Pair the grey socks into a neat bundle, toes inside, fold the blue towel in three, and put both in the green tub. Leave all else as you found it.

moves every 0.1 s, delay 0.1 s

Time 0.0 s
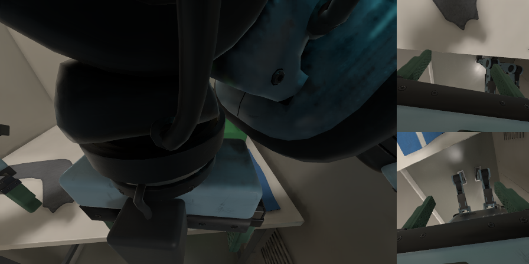C533 R495545267499600500600500493110e564520289 L399572290500600500600500492110e364503223 E504533

hold
B501501504
B505503515
B510507530
B515510544
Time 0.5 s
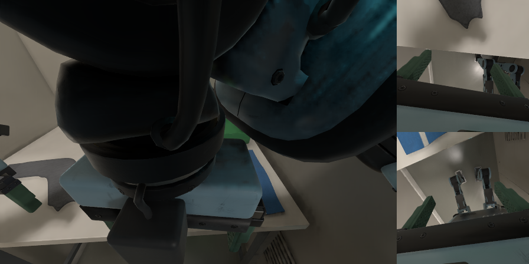C533 R495545267499600500600501493110e563520289 L399572290500600500600500493110e364503223 E504533

B518513554
B521515564
B522516570
B523517572
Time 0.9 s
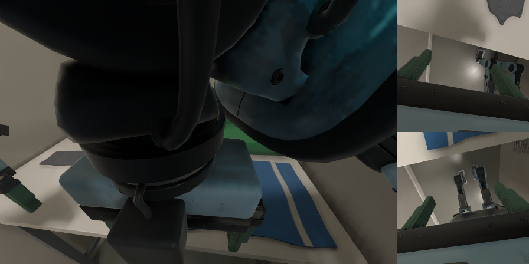C533 R495545267499600500600501493110e564520289 L399572290500600500600500493110e364503223 E504533

B522517571
B521516566
B519513559
B516511549
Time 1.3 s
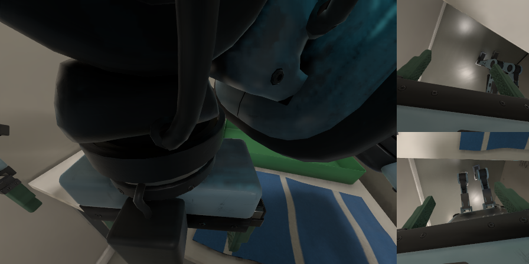C533 R495545267500600500600500493110e564520289 L399572290500600500600500492110e364503222 E504533

B512508537
B507505522
hold
hold
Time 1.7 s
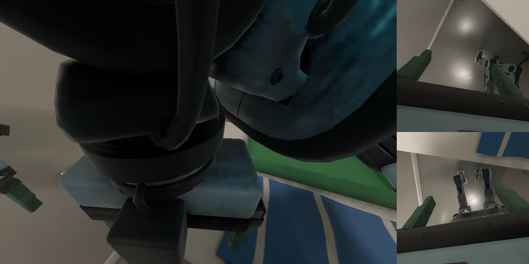C533 R495545267500600500600500493110e564520289 L399572290500600500600500492110e364503223 E504533

hold
hold
hold
hold
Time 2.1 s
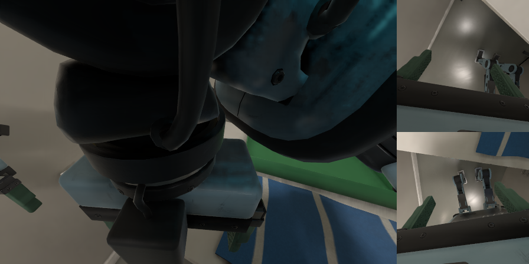C533 R495545267499600500600500493110e564520289 L399572290500600500600500492110e364503223 E504533

R500496500e498499500 L500495500e498501500
R500489499e496496500 L500489500e495499500
R500483499e496491499 L500483500e495493500
R500478500501500500500e496486498 L500478500501500500500e496489499
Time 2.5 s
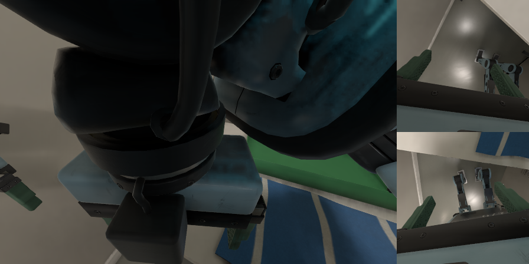C533 R495544268499600500600500493110e563522290 L399571291500600500600500492110e363506224 E504533

R500475500e496483498 L500474500e497487499
R500476499e497482497 L500475499e497485500
R500476500e498480497 L500477500e498483500
R500479500e499481497 L500480500e498483501
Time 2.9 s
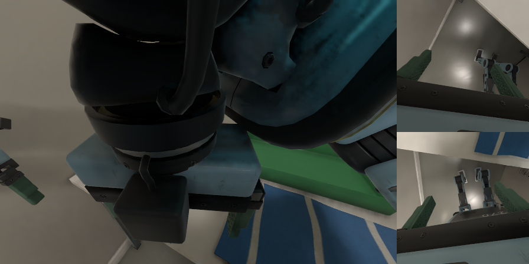C533 R495543270499600501600501493110e562523291 L399570294500600501600500492110e362508226 E504533

R500479500e499481497 L500479500e498483501
R500479500e500480496 L500478500e499482500
R500481500e500481496 L500480500e499482500
R500480500e500481496 L500480500e499482500
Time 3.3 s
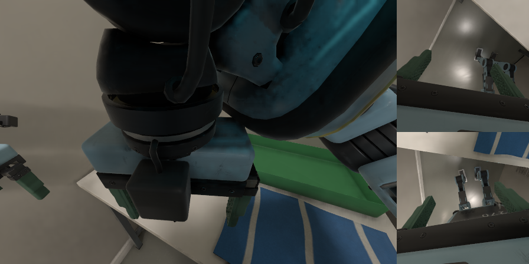C533 R495544273499600501600501493110e562524293 L399570297500600501600500492110e361510229 E504533

R500480500e500481496 L500481500e499482500
R500481500e501481496 L500481500e499481500
R500481500e501481495 L500481500e499480500
R500482500e501482495 L500482500e500479500
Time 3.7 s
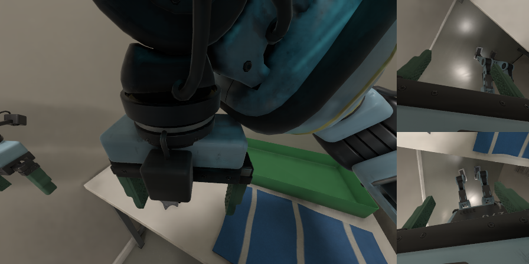C533 R496545277499600501600501493110e562526295 L399571301500600501600500492110e361512233 E504533

R501487501e502486495 L500487500e500481502
R501494501499500500500e503492496 L500494501499500500500e499486503
R500500501 L500500501e500495503
hold
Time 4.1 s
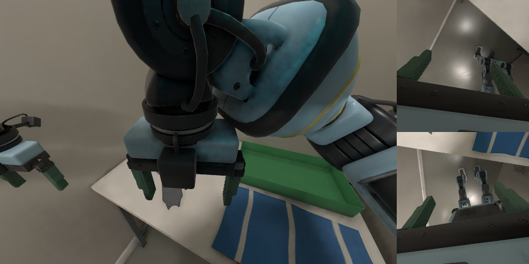C533 R496549282499600500600501493110e564530297 L400576305500600500600500493110e362514238 E504533

hold
hold
hold
L500500500
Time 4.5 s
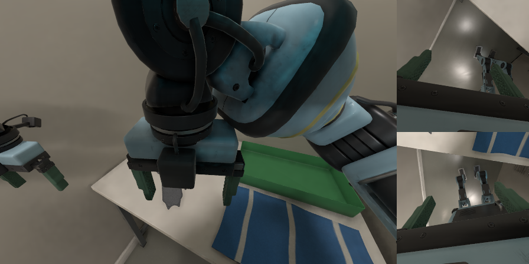C533 R496549282499600500600501493110e564529297 L400575305500600500600500493110e362513238 E504533

L498502501
L495504502501498500500
L491508504503497501500e494512497
L488512506504496501500e492518496
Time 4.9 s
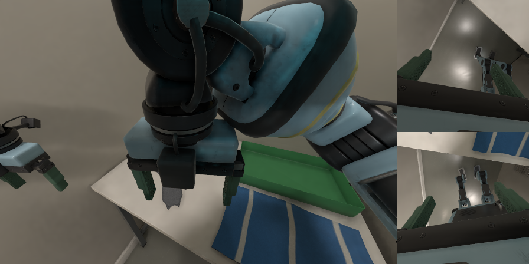C533 R496549282499600500600501493110e564529297 L397578306499600502600501495110e360516237 E504533

L485517507505495501500e492521496
L484521509506494502500e491527497
L484524511507494502500e491532498
L487529512507494502500e492537500
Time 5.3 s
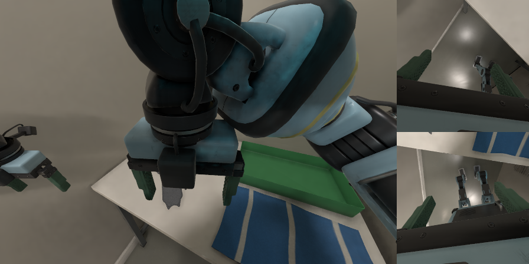C533 R496549282499600500600501493110e564530297 L391587310497599510600503503110e356528236 E504533

L490532515508495503500e494540503
L495534518508495503500e495543505
L501534521509496502500e499544508
L509534524510497502500e502547511
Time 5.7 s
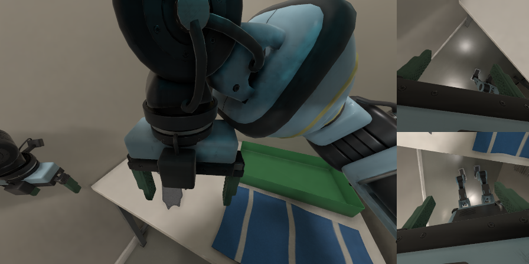C533 R496549282499600500600501493110e564529297 L389601317493597522599505511110e355547238 E504533

L517533528512498502500e506546516
L526529532513500502500e510544520
L534525532514501502500e514543523
L542517534515502502500e518539526
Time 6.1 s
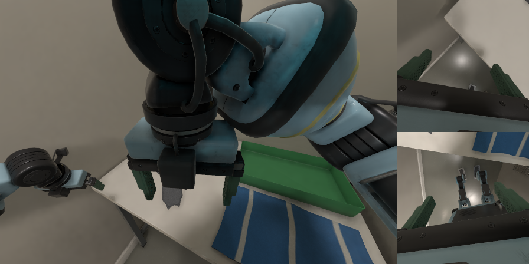C533 R496549282499600500600501493110e564529297 L399614330490591539599505513110e359567247 E504533

L548512533515504501500e521536529
L553504533516505500500e524531530
L557499530517505500500e526527530
L559492528517506500500e527522529
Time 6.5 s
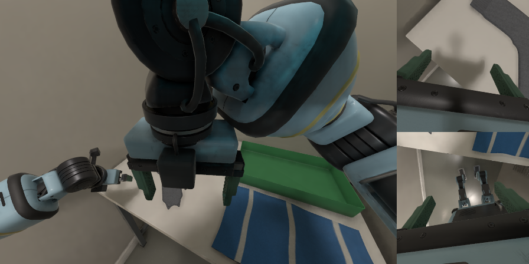C533 R496549282499600500600501493110e564529297 L422617345493580560600503508110e369581260 E504533

L557488522516506499500e526518527
L555484519515506499500e525514525
L550483514514506499500e523510523
L544483511513506499500e520507519
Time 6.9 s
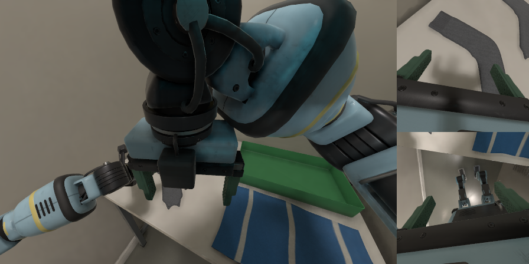C533 R496549282499600500600501493110e564529297 L446611353499564577600502499110e381587271 E504533

L538485507511505499500e517506515
L529486505508504499500e514503512
L520491502505503499500e509502508
L511495501503502499500e505501504
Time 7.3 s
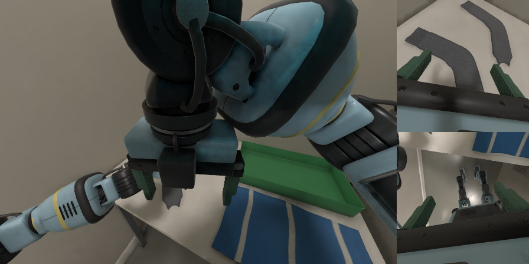C533 R496549282499600500600501493110e564529297 L459605355505554584600501493110e387589277 E504533

Le502500501
L501499500
L500501500
hold
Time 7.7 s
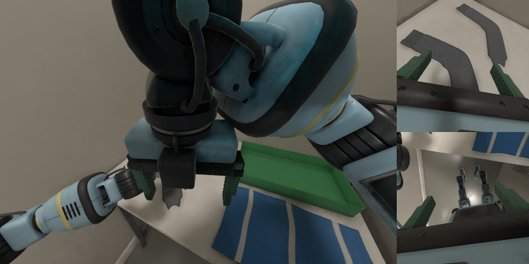C533 R496549282499600500600501493110e564529297 L460604355506553584600500493110e388589277 E504533

R502501502500501500490
R509506509502504499500e515494498
R518512518504507498479e529486495
R525517526505509498500e539481491
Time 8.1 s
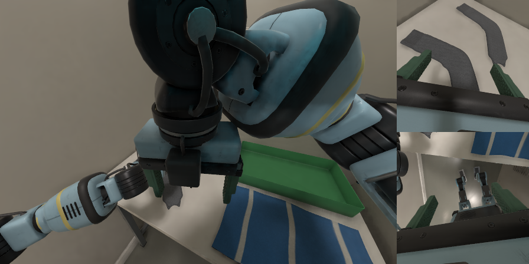C533 R500551286501600503599499488088e570526296 L460604355506553584600500493110e388589277 E504533

R529522530506511498484e539480488
R532525532507512497500e538479485
R535530534507513497483e535484486
R535531536507513497500e530495489
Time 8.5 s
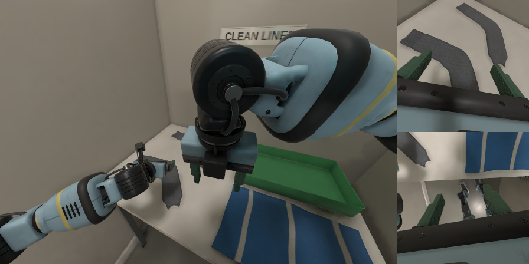C533 R513563300506599512595498470058e587518290 L460604355506553585600500493110e387589277 E504533

R536537537507514497484e526511495
R535538537508514497500e522518497 Le500499501
R535538535508513497500
R532536532508512497500
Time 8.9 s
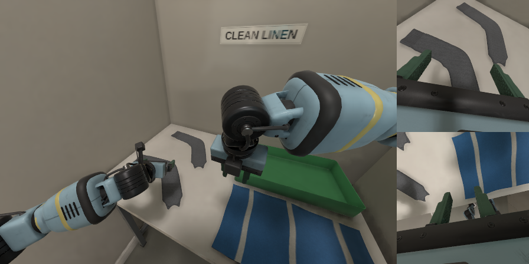C533 R529579316514597521587498451042e597524288 L460604355506553585600500493110e387588277 E504533

R530539530506511497500
R526534527506510497500
R521530522505508498503
R512517512503505499500
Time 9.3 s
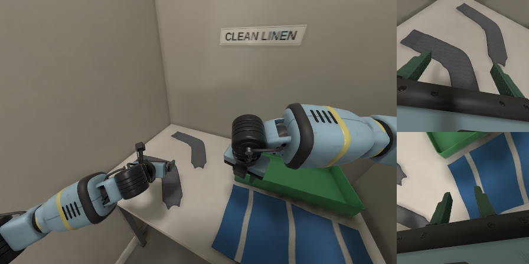C533 R540594328521594526578499438043e601533288 L460604355506553584600500493110e387589277 E504533

R503505504501502500497
R499500500501500500500
hold
hold
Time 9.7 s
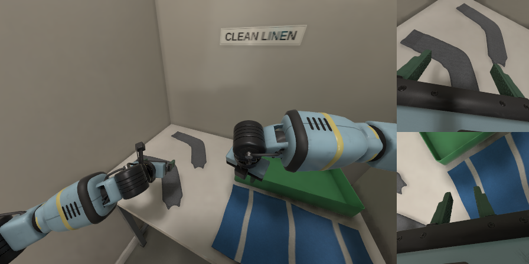C533 R541596329522594527577500437040e602534288 L460604355506553584600500493110e387589277 E504533

hold
E498508
E492527
E485548
E483555
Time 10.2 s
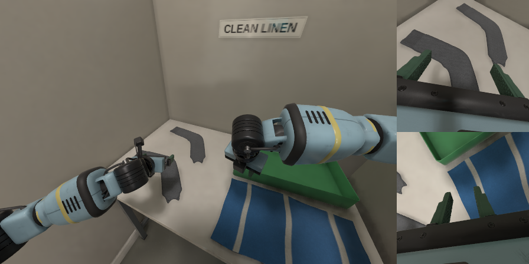C538 R538594331521594527579500439040e600532292 L457603355504553585600500495110e386587275 E503539

E487542
hold
hold
hold
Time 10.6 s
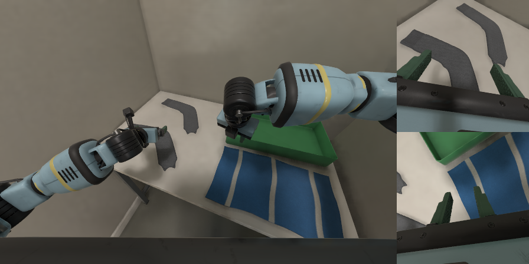C547 R534591334520594528582500442040e597529298 L451600355500553585600500500110e384584272 E500547

hold
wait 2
L500490491492500500460
L500480481483500500460
L500478477479500500460
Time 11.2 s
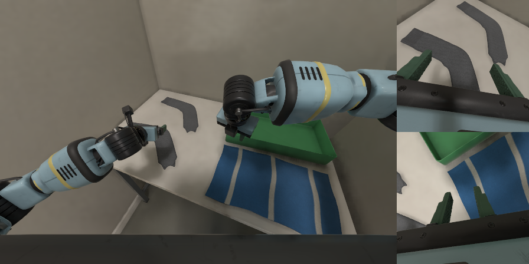C547 R534591334520594528582500442040e597529298 L451597352500560580600500500094e384581274 E500547

L501483477480500500460
L501490486488500500467
L501497495495500500500
hold
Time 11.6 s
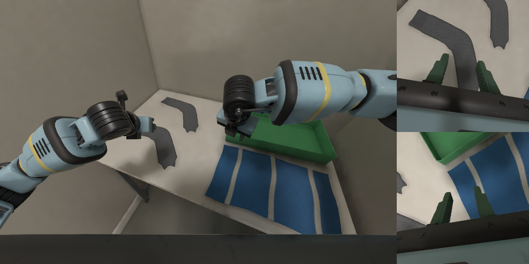C547 R534591334520594528582500442040e597529298 L451591345500576565600500500040e386577279 E500547

hold
hold
hold
Le502505499
Le510518497
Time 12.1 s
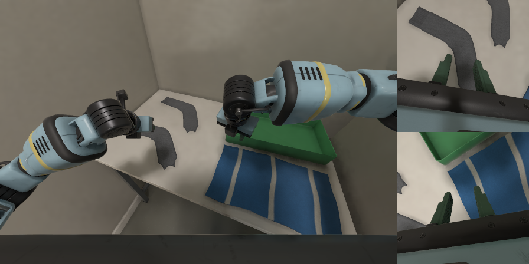C547 R534591334520594528582500442040e597529298 L451591345500576564600500500039e386578279 E500547

Le517528495
Le521531495
Le523530494
Le526529494
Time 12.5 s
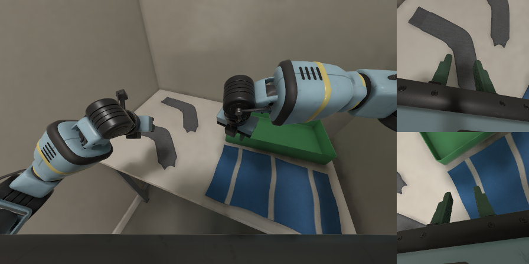C547 R534591334520594528582500442040e597529298 L451591345500577564600500500039e395590276 E500547

L500500500e528528494
Le530527494
Le532524493
L501500500e533522493
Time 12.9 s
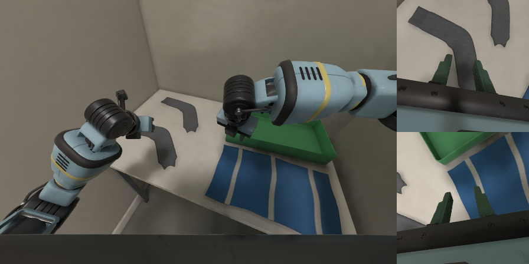C547 R534591334520594528582500442040e597529298 L451591345500576564600500500039e408602273 E500547

Le527516495
L500501500
hold
hold
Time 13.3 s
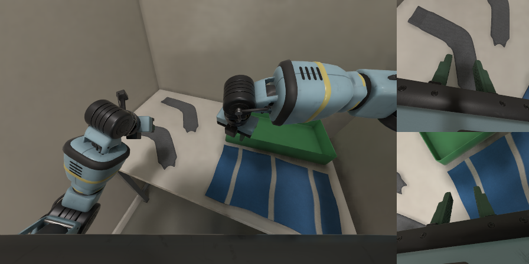C547 R534591334520594528582500442040e597529298 L451591345500576565600500500039e414606272 E500547

hold
hold
B503501500
B513505499
B526510499
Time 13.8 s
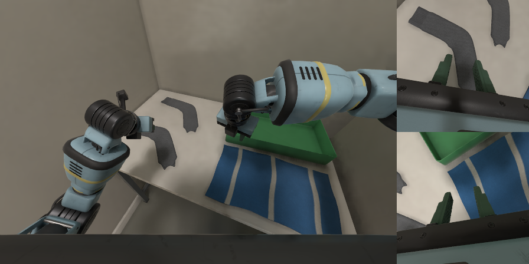C547 R534591335520594528582500442040e596529300 L451591345500576565600500500039e414606274 E500547

B538514498
B547518498
B554520498
B557521498
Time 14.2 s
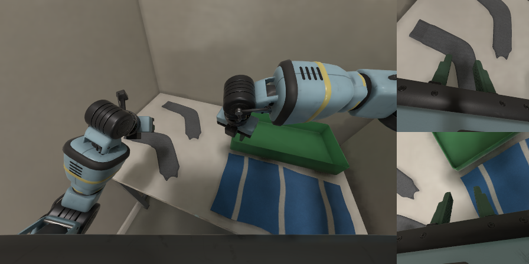C547 R534591334520594528582500442040e596529301 L451591345500576565600500501039e413606275 E500547

B558522498
B554521498
B549519498
B539515498
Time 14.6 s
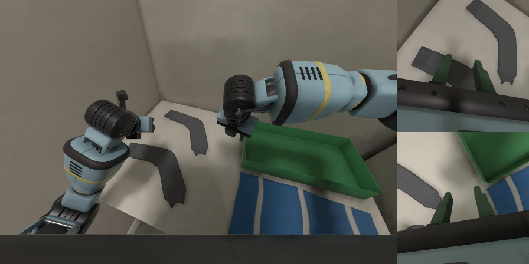C547 R534591334520594528582500442040e596529300 L451591345500576564600500500039e414606274 E500547

B529510499
B517506499
hold
hold
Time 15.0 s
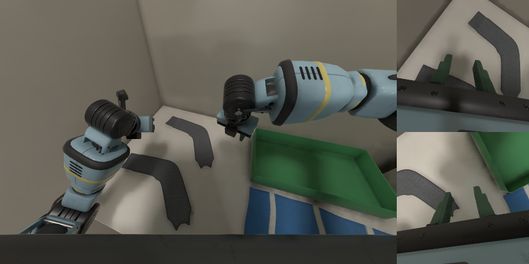C547 R534591334520594528582500442040e597529297 L451591345500577564600500500039e414606271 E500547

hold
hold
hold
hold
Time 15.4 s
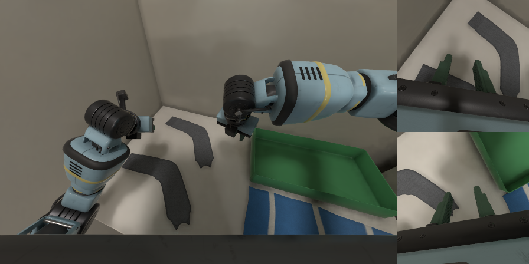C547 R534591334520594528582500442040e597529299 L451591345500576565600500500039e414606272 E500547

hold
hold
R494505499500506501500 L502503514500503500500
R487512498499512501503 L504507530500507500503
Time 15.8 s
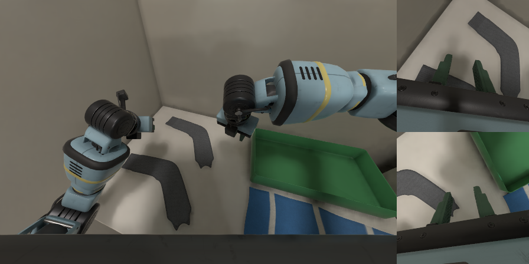C547 R534591334520594528581500441040e596530299 L451591345500576565600500500039e414605273 E500547

R483517498499515501500 L505511540500510500500
R481519498499518501495 L506514545501512499497
R479522497499520502500 L508518549502513499500
R478525497499521502500 L508521551502513499494
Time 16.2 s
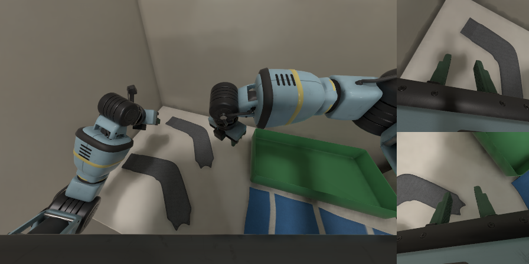C547 R526599333524595520564500423038e585535303 L454597363510576564599500484038e415601278 E500547

R478527497500521502500 L507525553501513500500
R478528497500521502500 L507528553501513500500
R480527497499519502500 L507529549501512499500
R481526496499517502503 L507528544502511499500
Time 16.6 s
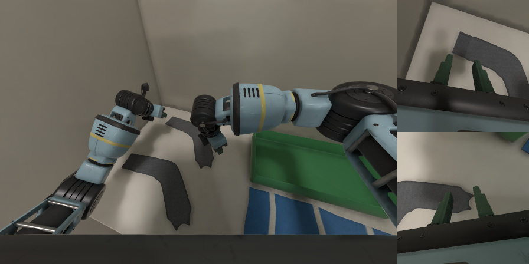C547 R516611332527596511536501407038e574544306 L457608386523575562594500466036e421594286 E500547

R484523497500515502500 L506525537502510500500
R487520498500512502496 L505523531501508500500
R490514499500509501500 L503518523501506500500
R495507499 L502509512
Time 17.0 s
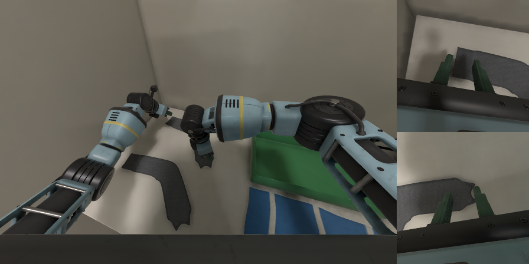C547 R510620331526596504516500401037e567551306 L460619401531575559588500453036e428584295 E500547

hold
R500500499500500501500
hold
hold
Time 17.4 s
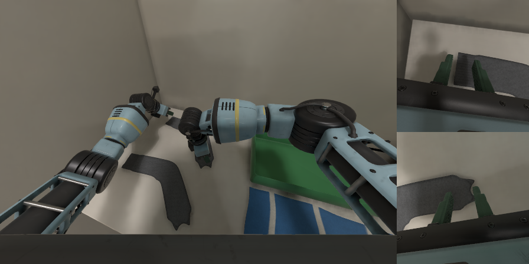C547 R509621331525597504513500401037e567551306 L460620403532574559588500452036e429584295 E500547

hold
R498515500500501500500 L501515499500501500500
R497529500500502500500 L503529498500502500500
R497529500 L503530499
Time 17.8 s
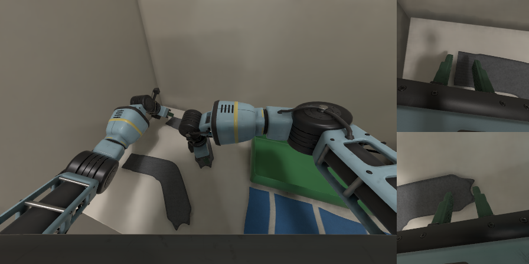C547 R508627330525597503512500401037e565555306 L460626403533574558587500451036e430585295 E500547

R499520501 L501520500
R500515500 L500515500
R501512499 L500513499
R501510499 L500508500
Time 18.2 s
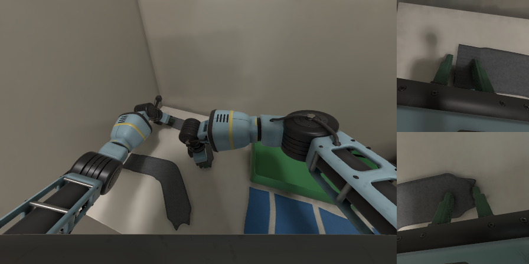C547 R508633331525597504511501401037e564558306 L461632403533574559587500450036e432585295 E500547

hold
R501510499
hold
R501510500498500499487 L500508499498500501487
R500508502 L502506498
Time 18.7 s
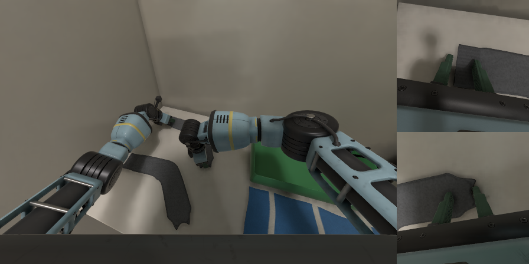C547 R508633332525597505511502401037e564558306 L461632404534573559587500450036e432585296 E500547

R500506503497500500490 L504505498499500501476
R501505504497500500490 L503505498
R501505506498500500490 L503505497499500501494
R501505506499500500493 L505505496499500501494
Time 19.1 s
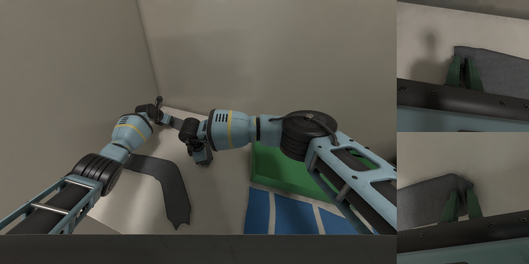C547 R507633333526597504511501401013e563558305 L463632402534573559587500450006e432586294 E500547

R501505506499500500494 L504505497499500501500
L503505498499500501495
R501505502
hold
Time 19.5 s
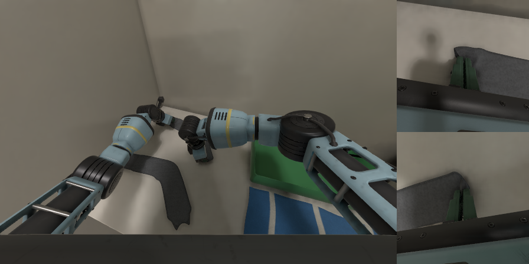C547 R507633335525597503511500401004e562558305 L464632401533573559587500451002e432588293 E500547

hold
R501495501 L501495499
R500484502 L501483498
R499469503 L501468499
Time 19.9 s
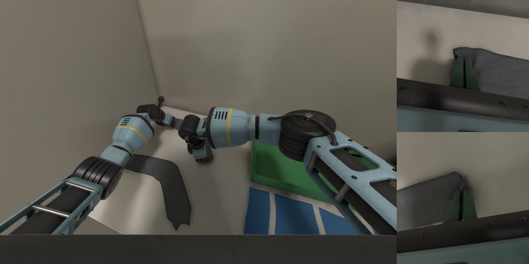C547 R507629334525597503511500401004e563556305 L464629400533574558587500451002e431588292 E500547

R499459501 L501459498
R500453501 L501453498
R499450501 L501450499
R499451501 L500451500
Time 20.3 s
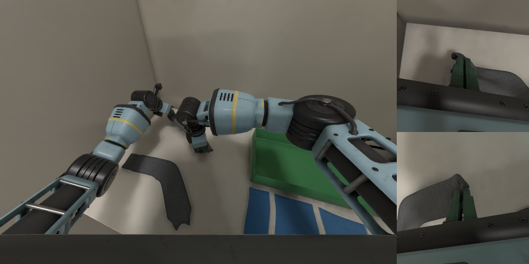C547 R507610335525597503511500401004e565545306 L465609400533574559587500451002e428584295 E500547

R500457501 L500457500
R501475500 L500475500
R500492500 L501492500
hold
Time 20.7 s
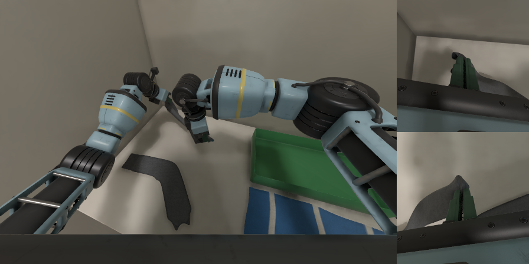C547 R507598335525597503511500401004e565539307 L465597400533574558587500451002e427580297 E500547

L500501501
hold
hold
hold
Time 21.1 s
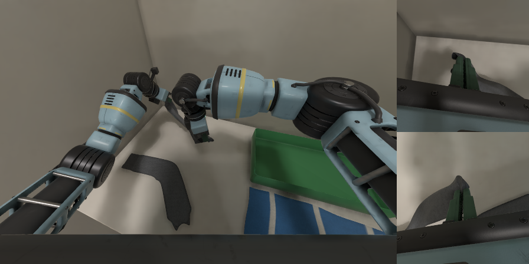C547 R507598335526597503511500401004e565539306 L465597400533574558587500451002e427580297 E500547

hold
hold
hold
hold
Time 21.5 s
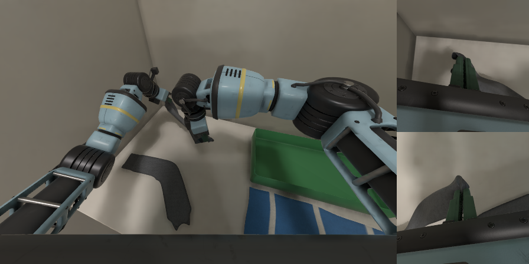C547 R507598335526597503511500401004e565539306 L465597400533574558587500451002e427580297 E500547

R499500491500498502500e505496500 L495500488500498500500
R497501482500496503500 L489500476500496500500
R496500476499495505500 L483500467500495500500
R494500473499495506500 L481500463500495500500
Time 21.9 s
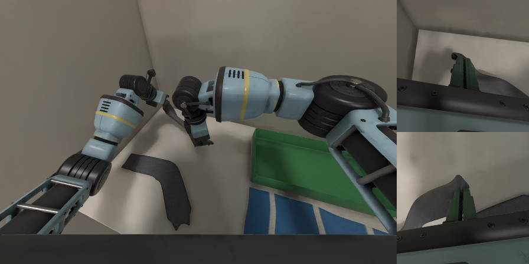C547 R506598329521598504516500401004e569538306 L461597391530574560589500455002e421588291 E500547

R495501471499494506500 L480501459499494500500
R494501469498493507500 L480501457499493500500
R494501468498493507500 L480501455500493500500e474520471
R493501469498493506500 L480501455500493500500
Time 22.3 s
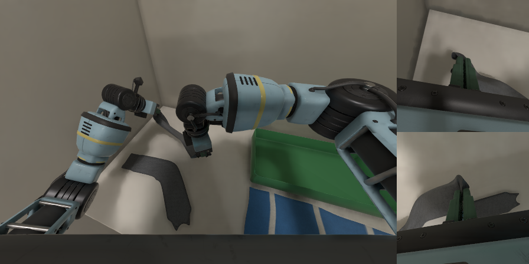C547 R503598316511599504526501403004e574540306 L452597373525574563593500464002e411598279 E500547

R493501470497493506500 L480500457499493500500
R494500473497494506500 L482501460499493500500
R495501477498495505500 L485501465500494501500
R495504480498496504500 L486503470500495501500
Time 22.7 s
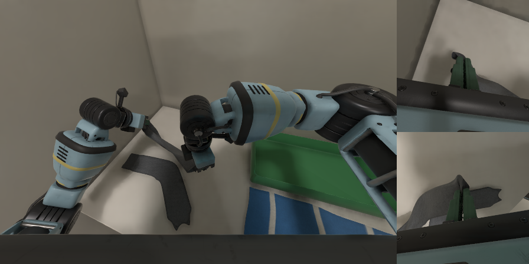C547 R501598304502600501535500406004e577542305 L445597355518574565596500473002e403604267 E500547

R492518483 L487518478
R489532486499499501500 L487533484
R483533481 L482534482
R479526475 L477526477
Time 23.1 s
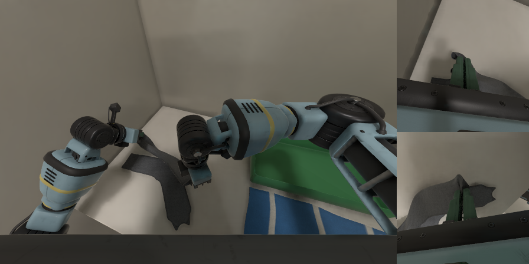C547 R496609296500600500537500407004e573549305 L438608346517574565597500475002e397609254 E500547

R478525473 L476524475
R480527475 L478527476
R483528480 L482529481
R487528484 L486529486
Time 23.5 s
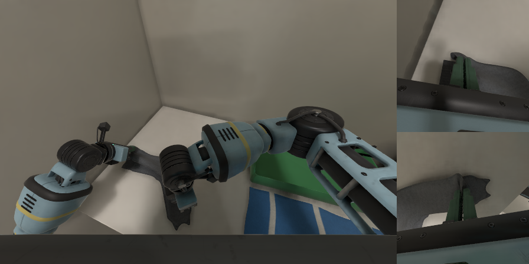C547 R487621286500600500537500407004e562557305 L429619336517574565597500475002e390610236 E500547

R491526488 L489526490
R494522492 L492522493
R497517496e494506498 L495517496
R499512498 L498512498
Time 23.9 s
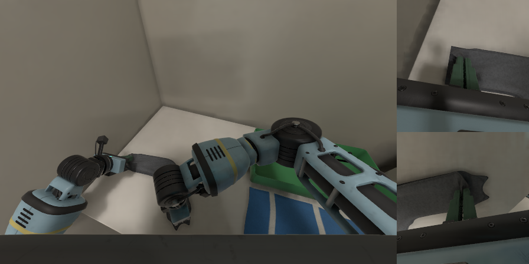C547 R484630282500600499536499407004e557563304 L425629333517574565597500475002e389610228 E500547

L500506500
hold
hold
R501501500
R501501500501500500514 L500500500500500500516
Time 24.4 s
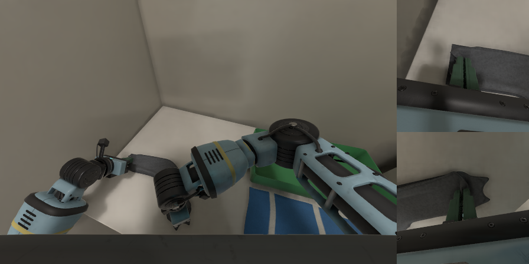C547 R484632282500600500537500407004e557563304 L425631333517574565597500475002e389610228 E500547

R502500497 L496500501
R502500493500500500524 L493500502500500500524
R503500492 L492500502
R503497492500500500508 L492497502500500500508
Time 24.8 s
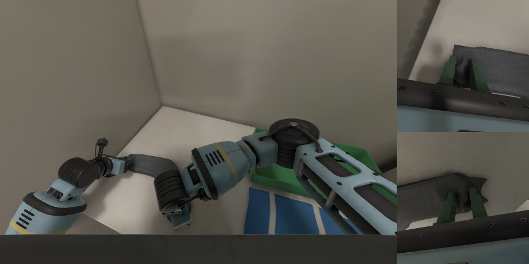C547 R485632280500600500536500407034e557563304 L423631333517574565597500475034e388610228 E500547

R502488495 L494488501
R500479497500500500506 L497480501e497497506
R500475500504500502500 L499485500
R499476502508500503500
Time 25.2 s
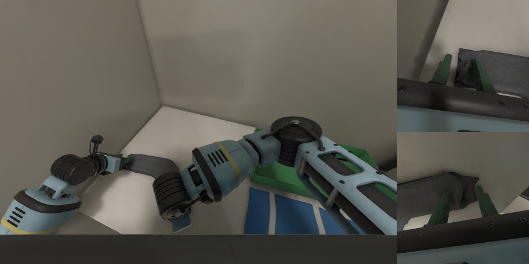C547 R486626278499600501537501407046e558559305 L421625334517574565597500475040e387608229 E500547

R499486502506500502500 L500500500
R499495500
hold
L500500500
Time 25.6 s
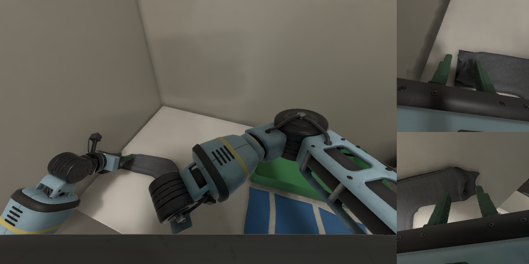C547 R485620278497600508536509407046e557557305 L421625334517574565597500475040e387608229 E500547

R500502500500500500510
R499515500500501500500
R499527499500503500500
R500527499
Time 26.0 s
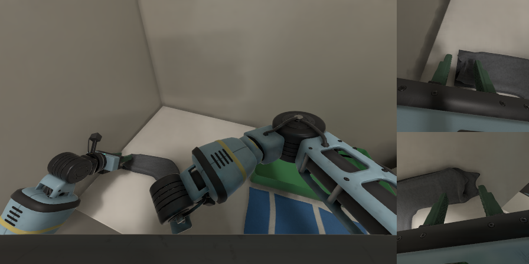C547 R485627278497600508534509406056e557560304 L421625334517574565597500475040e387608229 E500547

R500521499
R500515500
R500510501500500500481
R498506504
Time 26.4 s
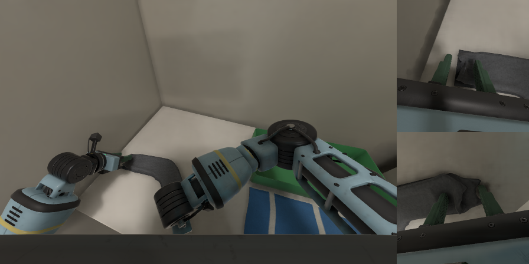C547 R485633278497600508534509406048e557564303 L421625334517574565597500475040e387608230 E500547

R497505507500500500471
R497505510
R497505510500500500490
R498506510500500500491
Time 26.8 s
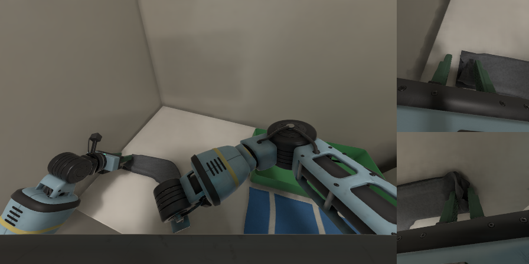C547 R483633282497600508534509406014e556564304 L421625334517574565597500475040e387608230 E500547

R498506509500500500493
R499506507500500500495
hold
hold
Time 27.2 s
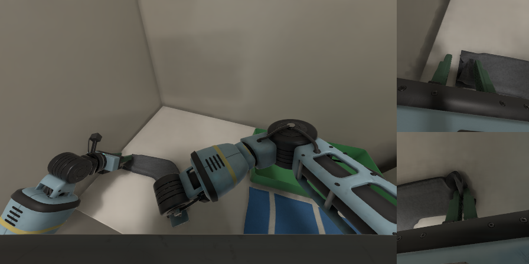C547 R482633284496600508534509406005e556563304 L421625334517574565597500475040e387608230 E500547

hold
R501507502500500499490
R501499503500499499500
R500486506500497499500
R497475510500496500500
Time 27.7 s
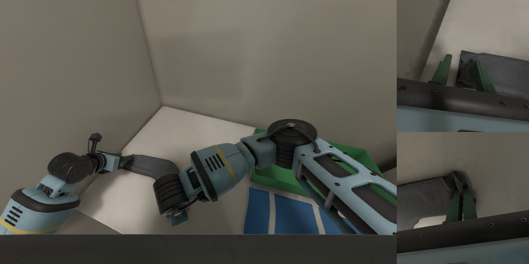C547 R483632284497600508535509407005e557562304 L421625334517574565597500475040e387608229 E500547

R495473514500495500500
R493478518499494500500
R492483523499494500500
R491488526500495500500
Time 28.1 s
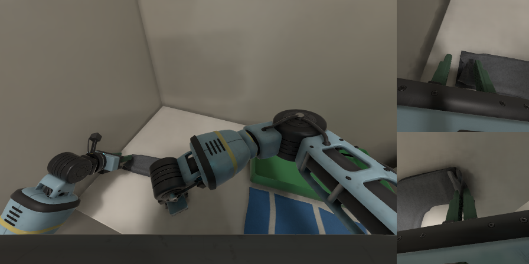C547 R480621291496600508542509410005e557555305 L421625334517574565597500475040e387608230 E500547

R489494527500495499500
R487499526501494500500
R486504523501494500500
R486510521500495500500
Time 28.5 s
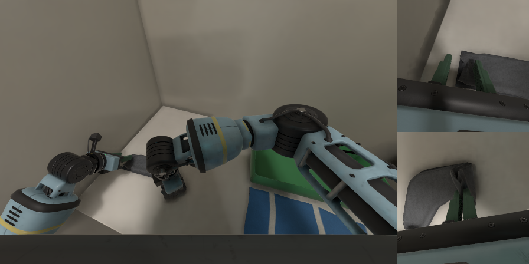C547 R475619302496600508550509414005e553554305 L421625334517574565597500475040e387608229 E500547

R487515518500495500500
R491519513500494500500
R494520508500494500500
R497517505501496500500
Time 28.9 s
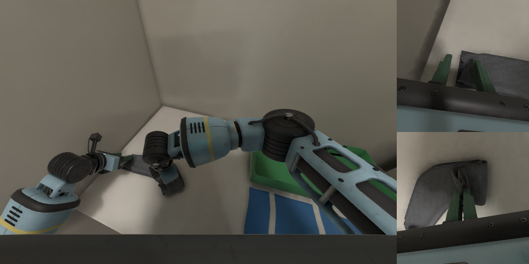C547 R470626309496600507556508418005e549558304 L421625334517574565597500475040e387608229 E500547

hold
hold
R500500500
hold
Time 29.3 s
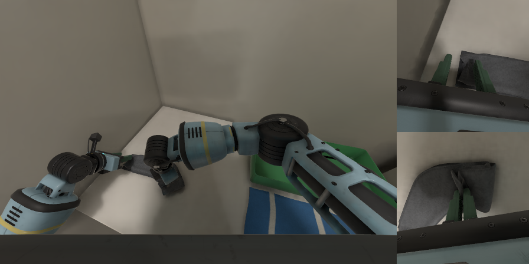C547 R470629310495600508558509419005e548559303 L421625334517574565597500475040e387608229 E500547

hold
R498500503499499500515
R495499506499499500526
R491498511500500500500
R489495515500500500508
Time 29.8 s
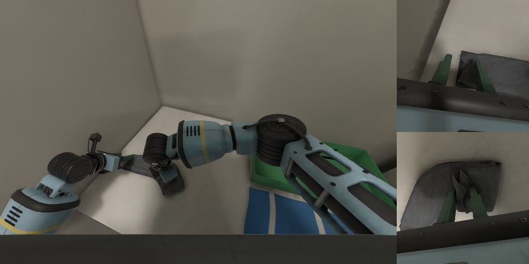C547 R467629313495600507558508419031e546559303 L421625334517574565597500475040e387608229 E500547

R490488515500500500500
R492482512
R494475508
R498471504 L500500500499500500500
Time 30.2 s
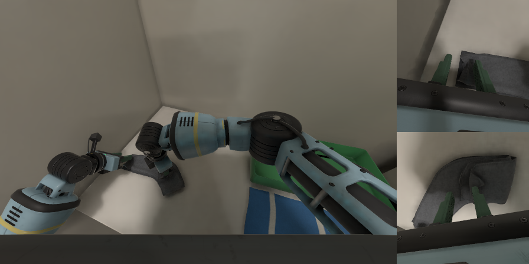C547 R464621318495600507559508419034e542555303 L421625334517574565597500475040e387608229 E500547

R511470496 L501498500497500499500
R526471489500500500505 L502495500495500499505
R537471484 L503493500493500499500
R541471481 L503493500492500499500
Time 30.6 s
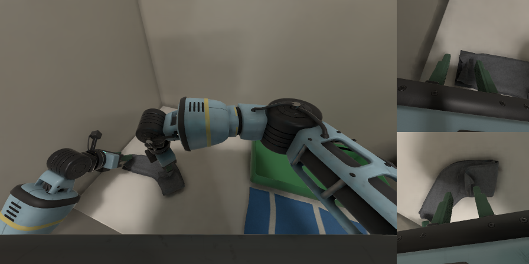C547 R473608314495600507559509420039e553548306 L422623334518578560597497475045e386607234 E500547

R543473480 L502494499491501499500
R543477480 L502494499491501499500
R538483482 L502494500492500499500
R531489485499500500503 L502495500494500499503
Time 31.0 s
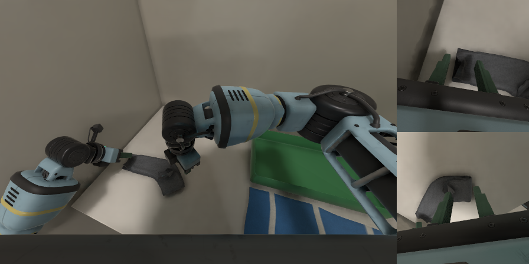C547 R491598306495600508559509420039e571542306 L423620334519585549597493475045e385605241 E500547

R519495491
R506499497500500500495 L500499500499500500496
R500500499
hold
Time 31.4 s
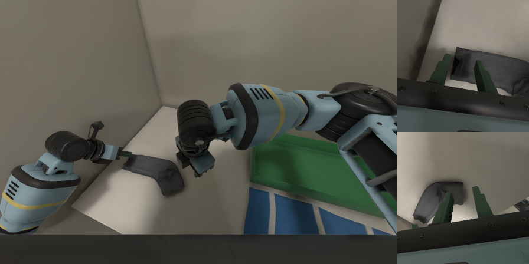C547 R496597304494600508559509420036e576541306 L423620334520586547597491475044e386604243 E500547

hold
hold
L502516497500501500500
L504530495500502500500
L503529496
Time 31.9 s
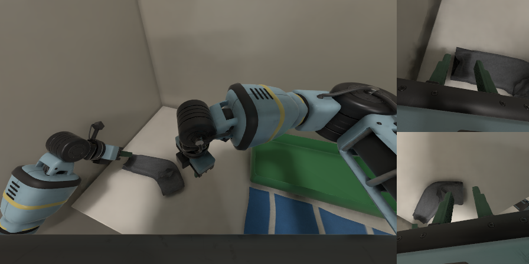C547 R496597303495600507559509420036e576541306 L424624333520586546596491474044e386606240 E500547

L501521499
L500514500
L500510500500500500485
L503506499
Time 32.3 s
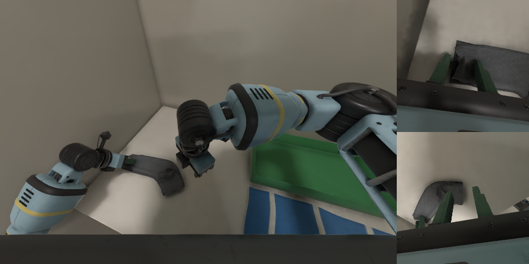C547 R496597303495600507559509420036e576541306 L424632332520586546596491474044e387608237 E500547

L506503498500500500476
L507504498
L507505498499500500492
L508505497499500500492
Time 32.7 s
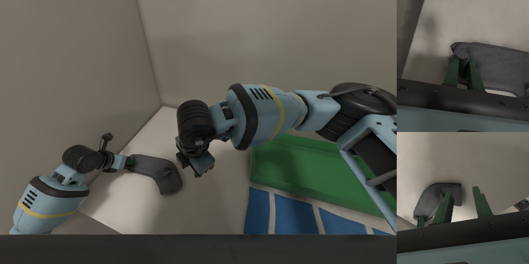C547 R496597304495600507559509420036e576541306 L426633332521586547596491473009e388608237 E500547

L507505498
L505505498
hold
hold
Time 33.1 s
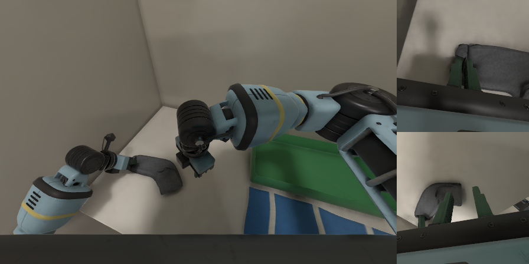C547 R496597304495600507559509420036e576541306 L428633331521586547596491474006e389609237 E500547

hold
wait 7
L505485498499504500500
L510465497499508500500
L516456497499510500500
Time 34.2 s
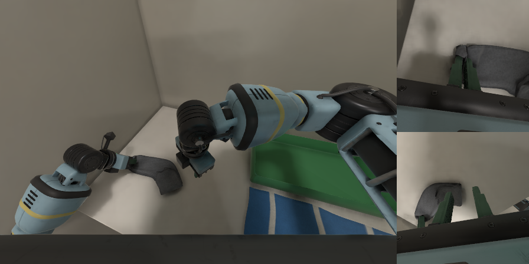C547 R496597303495600507559509420036e576541305 L431625330523586546594491468005e388607241 E500547

L523461494499510500500
L531468492500510500500
L537473490500511500500
L541480489500510500500e517503524
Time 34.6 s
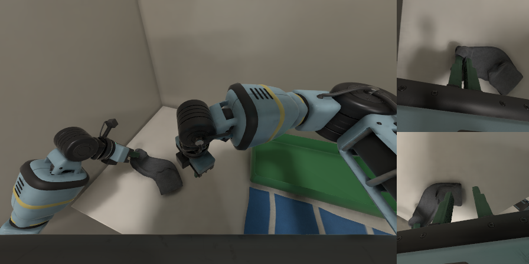C547 R496597303495600507559509420036e576541306 L443611327530586541588491454005e389604251 E500547

Re500497500 L542487487500510500500e520505520
L540495481499510500500
L534502475500510500500
L530511471500510499500
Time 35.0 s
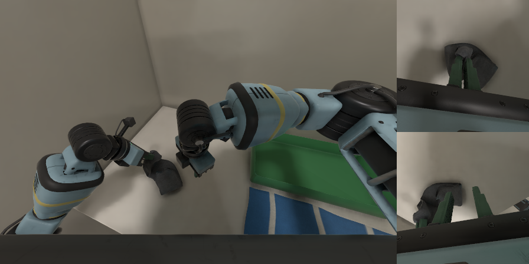C547 R496597303494600507559509420036e576540305 L460608319535586536581492442005e396607256 E500547

L526517470500510499500
L522524474500510500500
L517528480500510500500
L512532486499511500500
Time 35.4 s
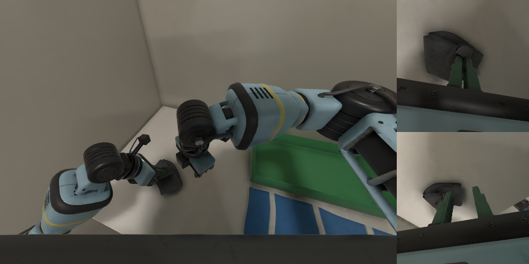C547 R496597303495600507559509420036e576540306 L470617308541586531571492430005e398611249 E500547

L507532491499510500500
L503521495
hold
hold
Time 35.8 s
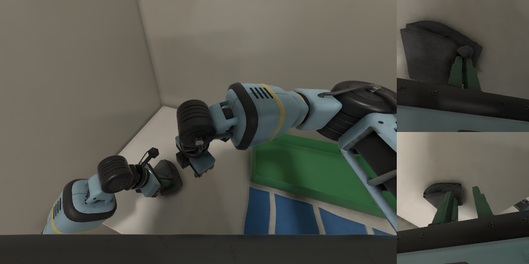C547 R496597303495600507559509420036e576540306 L472626305543586526565491424005e396612244 E500547

hold
hold
L502500498500500500513
L505500494500501500525
L510498489
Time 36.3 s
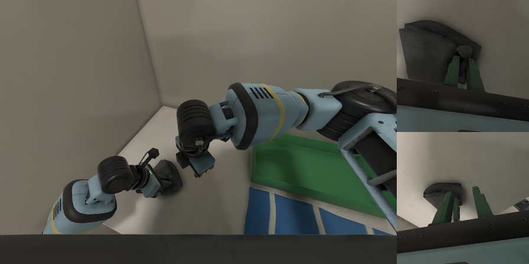C547 R496597303495600507559509420036e576540305 L473626304543586526564491424028e397612244 E500547

L512494486500500500506
L512489486
L510483489
L506476493
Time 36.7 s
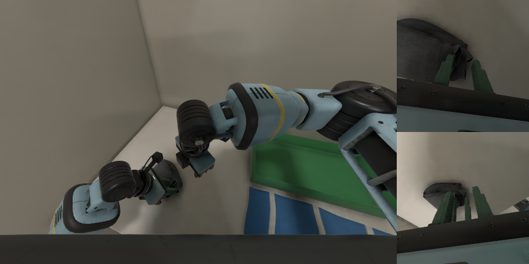C547 R496597303495600507559509420036e576540306 L478621298543586526564491424034e400614245 E500547

L503471498500499500500
L496472510502494500500e501491524
L488475522503488500503e493485525
L481476532503484500500e487480526
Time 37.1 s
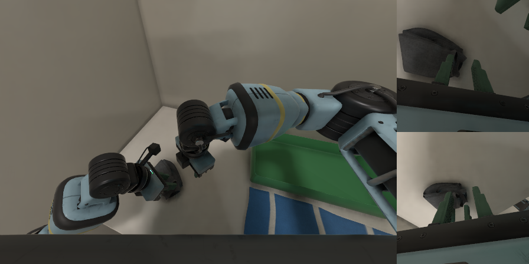C547 R496597303495600507559509420036e576540306 L476609302540586532571493430035e400610255 E500547

L478475537504481500503e489479526
L476474541505479500500e488476526
L475475543506477500500e493479523
L475478545506477500500
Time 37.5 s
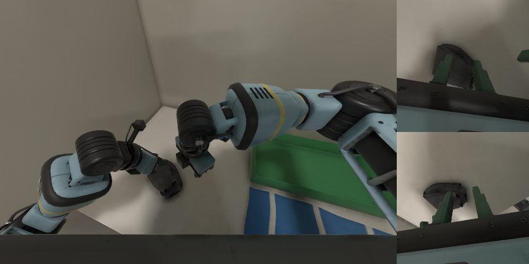C547 R496597303495600507559509420036e576540306 L466599320528583549589497455038e396601266 E500547

L475482544505477500500
L476486541505478501500
L478488538505480501504
L481492534505483500500
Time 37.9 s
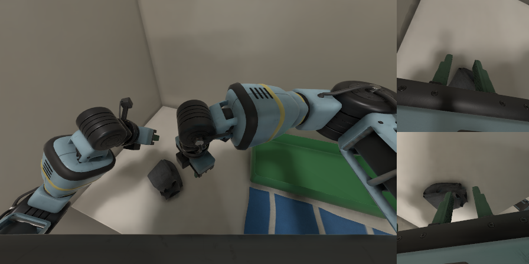C547 R496597303495600507559509420036e576540305 L455592338509579561599500486038e399597273 E500547

L484496528504485500500
L490499516502491501497
L497499505
L500500500501500500500
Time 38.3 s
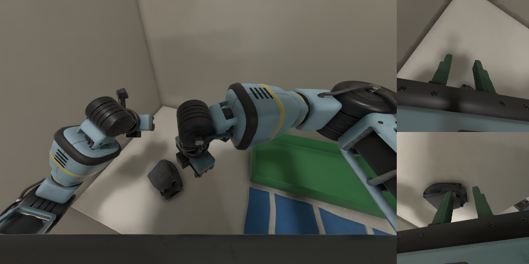C547 R496597303495600507559509420036e576540305 L451591346500577564600500500039e401595276 E500547

hold
hold
hold
B499500498
B497500492
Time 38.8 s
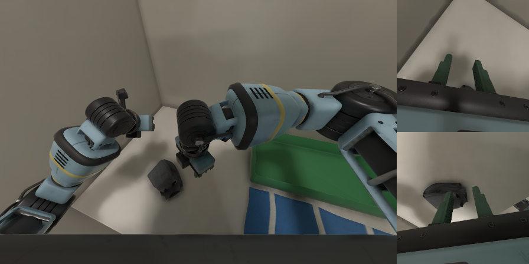C547 R496597303495600507559509420036e576540305 L451591346500576565600500500039e401596275 E500547

B494500483
B491500473
B489500464
B486501456
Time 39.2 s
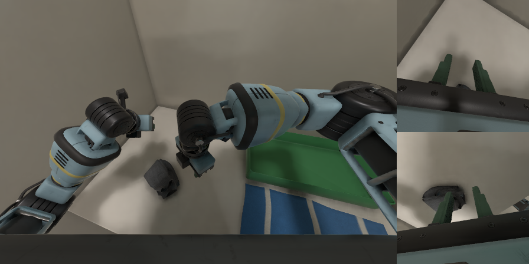C547 R496597303495600507559509420036e578540304 L451591346500576565600500500039e402596276 E500547

B483501448
L500499499 B481501441
B479501435
B477501430
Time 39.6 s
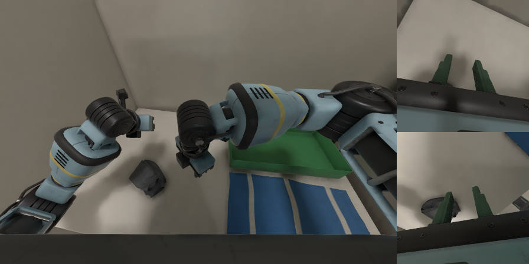C547 R496597303495600507559509420036e578540302 L451591346500576565600500500039e402596277 E500547

R500500500 B476502425
B475502422
B474502420
B474502420
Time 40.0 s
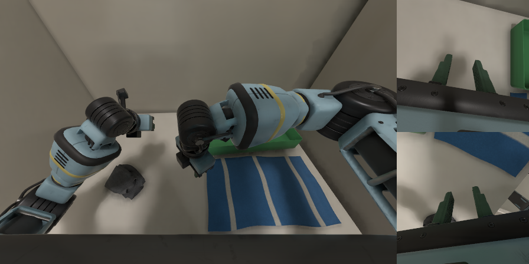C547 R496597303494600507559509420036e579540302 L451591346500576564600500500039e403596277 E500547

B474502419
B474502420
B475502422
B476502425
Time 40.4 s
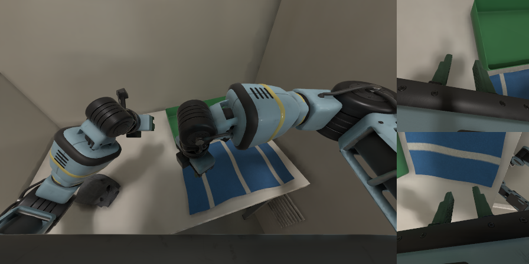C547 R496597303494600507559509420036e579540302 L451591346500576564600500500039e402596277 E500547

B477501429
B479501435
B481501441
B484501448
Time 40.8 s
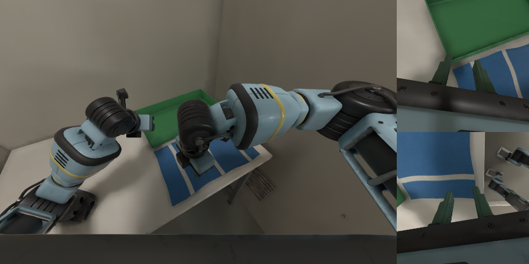C547 R496597304494600507559509420036e578540303 L451591346500576565600500500039e402596277 E500547

B486501456
B488500464
B491500472
B494500481
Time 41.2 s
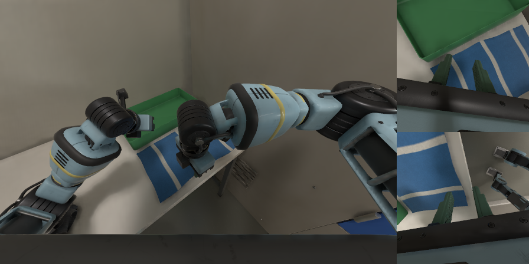C547 R496597304494600507559509420036e577540305 L451591346500576565600500500039e401596276 E500547

B497500491
hold
hold
hold
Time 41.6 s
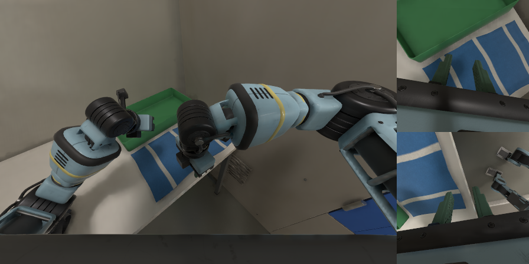C547 R496597303494600507559509420036e576540306 L451591346500576565600500500039e401596276 E500547

hold
R495502499501493499500 L496503499498497499500
R489503498502485499500 L493507498496493499500
R485505497503481499500 L490510498495491498500
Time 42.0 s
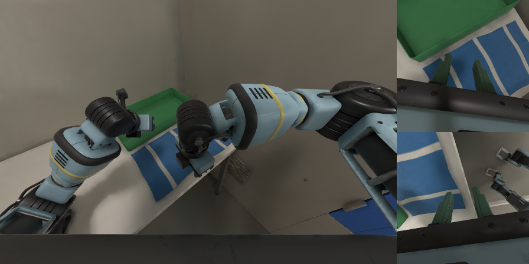C547 R494598303495600508565509424036e574541306 L450592345499578563600499503039e401596275 E500547

R484507497504478498500 L489511498495491498503
R483508497504476498500 L488512497494490498500
R481509497504474498500 L487514497493488497497
R480511496505472498500 L486515497493487497500
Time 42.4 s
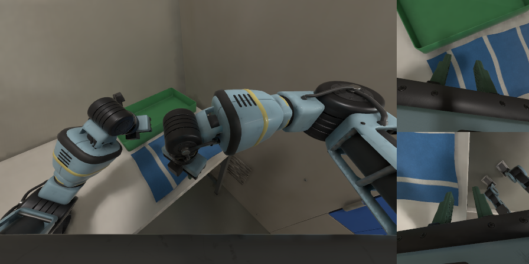C547 R487600302494599512586511451036e566541306 L445597344492583555598497518042e402598274 E500547

R479512496505471498500 L485517497493487497500
R478513495505471498500 L486517497493487497500
R478514496505471498500 L486519496493487497500e497500497
R479515496505471498500 L485519496493487498500e490495498
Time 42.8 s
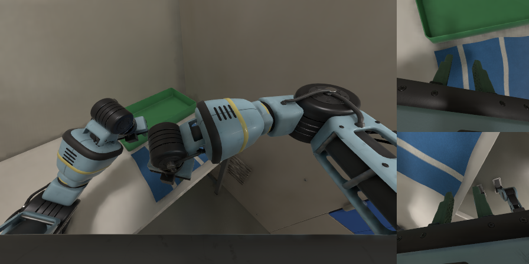C547 R478606300491598516599510493036e557543306 L439604343487589544593495537037e402599273 E500547

R480515496505471498500 L485519497493487498500e489494499
R479516496505471498500 L486519497493487497503e490494499
R480515497504473498500 L487518497493488497500e490494499
R482515496504475498500 L487517497494489497500e490493499
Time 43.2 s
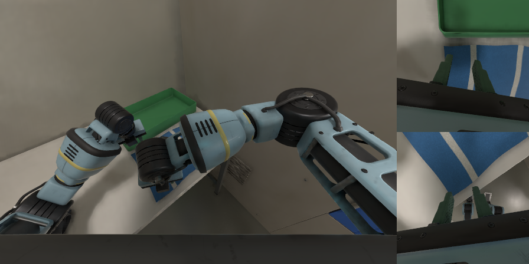C547 R469613298487597519593506536036e549545305 L433613342483593531583497555040e398597272 E500547

R484515497504477498500 L488517498494490498496e490493499
R486514497503480498500 L490515498495491498500e490492500
R488511498503484499500 L492512498496493498500e491493500
R493507499502491500500 L495507499e494496500
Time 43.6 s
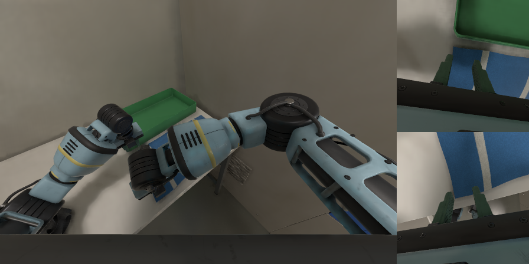C547 R462619297483597519576501565036e544547304 L428620341482596520574500567036e393594272 E500547

R498502499
L500500500500500500500
R500499500500500500500
hold
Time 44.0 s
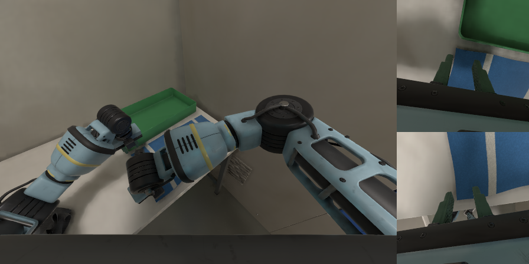C547 R461620297482597519573500568036e543547304 L427620340482597519573500568036e393593272 E500547

R500500500
hold
hold
R497515499500503500500 L500515500500502500500e493497496
R493529498500505500500 L500529499500505500500e491498493
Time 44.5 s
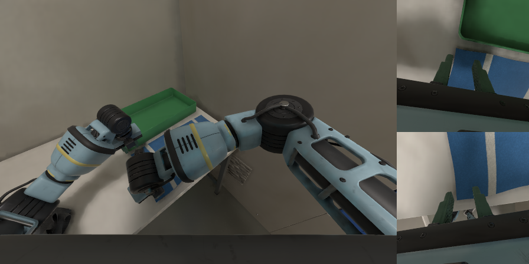C547 R461621297482597519573500568036e542549303 L427621341482597519573500568036e392593271 E500547

R494529498 L499529499e495502492
R498520499 L500521500
R501514500 L501514500
R502511500500500500488 L501511500500500500487
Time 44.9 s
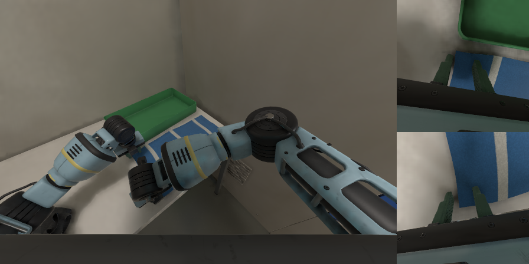C547 R459632296483597520576500565036e540555302 L427633341483597520576500565036e391594269 E500547

R502506502 L502505502
R504506503499500500479 L504505503499500500490
R505506504 L503505504499500500490
R504506503499500500494 L504504504499500500490
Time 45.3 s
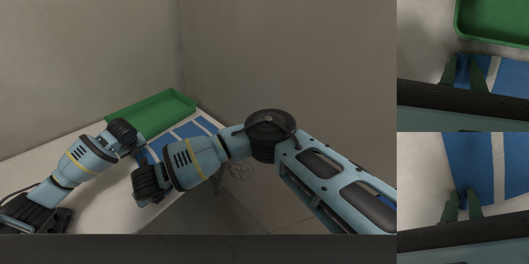C547 R460633298483596520576500565012e541555303 L428634342483597520576500565026e392595270 E500547

R506506505500500500494 L505504504499500500490
R505506504499500500500 L504504504499500501492
R505506504 L503504503500501501492
L501504502500501500492
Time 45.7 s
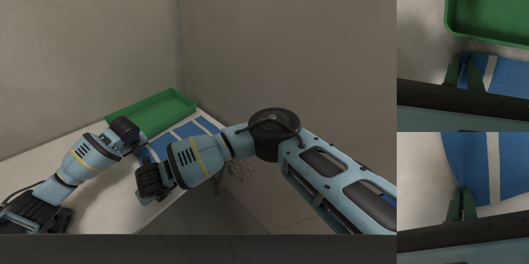C547 R461633299482596520576500565005e543555303 L430634343483597520576500565015e394595272 E500547

L500505501499500500500
L500505500499500500493
L499504500
hold
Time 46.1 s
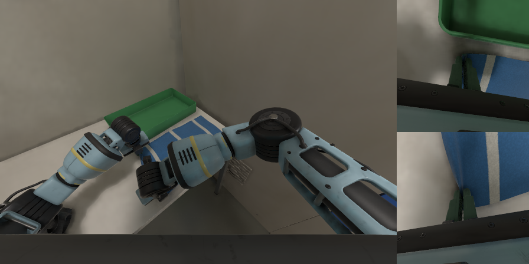C547 R461633299482596520576501565005e543555303 L430634344484596521576499565005e394595272 E500547

hold
hold
R505488505 L502486502499500501490
R509470508 L505468505
R512461511 L512459512
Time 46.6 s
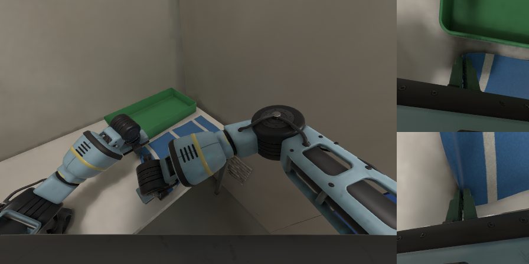C547 R463626300483597520576500565005e545551304 L431627344483596520576500565004e395593274 E500547

R517465514 L518465514e511481526
R522471518 L523471519e510472530
R526477523 L526476523e512466531
R530484525 L529483526500500499500e519471528
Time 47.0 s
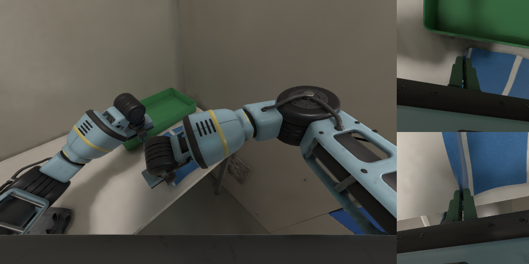C547 R472613308483597520576500565005e557542306 L441614352482596520576501565004e400582287 E500547

R532491526 L532490527e529482525
R533498527 L533498528e536489522
R532504527 L533504528e538491518
R531511525 L530511526
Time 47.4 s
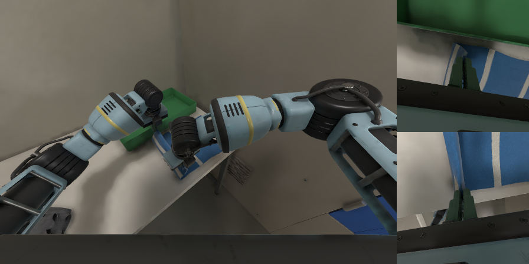C547 R486611320483597520576500565005e571540306 L455612364483597519576500565004e415575296 E500547

R529518524 L528518524
R524524520 L523524520
R519528515 L519528516
R513532510 L513532512
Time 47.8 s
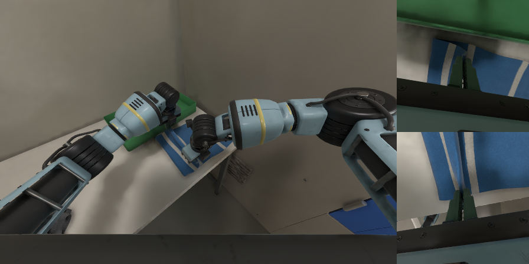C547 R497621329483597520576500565005e579546305 L465622373483597519576500565004e430574300 E500547

R508531506 L508532507
R504520503 L503520503
hold
R500500500 L499501500
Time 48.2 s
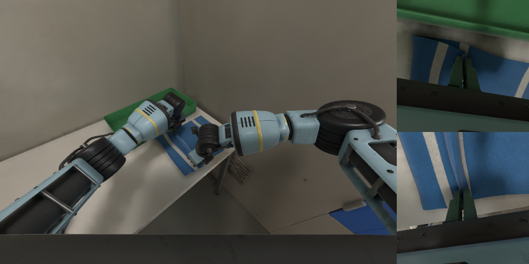C547 R499630331483596520576500565005e580551304 L468630375483597520576500565004e435576299 E500547

hold
hold
hold
R502500502500500500513 L502501502500499500515
R506500505500500500525 L505500505500499500526
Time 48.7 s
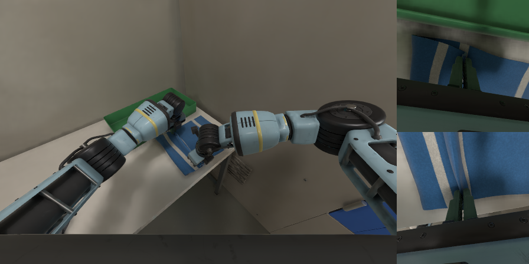C547 R499630331483596520576500565005e580551304 L468630375483597520576500565004e435576299 E500547

R512498509 L511498509
R515494512500500500512 L516494512500501500509
R514488512 L515488512
R511482510 L512482509
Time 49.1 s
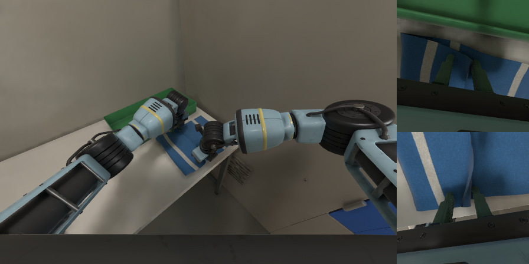C547 R504628335483596520576500565034e585549303 L473629379483597520576500565034e445570301 E500547

R507476507 L508475506
R503472503 L504471503500500500503
R499477495 L498476497502503501500
R494484488500500500505 L493483490504506502500
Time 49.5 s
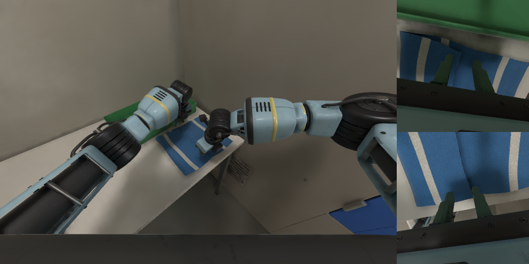C547 R507617337483596520576500565034e587543303 L475618382483597520577500564037e445566303 E500547

R492488484 L490487487504507502500
R490486482500500499497 L489484485505508502500
R489484478e492486502 L487481481506511502500
R487483473 L484479477507513503500
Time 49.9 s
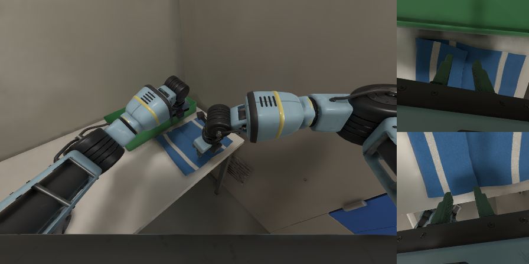C547 R503611329483597520576499565036e586538303 L471610375484594530584497555037e428572300 E500547

R485481470 L482478475508514503505
R483480466 L479477471510517504500
R481481461 L477475467511519504503e446501480
R479483459500500501500 L476477464511519505500
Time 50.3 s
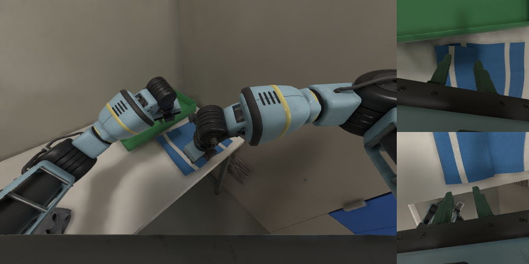C547 R497603315484597520576499565036e580533304 L463600363488588546594496533042e407575293 E500547

R479486458 L475479464511520505500
R482490462 L478485468510518504500
R485493468 L482488473509515503500
R491497481 L490494484505509502500
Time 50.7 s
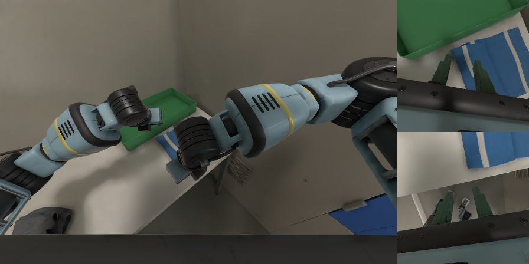C547 R489597298483596520576500565036e571529305 L453592349498578562600499505040e387574282 E500547

L496498494501504501500
R500501500 L500500500
R500501501
hold
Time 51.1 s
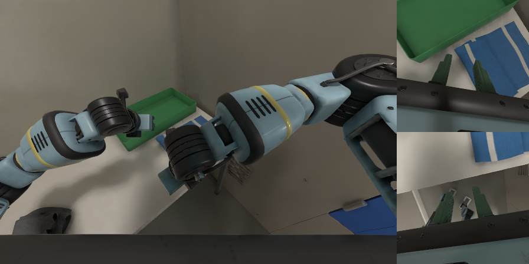C547 R487597295483596520576500565036e569529305 L451591346500577564600500499040e385573280 E500547

hold
B502501497
B507504485
B515508469
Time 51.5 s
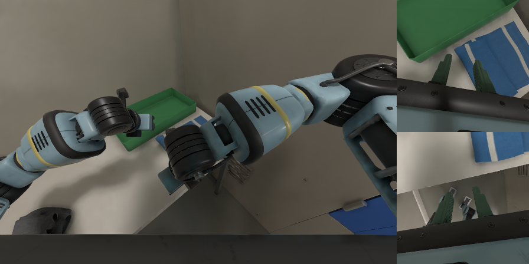C547 R487597295483596520576500565036e570529306 L451591346500577564600500500040e385573282 E500547

B523511453
B529514441
B531515436
B531515436
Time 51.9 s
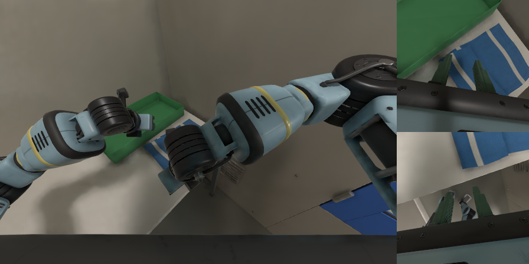C547 R487597295483596520576500565036e571529305 L451591346500577564600500500040e386573284 E500547

B529514439
B525512449
B518508463
B509504480
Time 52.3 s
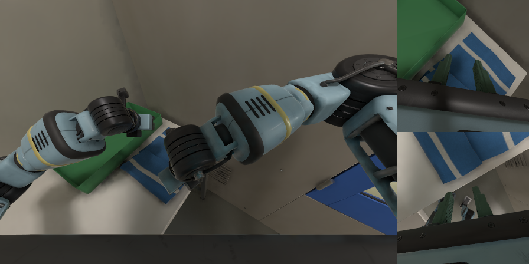C547 R487597295483597520576500565036e570529305 L451591346500577564600500500040e386573281 E500547

hold
hold
hold
hold
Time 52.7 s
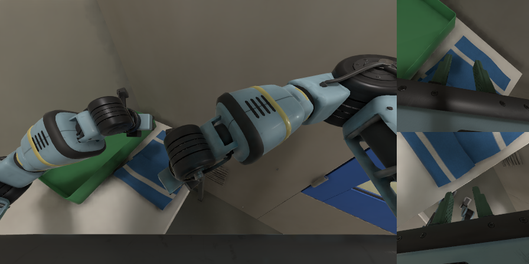C547 R487597295483596520576500565036e569530306 L451591346500577564600500500040e385574280 E500547

hold
hold
hold
R501500504499507501500 L500501502499505502500
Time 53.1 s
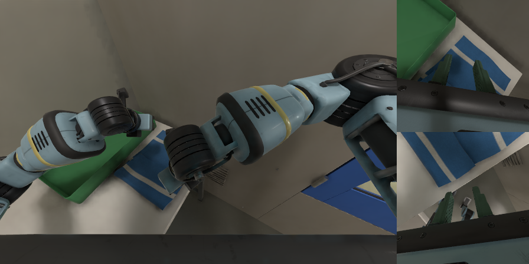C547 R487597295483596520576500565036e569529305 L451591346500577564600500500040e385573280 E500547

R503501509499514501500 L501504506498510504500
R503502512498519501500 L501505508497513505500
R504503513498521502500 L501506507497515505500
R504503514498522502500 L501506508497516505500
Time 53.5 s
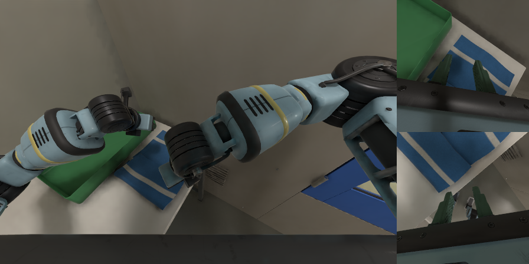C547 R488598299486597521588503547036e570531305 L452592348505579561599506484040e384572279 E500547

R504503515498524502500 L501507509496517506503
R504504516497526502500 L501508509496519507500
R505505517497527503500 L501509510496520507496
R505506518498528503500 L501509510495520507500
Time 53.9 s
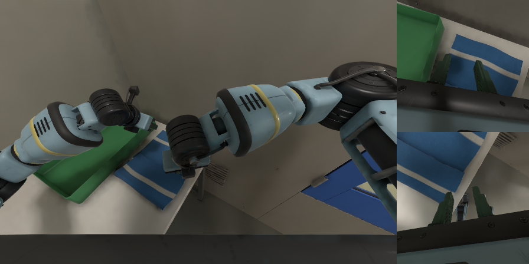C547 R490599305491597521599507511036e571533306 L452596352513583554590513458042e384570280 E500547

R506506519498529502500e500502500 L502509510495521507500
R506507519497530502500 L501510511496521507500
R505507519497530503500 L501511511496522508500
R505509519497531503500 L502511511495522508500
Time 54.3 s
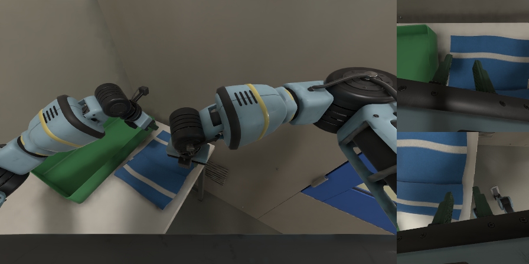C547 R492602314497598520594510467036e570536306 L453601357519588543570518431039e386568284 E500547

R506508520497531503500 L502511512495522508503
R506509520497531503500 L502512511495523508500
R506510520498532503500 L501512511496523508495
R505511519498531502500 L501512511496522508500
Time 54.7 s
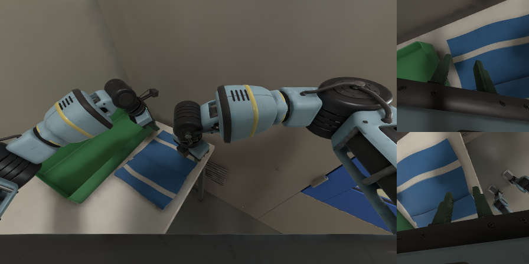C547 R495606323501599515567511427036e570541306 L454606362520594529540519410041e393566289 E500547

R505511519497530502500 L502513511496522508500
R505511519497530503500 L502513511495522508500
R505512518498530503500 L502513511495521508500
R505511518498529503500 L501512510496521508500
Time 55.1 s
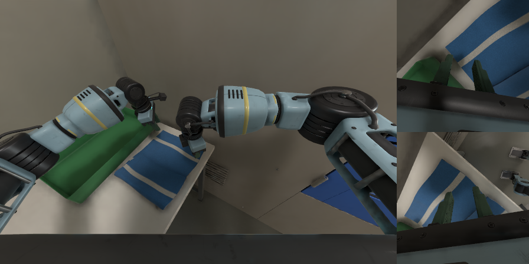C547 R497611331503600509527508404036e569545306 L454611367517597516506515401037e403564296 E500547

R505511517498527502500 L501512510497520507503
R505511517498526502500 L501512509497519507500
R504511515498525502500 L501511509497518507496
R504511514498523502500 L501511508497516506500
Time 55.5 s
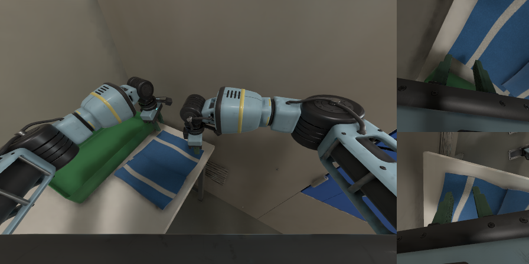C547 R499616339503600504485505401036e568550306 L455617371509599506475509403040e414563301 E500547

R504510513498521502500 L501510507497515506500
R503510512499519502500 L501509507497514505500
R503508510499515502500 L501508506498511504500
R502505506499509501500 L501505503499506503500
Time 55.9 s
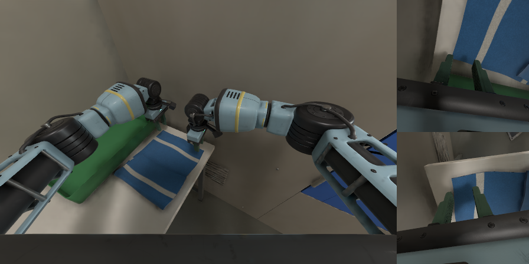C547 R500620344500600501456501410036e566553306 L455621374502600500454501411036e425561303 E500547

hold
R499500500
L499500500500500500500
hold
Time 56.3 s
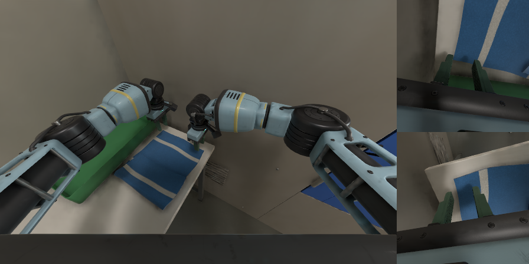C547 R500621345500600500451500413036e566554306 L455622375500600500451500413036e426561304 E500547

hold
R501515501e498504500 L501515501
R501528502 L500529501
R500530501 L500531500
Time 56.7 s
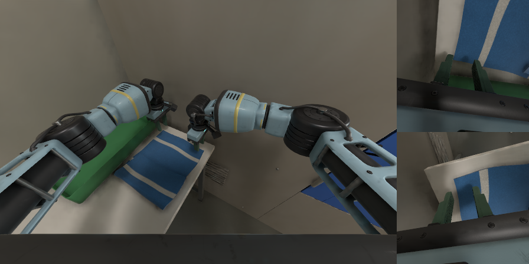C547 R501626346500600500451500413036e565556306 L455626375500600500451500413036e429564304 E500547

R500520501 L499520501
R500514499 L500514500
R500510499500500500488 L500511499500500500488
R499508497 L499506498
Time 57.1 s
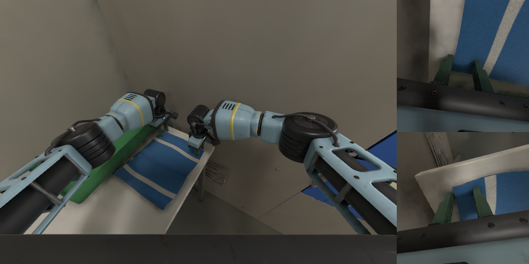C547 R501633346500600500451500413036e563559305 L455634375500600500451500413036e432566303 E500547

R498507495500500500490 L498505496500500500490
R498507496500500499490 L496505496500500500490
R497507494500500499490 L495505494500500500490e483502499
R498507495501500499493 L495505493499500500490
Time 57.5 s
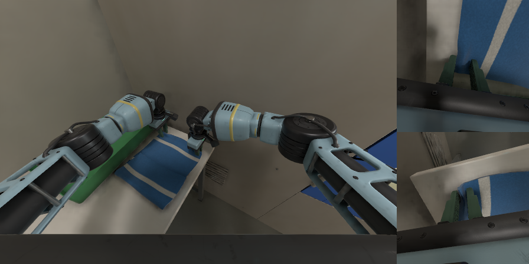C547 R499633344500600500451499413012e563559305 L454634374500600500451500413017e426566303 E500547

R498507495500500500494 L496505495499500500493
R499507496 L497505497499500500493
R499507497
hold
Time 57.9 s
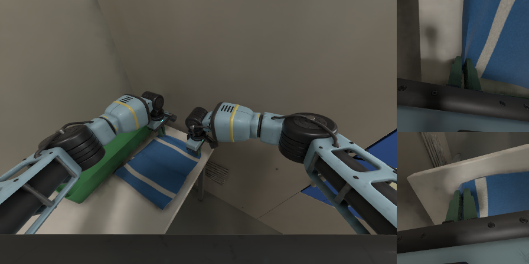C547 R499633343499600500451500413005e564559305 L453634372500600500450500413006e424567302 E500547

R500507498500500499490
hold
hold
R498489496 L497486496
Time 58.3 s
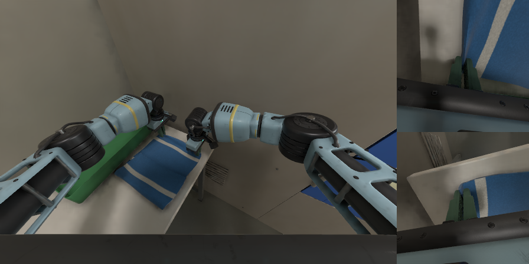C547 R499633343500600501451501413004e564559305 L453634372500600500450500413006e424567302 E500547

R496471492 L495468492
R492461489 L492458488501500500495
R490464482 L490462481
R488470477 L486468476
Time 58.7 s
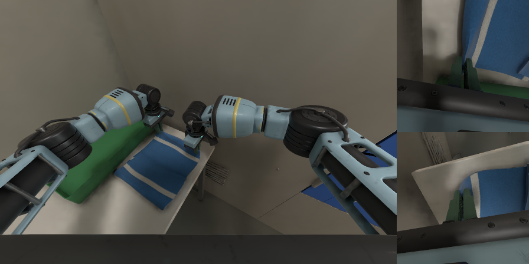C547 R496621338500600501451501413004e566552306 L451621368500600501451500413004e411562300 E500547

R485474474 L484473473
R482479470 L481478468
R480484466 L480483464e461494480
R479491464 L479491462
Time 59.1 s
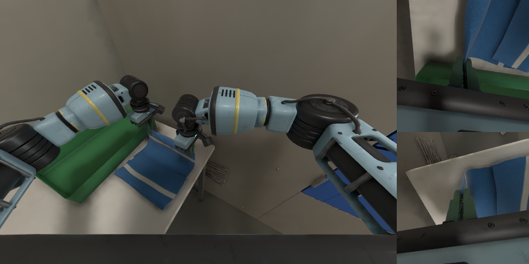C547 R490610326500600501451501413004e563547306 L444610355500600501451501413004e395559292 E500547

R479497464 L478497461
R480503465500500501500 L478504462
R479509465 L479509463
R481515468 L481516466
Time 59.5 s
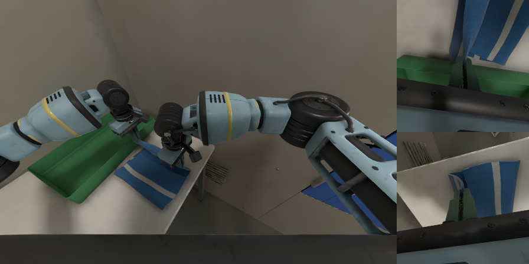C547 R481609310500600501451500413004e557547306 L435609339500600501451501413004e380560281 E500547

R483520471 L483521470
R487524476 L486526475
R489529480e486513496 L488530480
R493531487 L492532486
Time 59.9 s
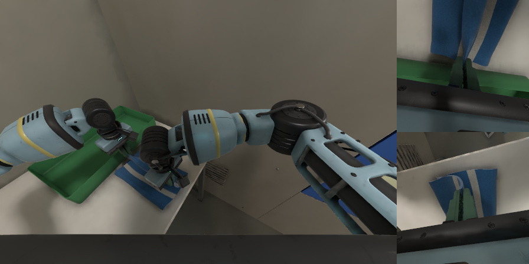C547 R474619298500600500451500413004e550553305 L428619326500600500451500413004e372563271 E500547

R496530492 L495531492
R498519496 L498521496
R499506499
hold
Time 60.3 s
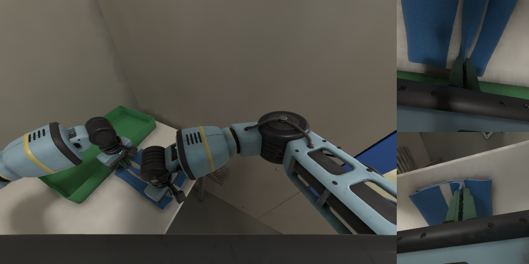C547 R472629295500600500451500413004e548558303 L426630323500600500451500413004e372566268 E500547

hold
R499501498500500500514 L498501497500500500514
R497500494500500500526 L496500493500500500526
R493498487 L493498488
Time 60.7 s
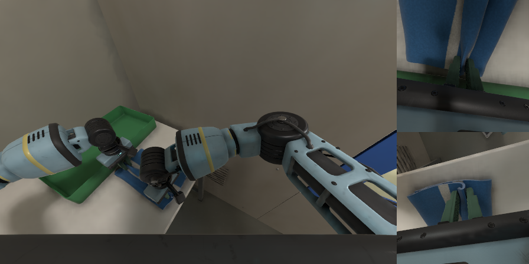C547 R472629294500600500451500413030e547558303 L425630322500600500451500413026e371566267 E500547

R490494483500500500505 L491494484500500500507
R490488484 L491488484
R493482488 L493483487
R495476492 L495476492
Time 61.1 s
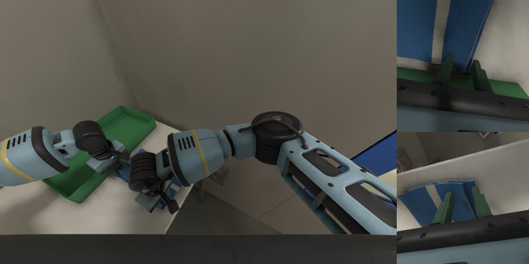C547 R468624288500600500451500413035e543556303 L421625316500600500451500413033e366562262 E500547

R497474496500500499518 L498474496500500500518e495486497
R501489502503500498500 L501489502503500498500
R504506507506500497500 L504506506505500497500
R503510505 L503510505504500498500
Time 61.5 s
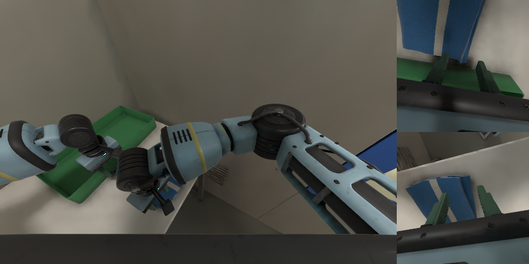C547 R468619288502600505451505413053e541552303 L422620316503600504451505413051e365559260 E500547

R501503502502500499500
hold
R500500500
R499503500 L500503500
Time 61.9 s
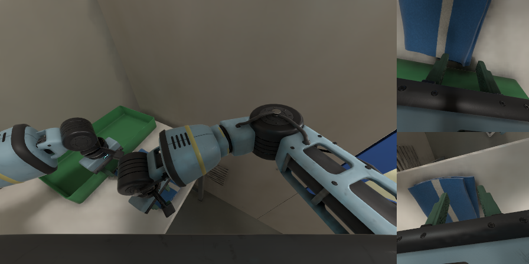C547 R468620289503600507451507413053e541552303 L422621316503600506451507413051e365560260 E500547

R498515500 L498515501
R497528499 L497528502
R497528499 L498528501
R499521500 L499521501
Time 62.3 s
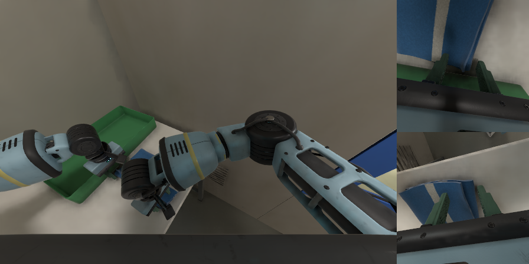C547 R467629288503600506451507413053e539557301 L421630317503600506451506413051e365563259 E500547

R501514500 L500514500
R501510500500500500482 L501510500500500500483
R502507503 L502507503
R504507505499500500473 L503506505499500500490
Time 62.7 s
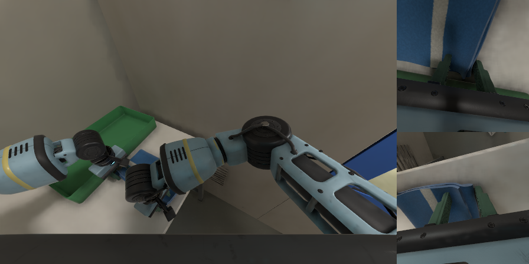C547 R467633290503600508451508413035e539559301 L421634318504600507451508413034e366565260 E500547

R505507506 L503506506499500500490
R504508506498500500490 L504506508499500500490
R506508508498500500490 L504507508499500500490
R507509509499500500492 L504507508499500500490
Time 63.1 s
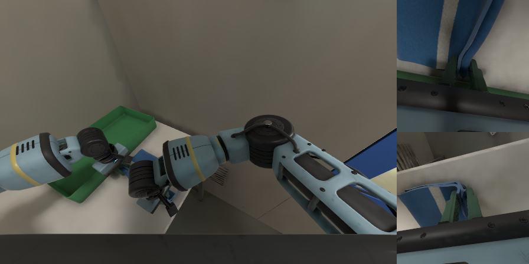C547 R469632292503600507451507413013e541559303 L423634321504600507451508413017e368566263 E500547

R506510508499500499494 L502507505499500501491
R505510506499500499495 L501508503499500501492
R504510504500500499495 L500508502499500500493
R504510504500500499495 L500508501499500500493
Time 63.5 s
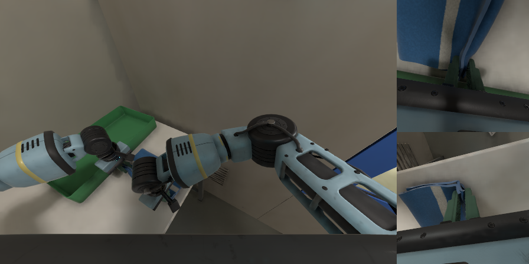C547 R469632293502600506451506413010e542559303 L424633323504600507451508413014e368566265 E500547

R504508504 L499506501499500500493
R505499506498501500500 L500497503501500499500
R507486509496501501500 L502485506503500498500
R509470514494500503500 L505472511506500497494
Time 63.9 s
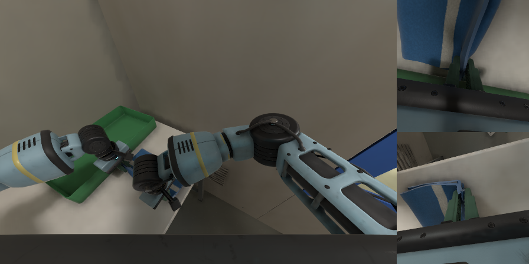C547 R471629294501600503451503413008e545557303 L425630323506599509451511413011e368565263 E500547

R511457518492500504500 L509461516508500496494
R514453523491500504500 L512457521509500495495
R516453526490500505500 L513457524509500495500e502487509
R513444522488500506500 L510448520511500494500
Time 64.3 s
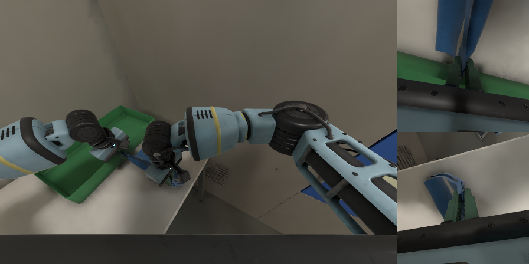C547 R476609304494599490451489413008e557550306 L429612331512597521452524416010e368560265 E500547

R507437512487500506500 L505439511513500493500
R497441496488500506500 L496441495512500493500
R489453481490500505500 L488451481510500494500
R482464469493500504500 L481463469508500495500
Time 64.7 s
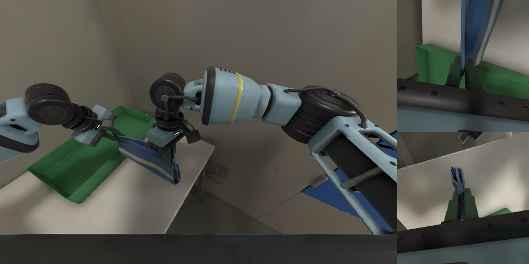C547 R476584304485595474453470417008e560542306 L429588330521591537455542421010e362552257 E500547

R479473464494500503500 L479472464507500496500
R485486475 L486485475
R495496491 L495496491
L499501500
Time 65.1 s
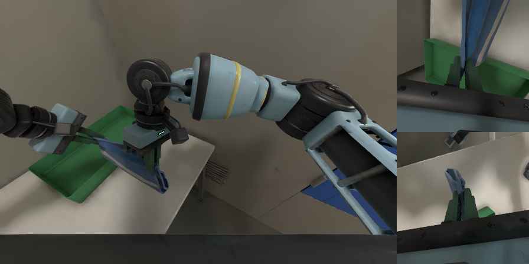C547 R470577293483594470454465418008e556540307 L423581320524587542457549424010e357546243 E500547

hold
hold
hold
hold
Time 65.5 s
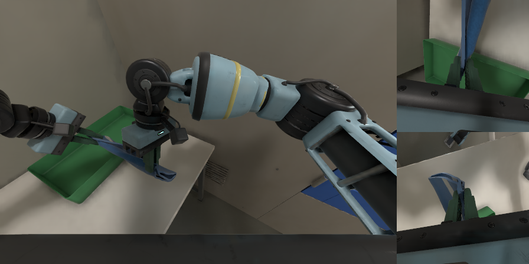C547 R470577293482594469454465418008e556540306 L423581320524588542457548424010e357546243 E500547

hold
hold
L500500500
hold
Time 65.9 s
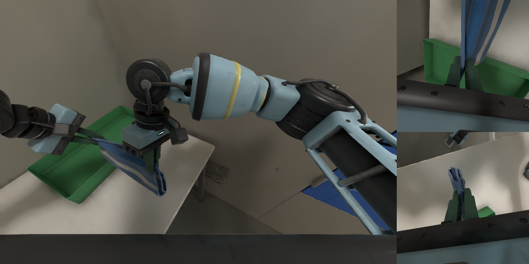C547 R470577293482594469454465419008e556540306 L423581320524588542457548424010e356546242 E500547

hold
hold
hold
hold
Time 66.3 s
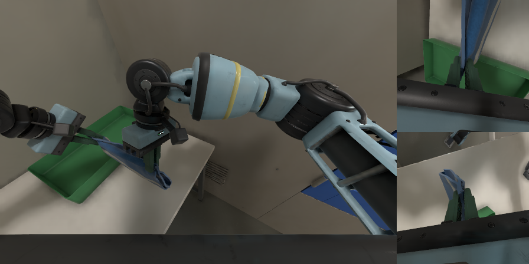C547 R470577293482594469454465419008e556540306 L423581320524588542457548424010e356546242 E500547

hold
hold
hold
Le500507500
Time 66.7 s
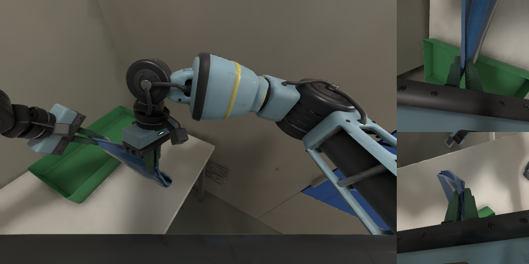C547 R470577293482594469454465419008e556540306 L423581320524588542457548424010e356546242 E500547

Le501511501
Le501511501
Le501511501
Le502514503
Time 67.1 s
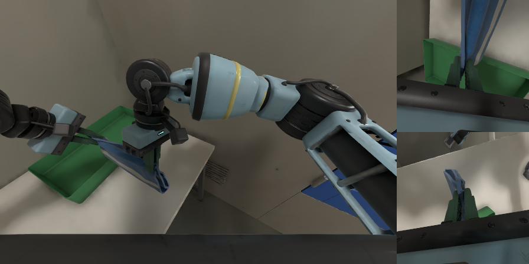C547 R470577293482594469454465419008e556540306 L423581320524588542457548424010e357551243 E500547

Le503515503
Le504517504
Le505519504
Le506523505
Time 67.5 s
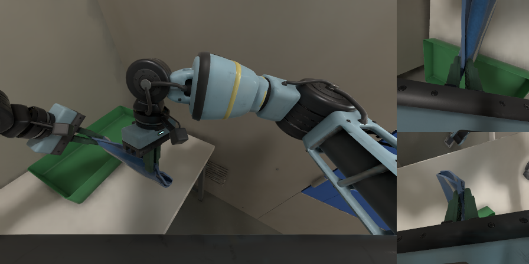C547 R470577293483594469454465419008e556540306 L423581320524588542457548424010e359558245 E500547

Le508526506
Le511528508
Le513530510
Re501498500 Le516531511
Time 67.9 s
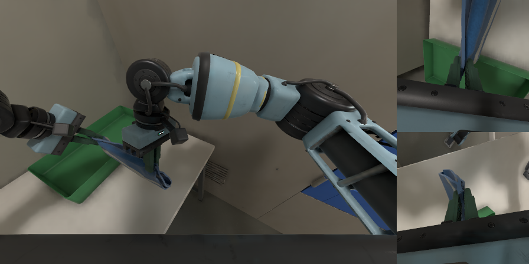C547 R470577293482594469454465418008e556540306 L423580320524587542457549424010e363570248 E500547

Le519533512
Le522532513
Le524531513
L500501500e522525512
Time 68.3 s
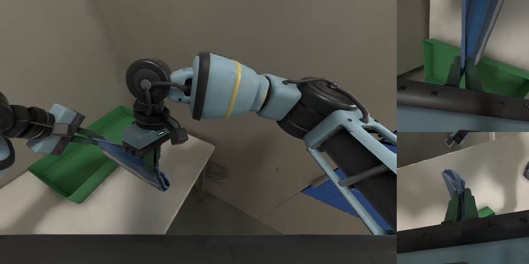C547 R470577293482594469454465419008e556539306 L423580320524587542457549424010e372584254 E500547

Le513514507
hold
hold
hold
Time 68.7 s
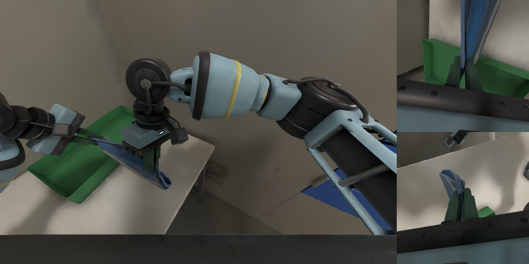C547 R470577293482594469454465419008e556539306 L423581320524588542457548424010e376588255 E500547

hold
hold
hold
B500500502
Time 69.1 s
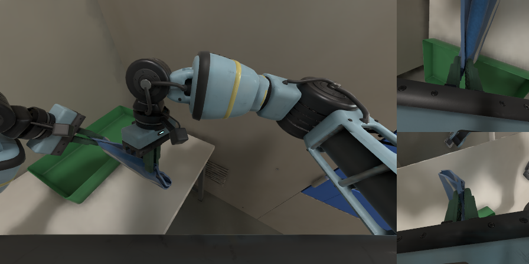C547 R470577293482594469454465419008e556539306 L423581320524588542457548424010e375588255 E500547

B502501508
B504504519
B507506532
B510508544
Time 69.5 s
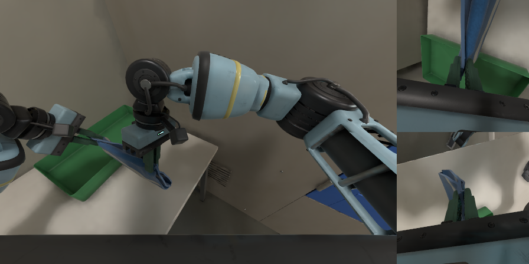C547 R470577293482594469454465419008e556539306 L423580320524588542457548424010e375588255 E500547

B512510554
L500500500500500500500 B513512562
B514513569
L499500500 B515514573
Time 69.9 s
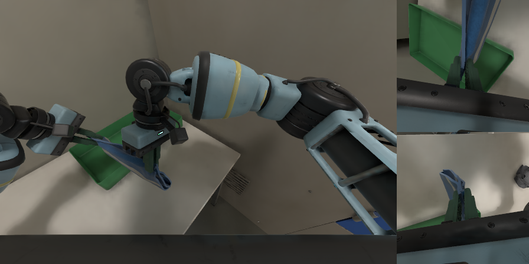C547 R470577293482593469454465419008e556539306 L423580320524587542457548424010e375588255 E500547

B516515575
B516515575
B516514575
B515513571
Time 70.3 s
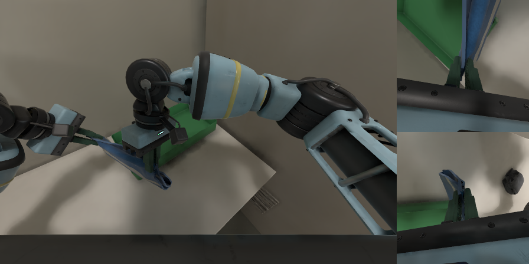C547 R470577293483593469454464419008e556539306 L423581320524587542457549424010e375588255 E500547

B514512565
B512511557
B510510549
B508507538
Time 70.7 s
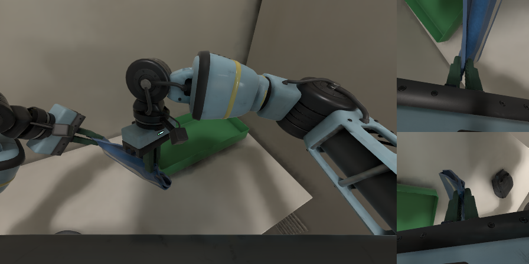C547 R470577293483593469454464419007e556539306 L423581320524587542457549424010e376588255 E500547

B506505526
B503502514
hold
hold
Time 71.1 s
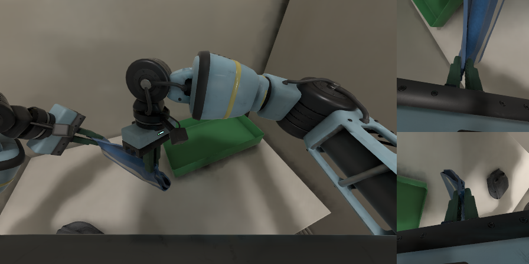C547 R470577293483593469454464419007e556539306 L423581320524587542457548424010e376588255 E500547

hold
hold
hold
R500500500500500500500 L500500500
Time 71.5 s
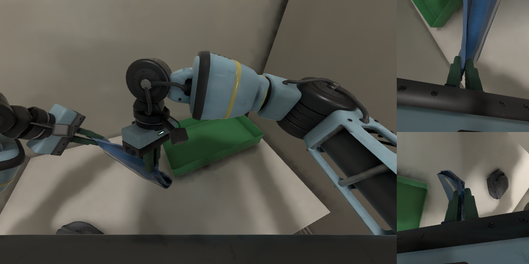C547 R470577293482593469454464419007e556539306 L423581320524587542457548424010e376588255 E500547

hold
hold
R508500510501497498500 L506500506500498500500e498494505
R516500520503495497500 L512500512499496499500e497488511
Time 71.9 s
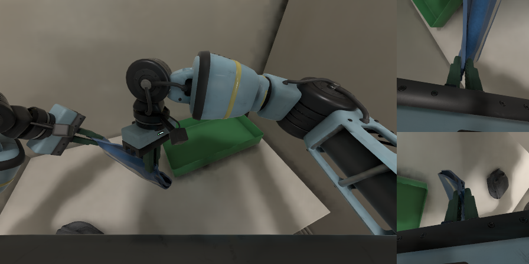C547 R471577295484594470454466418007e556539306 L424581321523587542458548424010e375587256 E500547

R522500525504494496500 L515499515499494499500e499486514
R524500528504492495500 L516499516499493498500e502488516
R525499531505491495500 L518499517499493498500e505489519
R526500533506491495500 L519500519499493498500e507489521
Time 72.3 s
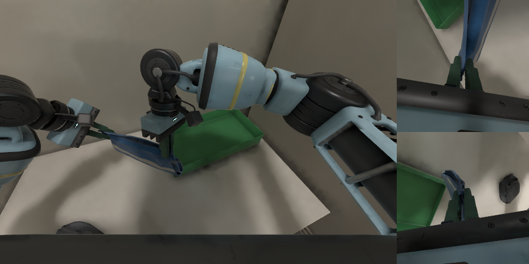C547 R481577307493596474461474412007e560536306 L431581328521588543466547419009e376581264 E500547

R528499535506491495500 L521499520499492498500e508487522
R530500537506491494500 L523500521499491498500e509485523
R531500539507490494500 L524500522499491498500e512487525
R531500540508490495500e510487498 L525499522499491497500e516489525
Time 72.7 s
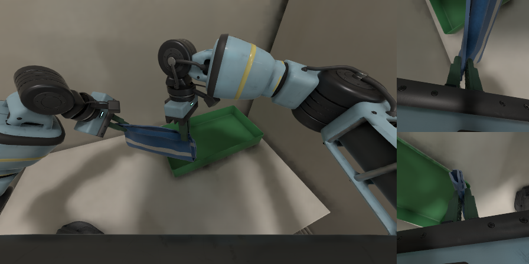C547 R493576323503599483473485405007e564533306 L441580337518588543477547415009e380575274 E500547

R532500541508490495500e510483497 L526499522499491497500e519490525
R532498543509489495500e509486497 L527498523499490497500e524493525
R533500544509489495500 L528500524499490497500
R533500545509489495500 L529500525499490497500
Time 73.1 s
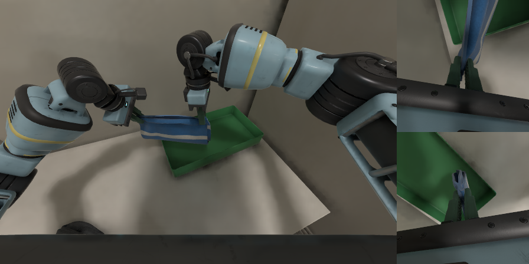C547 R507576342511599497487498401007e568528305 L453580347516588544491546412009e391573285 E500547

R532501545510489495500 L529500524499490498500
R532500545510489496500 L529499524499490498500
R532499544510490497500 L529499523500490497500
R531499544510490497500 L530500523500490497500
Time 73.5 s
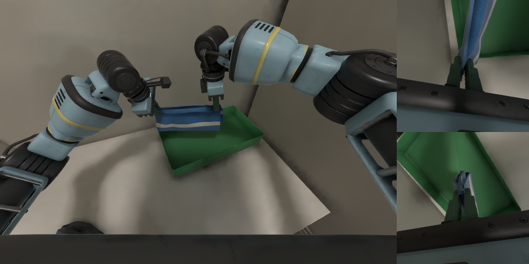C547 R520576361515598512503511401007e571528305 L467580357514588545505544411009e405571294 E500547

R530500544510490497500 L530500523500490497500
R529500543510490497500 L529499523500490497500
R528500541510490498500 L528499522500491497500
R526500539510490499500 L527499520500491498500
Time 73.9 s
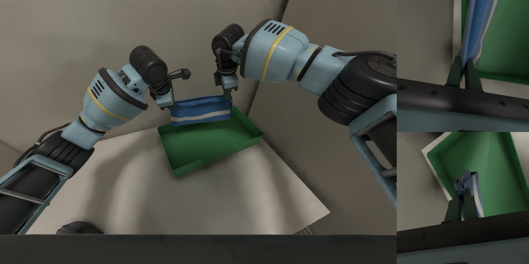C547 R532576379514595527519524405007e573529305 L480580367511588546519544412009e420568300 E500547

R525501538509491499500 L526500519500491498500
R524501536509492499500 L525500519500492498500
R521500533509492499500 L523501518500493498500
R520499531508493499500 L522500516500493498500
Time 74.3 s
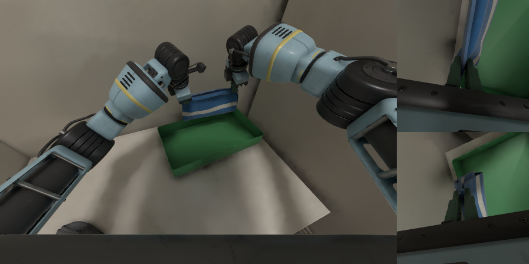C547 R541576394510591540531535412007e573531305 L491580375508588547529543415009e434564303 E500547

R518500528507494500500 L519500514500493498500
R515504525506494500500 L517503512500494498500
R508518517 L509518508
R503534509 L501535505
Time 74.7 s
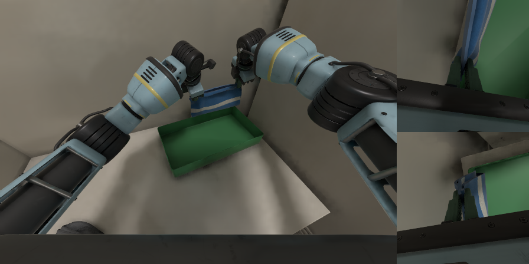C547 R547579404506588546537541417007e569535306 L499583381507588547536542417009e443562304 E500547

R500545503 L497547501
R502548498501500499500 L499550496499499499500
R507546490496500497500 L503545489494499497500
R510543482491501495500 L507540482489500495500
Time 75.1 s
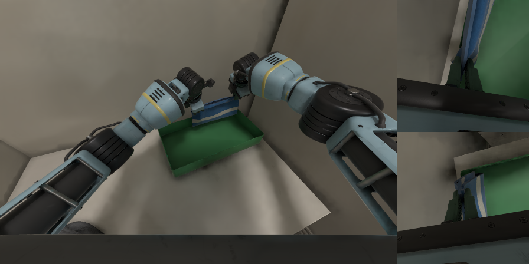C547 R548599402508590544538538416007e571545306 L499603379508589545538539416009e442572301 E500547

R512541475488501494500 L509538475487500494500
R515541469488500494500 L511538470486499494500
R517539466488500494500 L513536468487499494500
R518536465489501495500 L514534467487500495500
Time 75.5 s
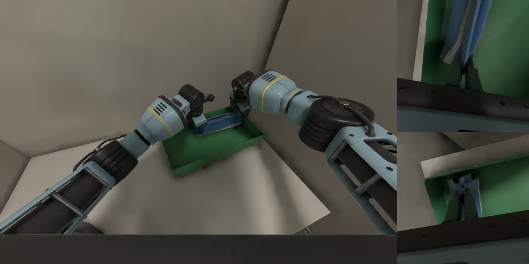C547 R553616390516595527541519411007e575551305 L504618368516595528541520411009e444580297 E500547

R515532467490501495500 L512529469489500495500
R514526471491500496500 L511524472490500496500
R511520476493500497500 L508518477492500497500
R509515482496501498500 L506512483495500498500
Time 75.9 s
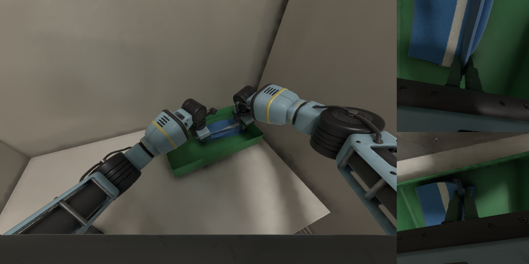C547 R559627378521597516542506409007e583555303 L509628357521596516541506409009e445587293 E500547

R505509490498501498500 L502507490497500499500
hold
L499504498
hold
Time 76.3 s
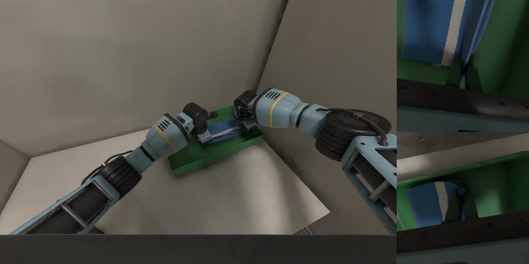C547 R560628376522596514541504409007e585555303 L511629355522596515541505409009e445588292 E500547

hold
hold
R503504495497500499515 L501503494496500499514
R505504491496500498535 L503503490495500498533
R505502490 L503502489
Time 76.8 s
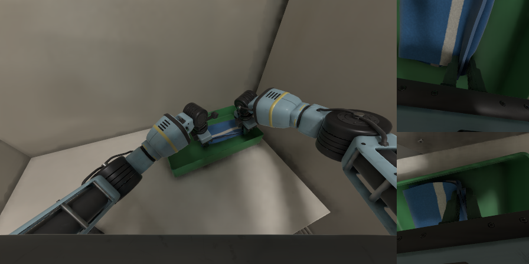C547 R561629373523597511541501409027e586555303 L511630353523597512542501409032e445589292 E500547

R503497491499501500519 L503496491499501500514
R501484495 L502483495
R499469499 L501468499
R498454502 L500454502
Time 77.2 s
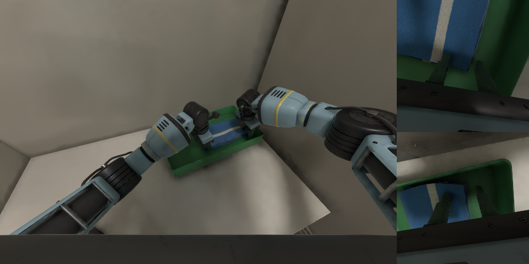C547 R562622371524597511541500409046e590551302 L512622350523597511541501409046e444588293 E500547

R497451504500499500500 L500451502499500499500
R495462510503492498500 L500467502
R493480515505485496503 L499490501
R491488520506479495500
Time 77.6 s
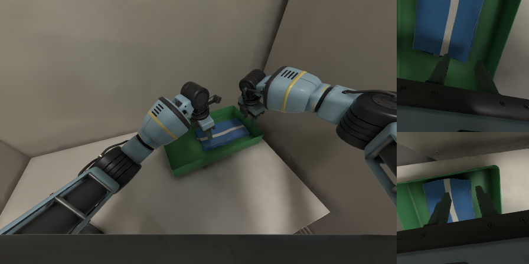C547 R560606375525595517551502414047e590543302 L511609351524597510541500409046e445582296 E500547

R490487523508475495495 L500500500
R489487525509472494500
R489488527510470494500
R488491527510470494500
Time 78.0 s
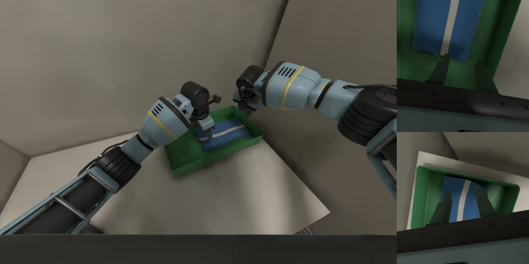C547 R555600386521589539582506443042e589540302 L511609351524597510541500409046e445582296 E500547

R488492527510471494500
R488494525510472494500
R490496523509473494503
R491498520508477495500
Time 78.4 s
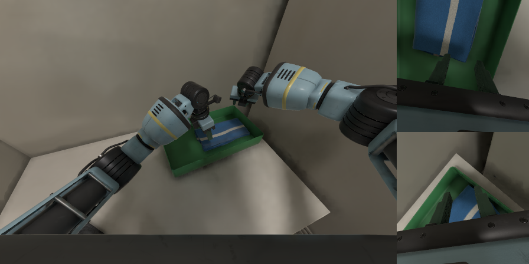C547 R550597397508581558598503483045e590541302 L511609351524597510541500409046e445582296 E500547

R493499517507482496495
R496500510504489498500
hold
hold
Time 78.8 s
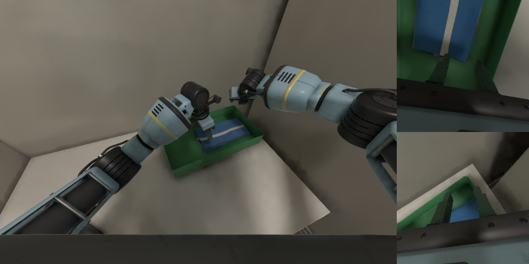C547 R548597402499576564600500501040e590543302 L511609351524597510541500409046e445582296 E500547

hold
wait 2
B499498503
B496492514
B493485529
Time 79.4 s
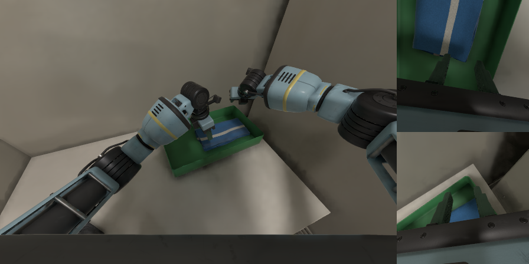C547 R549597401500577564600500501040e591543302 L512609351524597510541499409046e446582296 E500547

B490478542
B488472552
B486468558
B486468560
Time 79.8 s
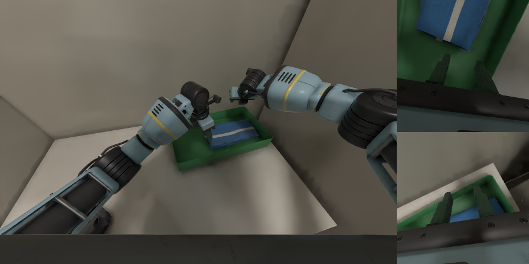C547 R548597402500577564600500501040e590543302 L512609351524597510541500409046e445582296 E500547

B487469558
B489473550
B491479539
B494487526
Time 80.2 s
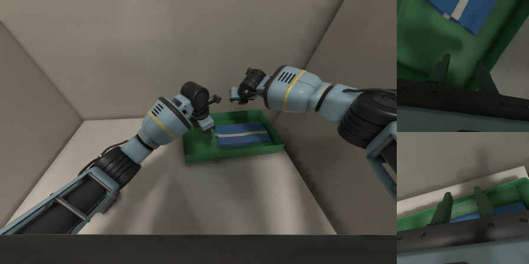C547 R548597402500576564600500501040e590543302 L511609351524597510541500409046e445582296 E500547

B498494512
hold
hold
hold
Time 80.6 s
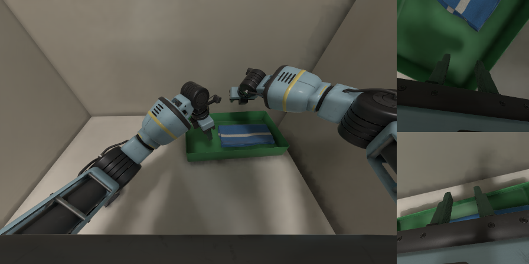C547 R548597401500577564600500501040e590543302 L511609351524597510541500409046e445582296 E500547

hold
L488498494500503499505
L475496489500506499512
L466496485500508499500
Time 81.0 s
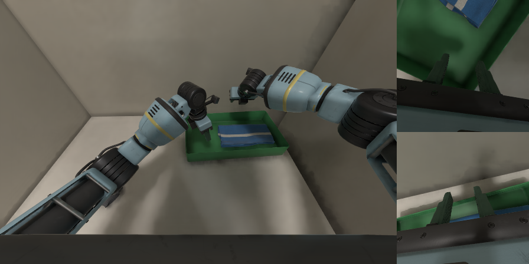C547 R548597402499576564600500501040e590543302 L506608349525596509537499407058e440584295 E500547

L462496483500510498507e459507494
L459496482500511498500e447498495
L456497480499511498509e441491494
L453497478499511498500e445494488
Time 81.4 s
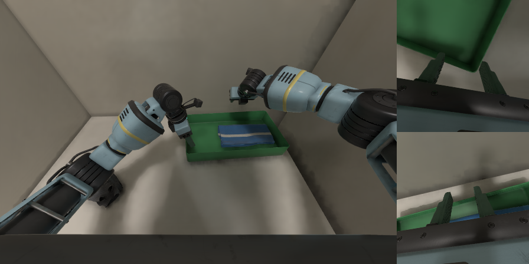C547 R548597402499576564600500501040e590543302 L489606341529596506522499402074e418585292 E500547

L450498477499512498509e450500481
L450498477499513498500e448494478
L448499476499514497509e445489475
L446500475500514497500
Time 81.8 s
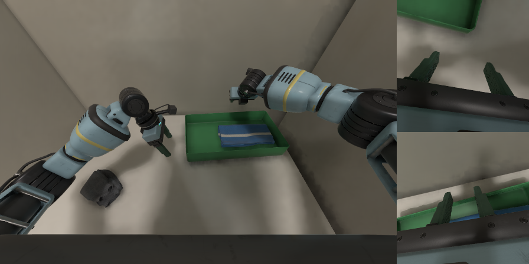C547 R548597402499576564600500501040e590543302 L467606331532595500503499400092e395582283 E500547

L446502475500514498509
L446501476499514498500
L447503476499513497509
L448504476500513498500
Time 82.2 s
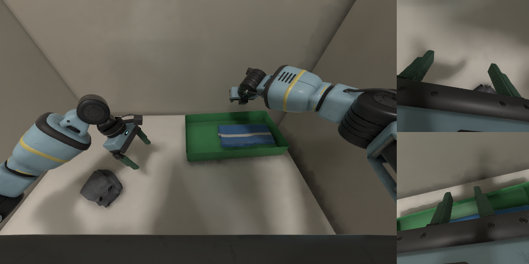C547 R548597401499576564600500501040e590543302 L443606320535593493483499402110e377578267 E500547

L450504477500513498500
L453505478499512498500
L455506479499511498500
L458506481500511498500
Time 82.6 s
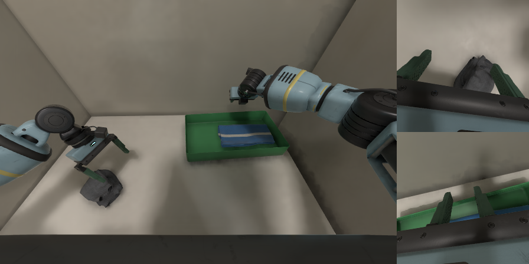C547 R548597401499576564600500501040e590543302 L422609310536592486465499406110e365571252 E500547

L461505483500510499500
L466506485500508499500
L472506487500507499500
L483504492
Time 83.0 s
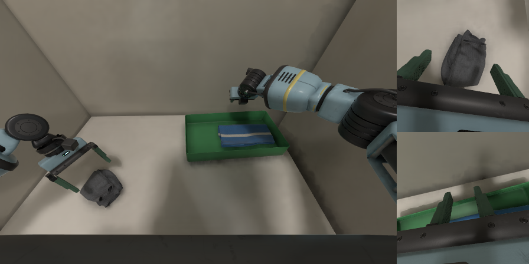C547 R548597401499576564600500501040e590543302 L407611303536591481453501412110e359563242 E500547

L494501497
L499500500499501500500
hold
L501500500500500500500
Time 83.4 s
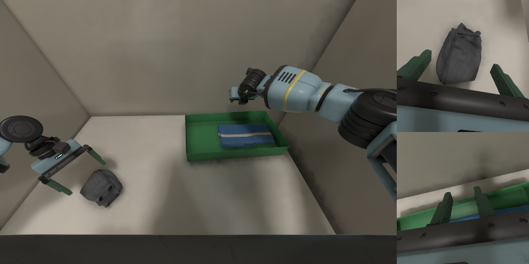C547 R548597401500576564600500501040e590543302 L406612303536591480451500413110e359563241 E500547

hold
L500500500
L500503500
L500520499500496500500
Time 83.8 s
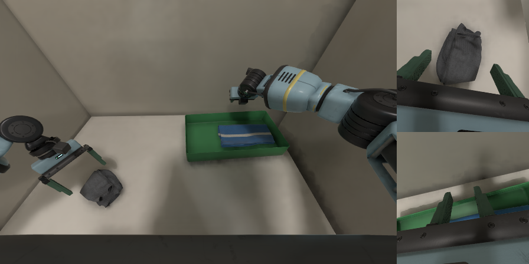C547 R548597401500576564600500501040e590543302 L406612303536591481452500413110e359563241 E500547

L500537499500494500500
L499540499500496500500
L499534500
L500526500
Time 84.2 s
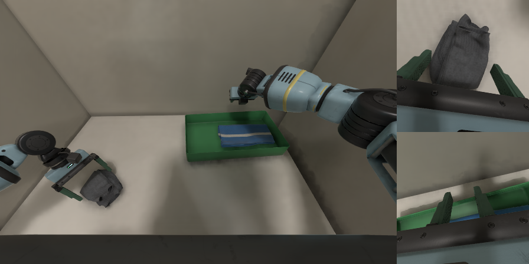C547 R548597401500576564600500501040e590543302 L406627302537591483457500410110e360567240 E500547

L500518500500499501460
L500510500
L500505500500500500460
L500502500500500500460
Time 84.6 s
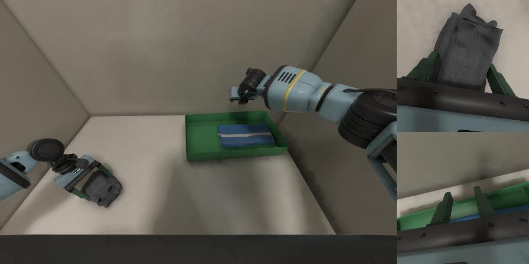C547 R548597401500576564600500501040e590543302 L406633302537591483457500410073e360569240 E500547

L500502499500500500490
L500502499500500500490
L500502500500500500490
L500502500499500500490
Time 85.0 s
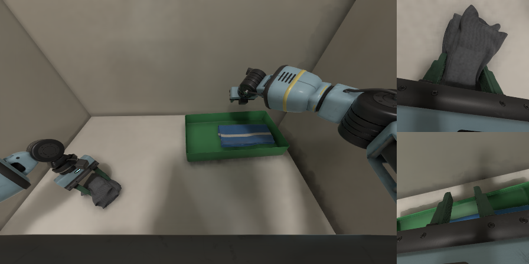C547 R548597401500576564600500501040e590543302 L406633302537591483457501410048e360569240 E500547

L499502499499500500490
L499502499500500500490
L500502499500500501490
L500502499499500501490
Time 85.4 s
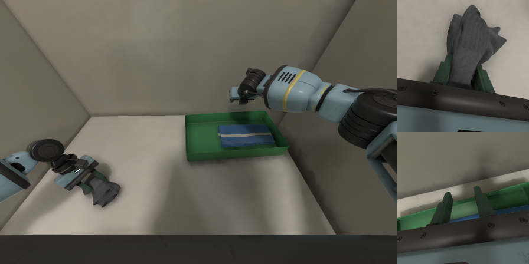C547 R548597401500576564600500501040e590543302 L406633303537591484457501410029e360569240 E500547

L500502499499500500490
L500502499499500500490
L500502499499500500490
L500502499500500500490
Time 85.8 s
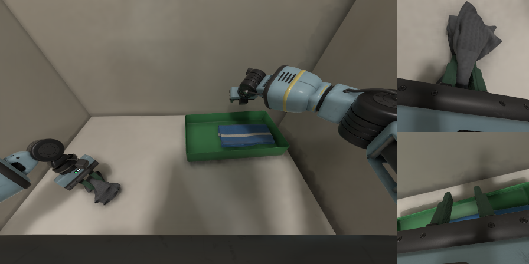C547 R548597401499576564600500501040e590543302 L406633302537591483457501410015e360569240 E500547

L500502499500500500492
L500502499499500500493
L500502499499501501493
L500502499499501501493
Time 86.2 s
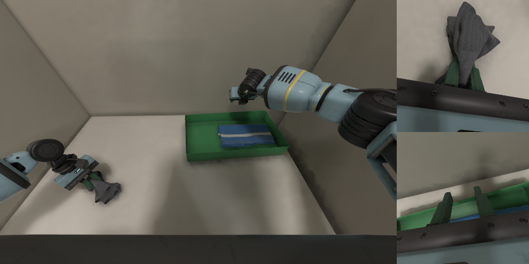C547 R548597401499576564600500501040e590543302 L406633302537591483457501410013e360569240 E500547

L500495499500500500493
L500484499
L500468500
L500454500
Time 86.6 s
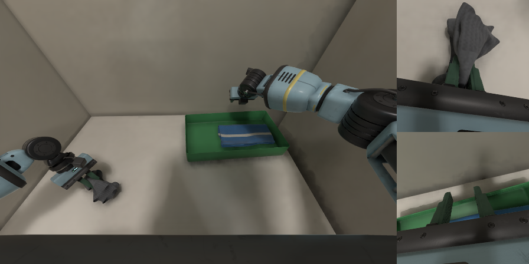C547 R548597401500576564600500501040e591542302 L406626302537592483457501410013e359566239 E500547

L500447500e495478501
L501446499e496480502
L501460499
L500483499
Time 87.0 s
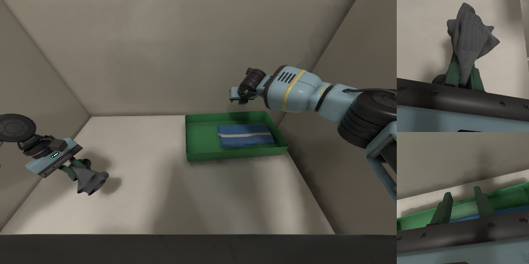C547 R548597402500576564600500501040e590543302 L406605302536592484457501410013e357558239 E500547

hold
hold
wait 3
L500500501
hold
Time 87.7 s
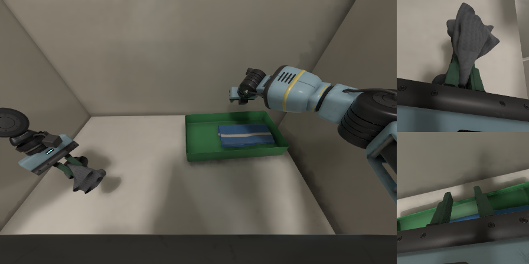C547 R548597402500576564600500501040e590543302 L406604302537591483457501410013e357558240 E500547

hold
L502500501499499500500
L512498508499493501500
L523496515499487502500
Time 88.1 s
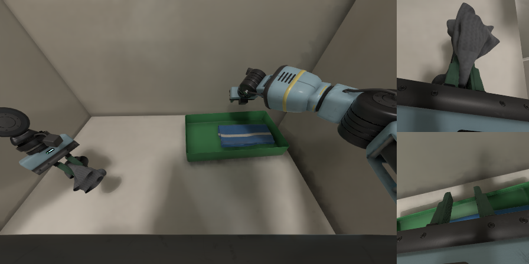C547 R548597402500576564600500501040e590543302 L407604303537591483459500409013e358560241 E500547

L532495519499482502500
L536495522498479502500
L540495525498477502500
L542495527498475502500
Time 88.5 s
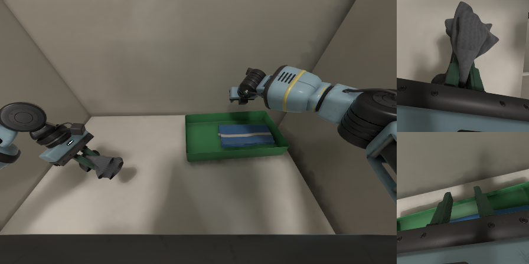C547 R548597402500576564600500501040e590543302 L421602312537592492485497401013e364569253 E500547

L545496529498472502500
L547497530499471503500
L549498530499470503500
L551498531498469503500
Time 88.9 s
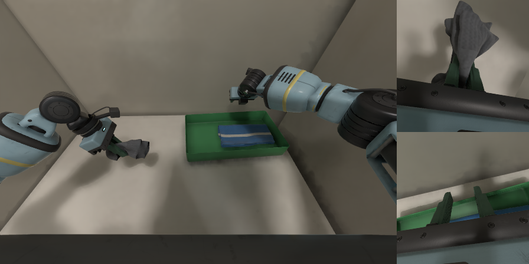C547 R548597402500576564600500501040e590543302 L441600324534594504526495404013e377576269 E500547

L551499532498469503500
L551499533498468503500
L551501532498468503500
L551502532499469503500
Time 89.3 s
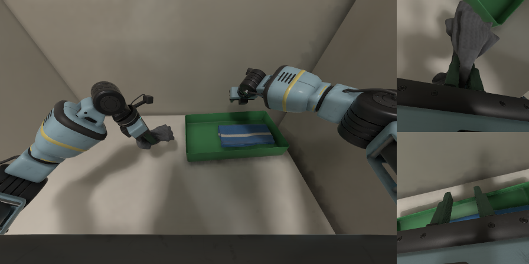C547 R548597402500577564600500501040e590543302 L463600338525596515566494425013e398579287 E500547

L549503531499470503500
L547503530498471502500
L546504528498471502500
L543505527499473503500
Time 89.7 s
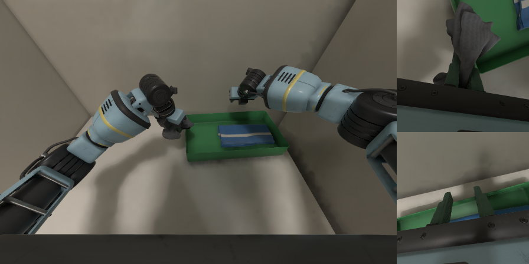C547 R548597402500576564600500501040e590543302 L485601352513597520592496461012e424576298 E500547

L540506525499475503500
L536505523499477502500
L532506521499480502500
L527509518499483501500
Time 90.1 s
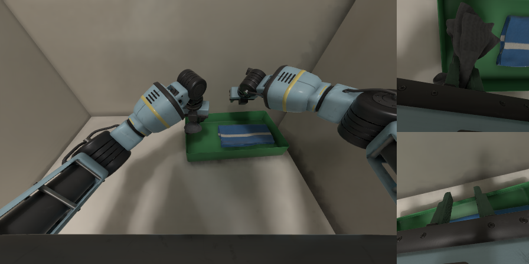C547 R548597402500576564600500501040e590543302 L502603362502598521600499495012e448568302 E500547

L515527510500489500500
L504545504
L498552501500499500500
L498545500e501515494
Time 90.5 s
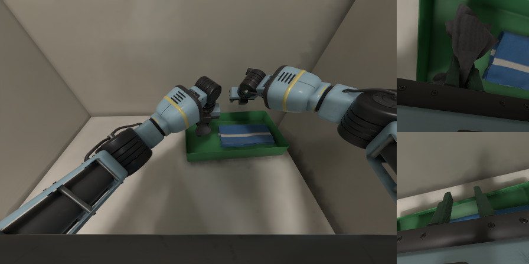C547 R548597402500577564600500501040e590543302 L508616366498598520600500507012e456571299 E500547

L500535500
L499525500
L500513499
hold
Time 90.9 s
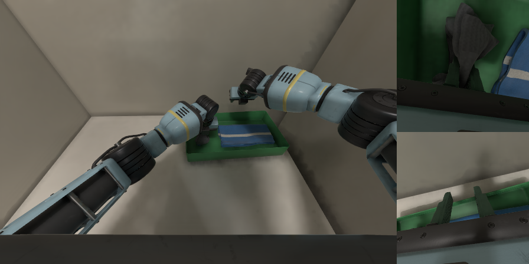C547 R548597402500576564600500501040e590543302 L508630366498598520600500507012e457575297 E500547

hold
L499501500
L499501500500498500500
hold
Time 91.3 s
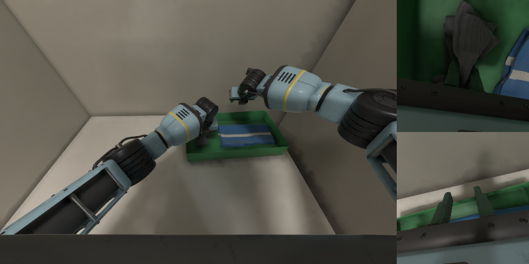C547 R548597402500576564600500501040e590543302 L508630366498598521600500508012e457575297 E500547

hold
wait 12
L500501500500500500528
L500503500500500500540
L500503500500500500536
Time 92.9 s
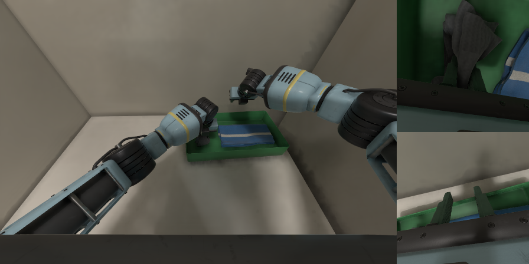C547 R548597402500576564600500501040e590543302 L508631366498598521600500508032e457575297 E500547

L501502500500500500540
L500500500500500500530
L500499500500500500531
L500497500
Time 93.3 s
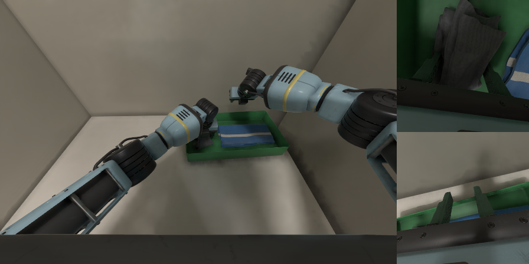C547 R548597402500576564600500501040e590543302 L508631366498598521600500508090e457575297 E500547

L500493500500500500506
L500482500
L500470500
L500454501
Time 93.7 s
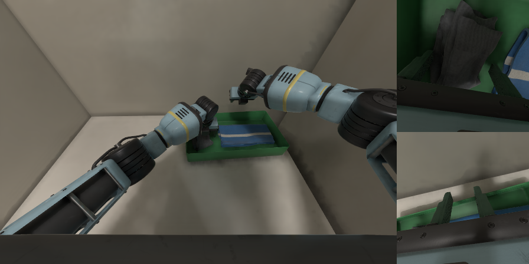C547 R548597401500576564600500501040e590543302 L508626366498598521600500508103e456573298 E500547

L498446499
L487456494
L474472488e467501505
L464480484
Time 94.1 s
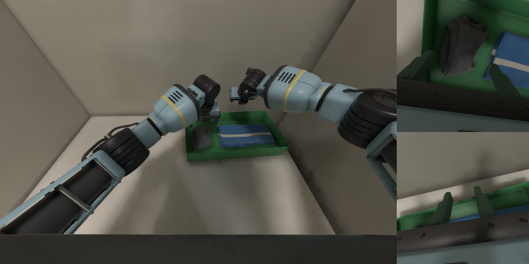C547 R548597402499576564600500501040e590543302 L504606364498598521600500508103e447569301 E500547

L458481481
L457485480e449502499
L457488481e445490499
L461493482e449486497
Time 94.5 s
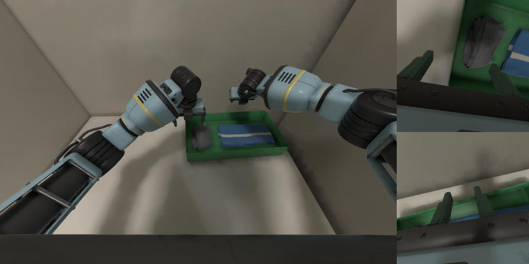C547 R548597401500577564600500501040e590543302 L486598356498598521600500508103e426569301 E500547

L468497485e458486495
L482501491e476492496
L494500497
hold
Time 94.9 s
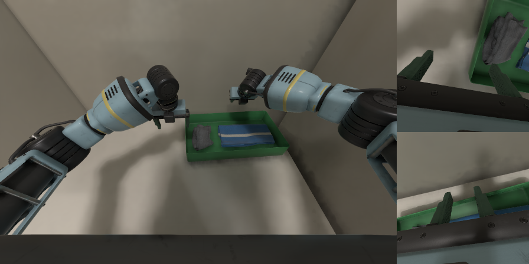C547 R548597402500576565600500501040e591543302 L476597351498598521600500508103e415566300 E500547

hold
hold
hold
hold
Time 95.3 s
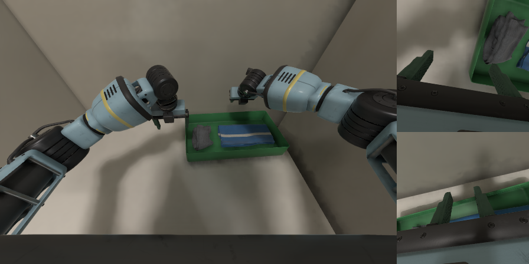C547 R548597402500576564600500501040e590543302 L475597351498598520600500508103e414566300 E500547

hold
hold
hold
hold
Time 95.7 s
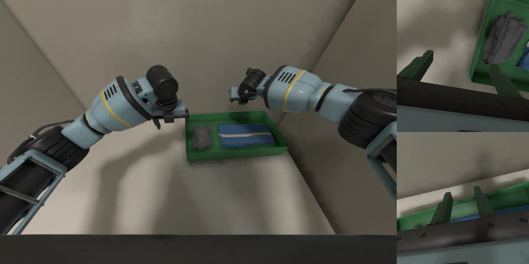C547 R548597402500576564600500501040e590543302 L475597351498598520600500508103e414566300 E500547

hold
hold
hold
hold
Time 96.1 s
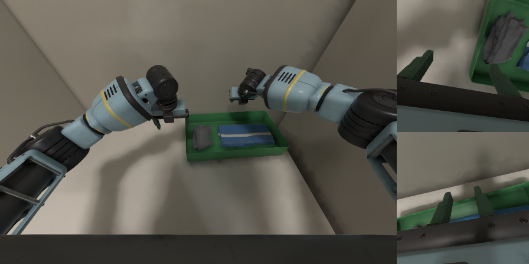C547 R548597402500576564600500501040e590543302 L475597351498598520600500508103e414566300 E500547

done
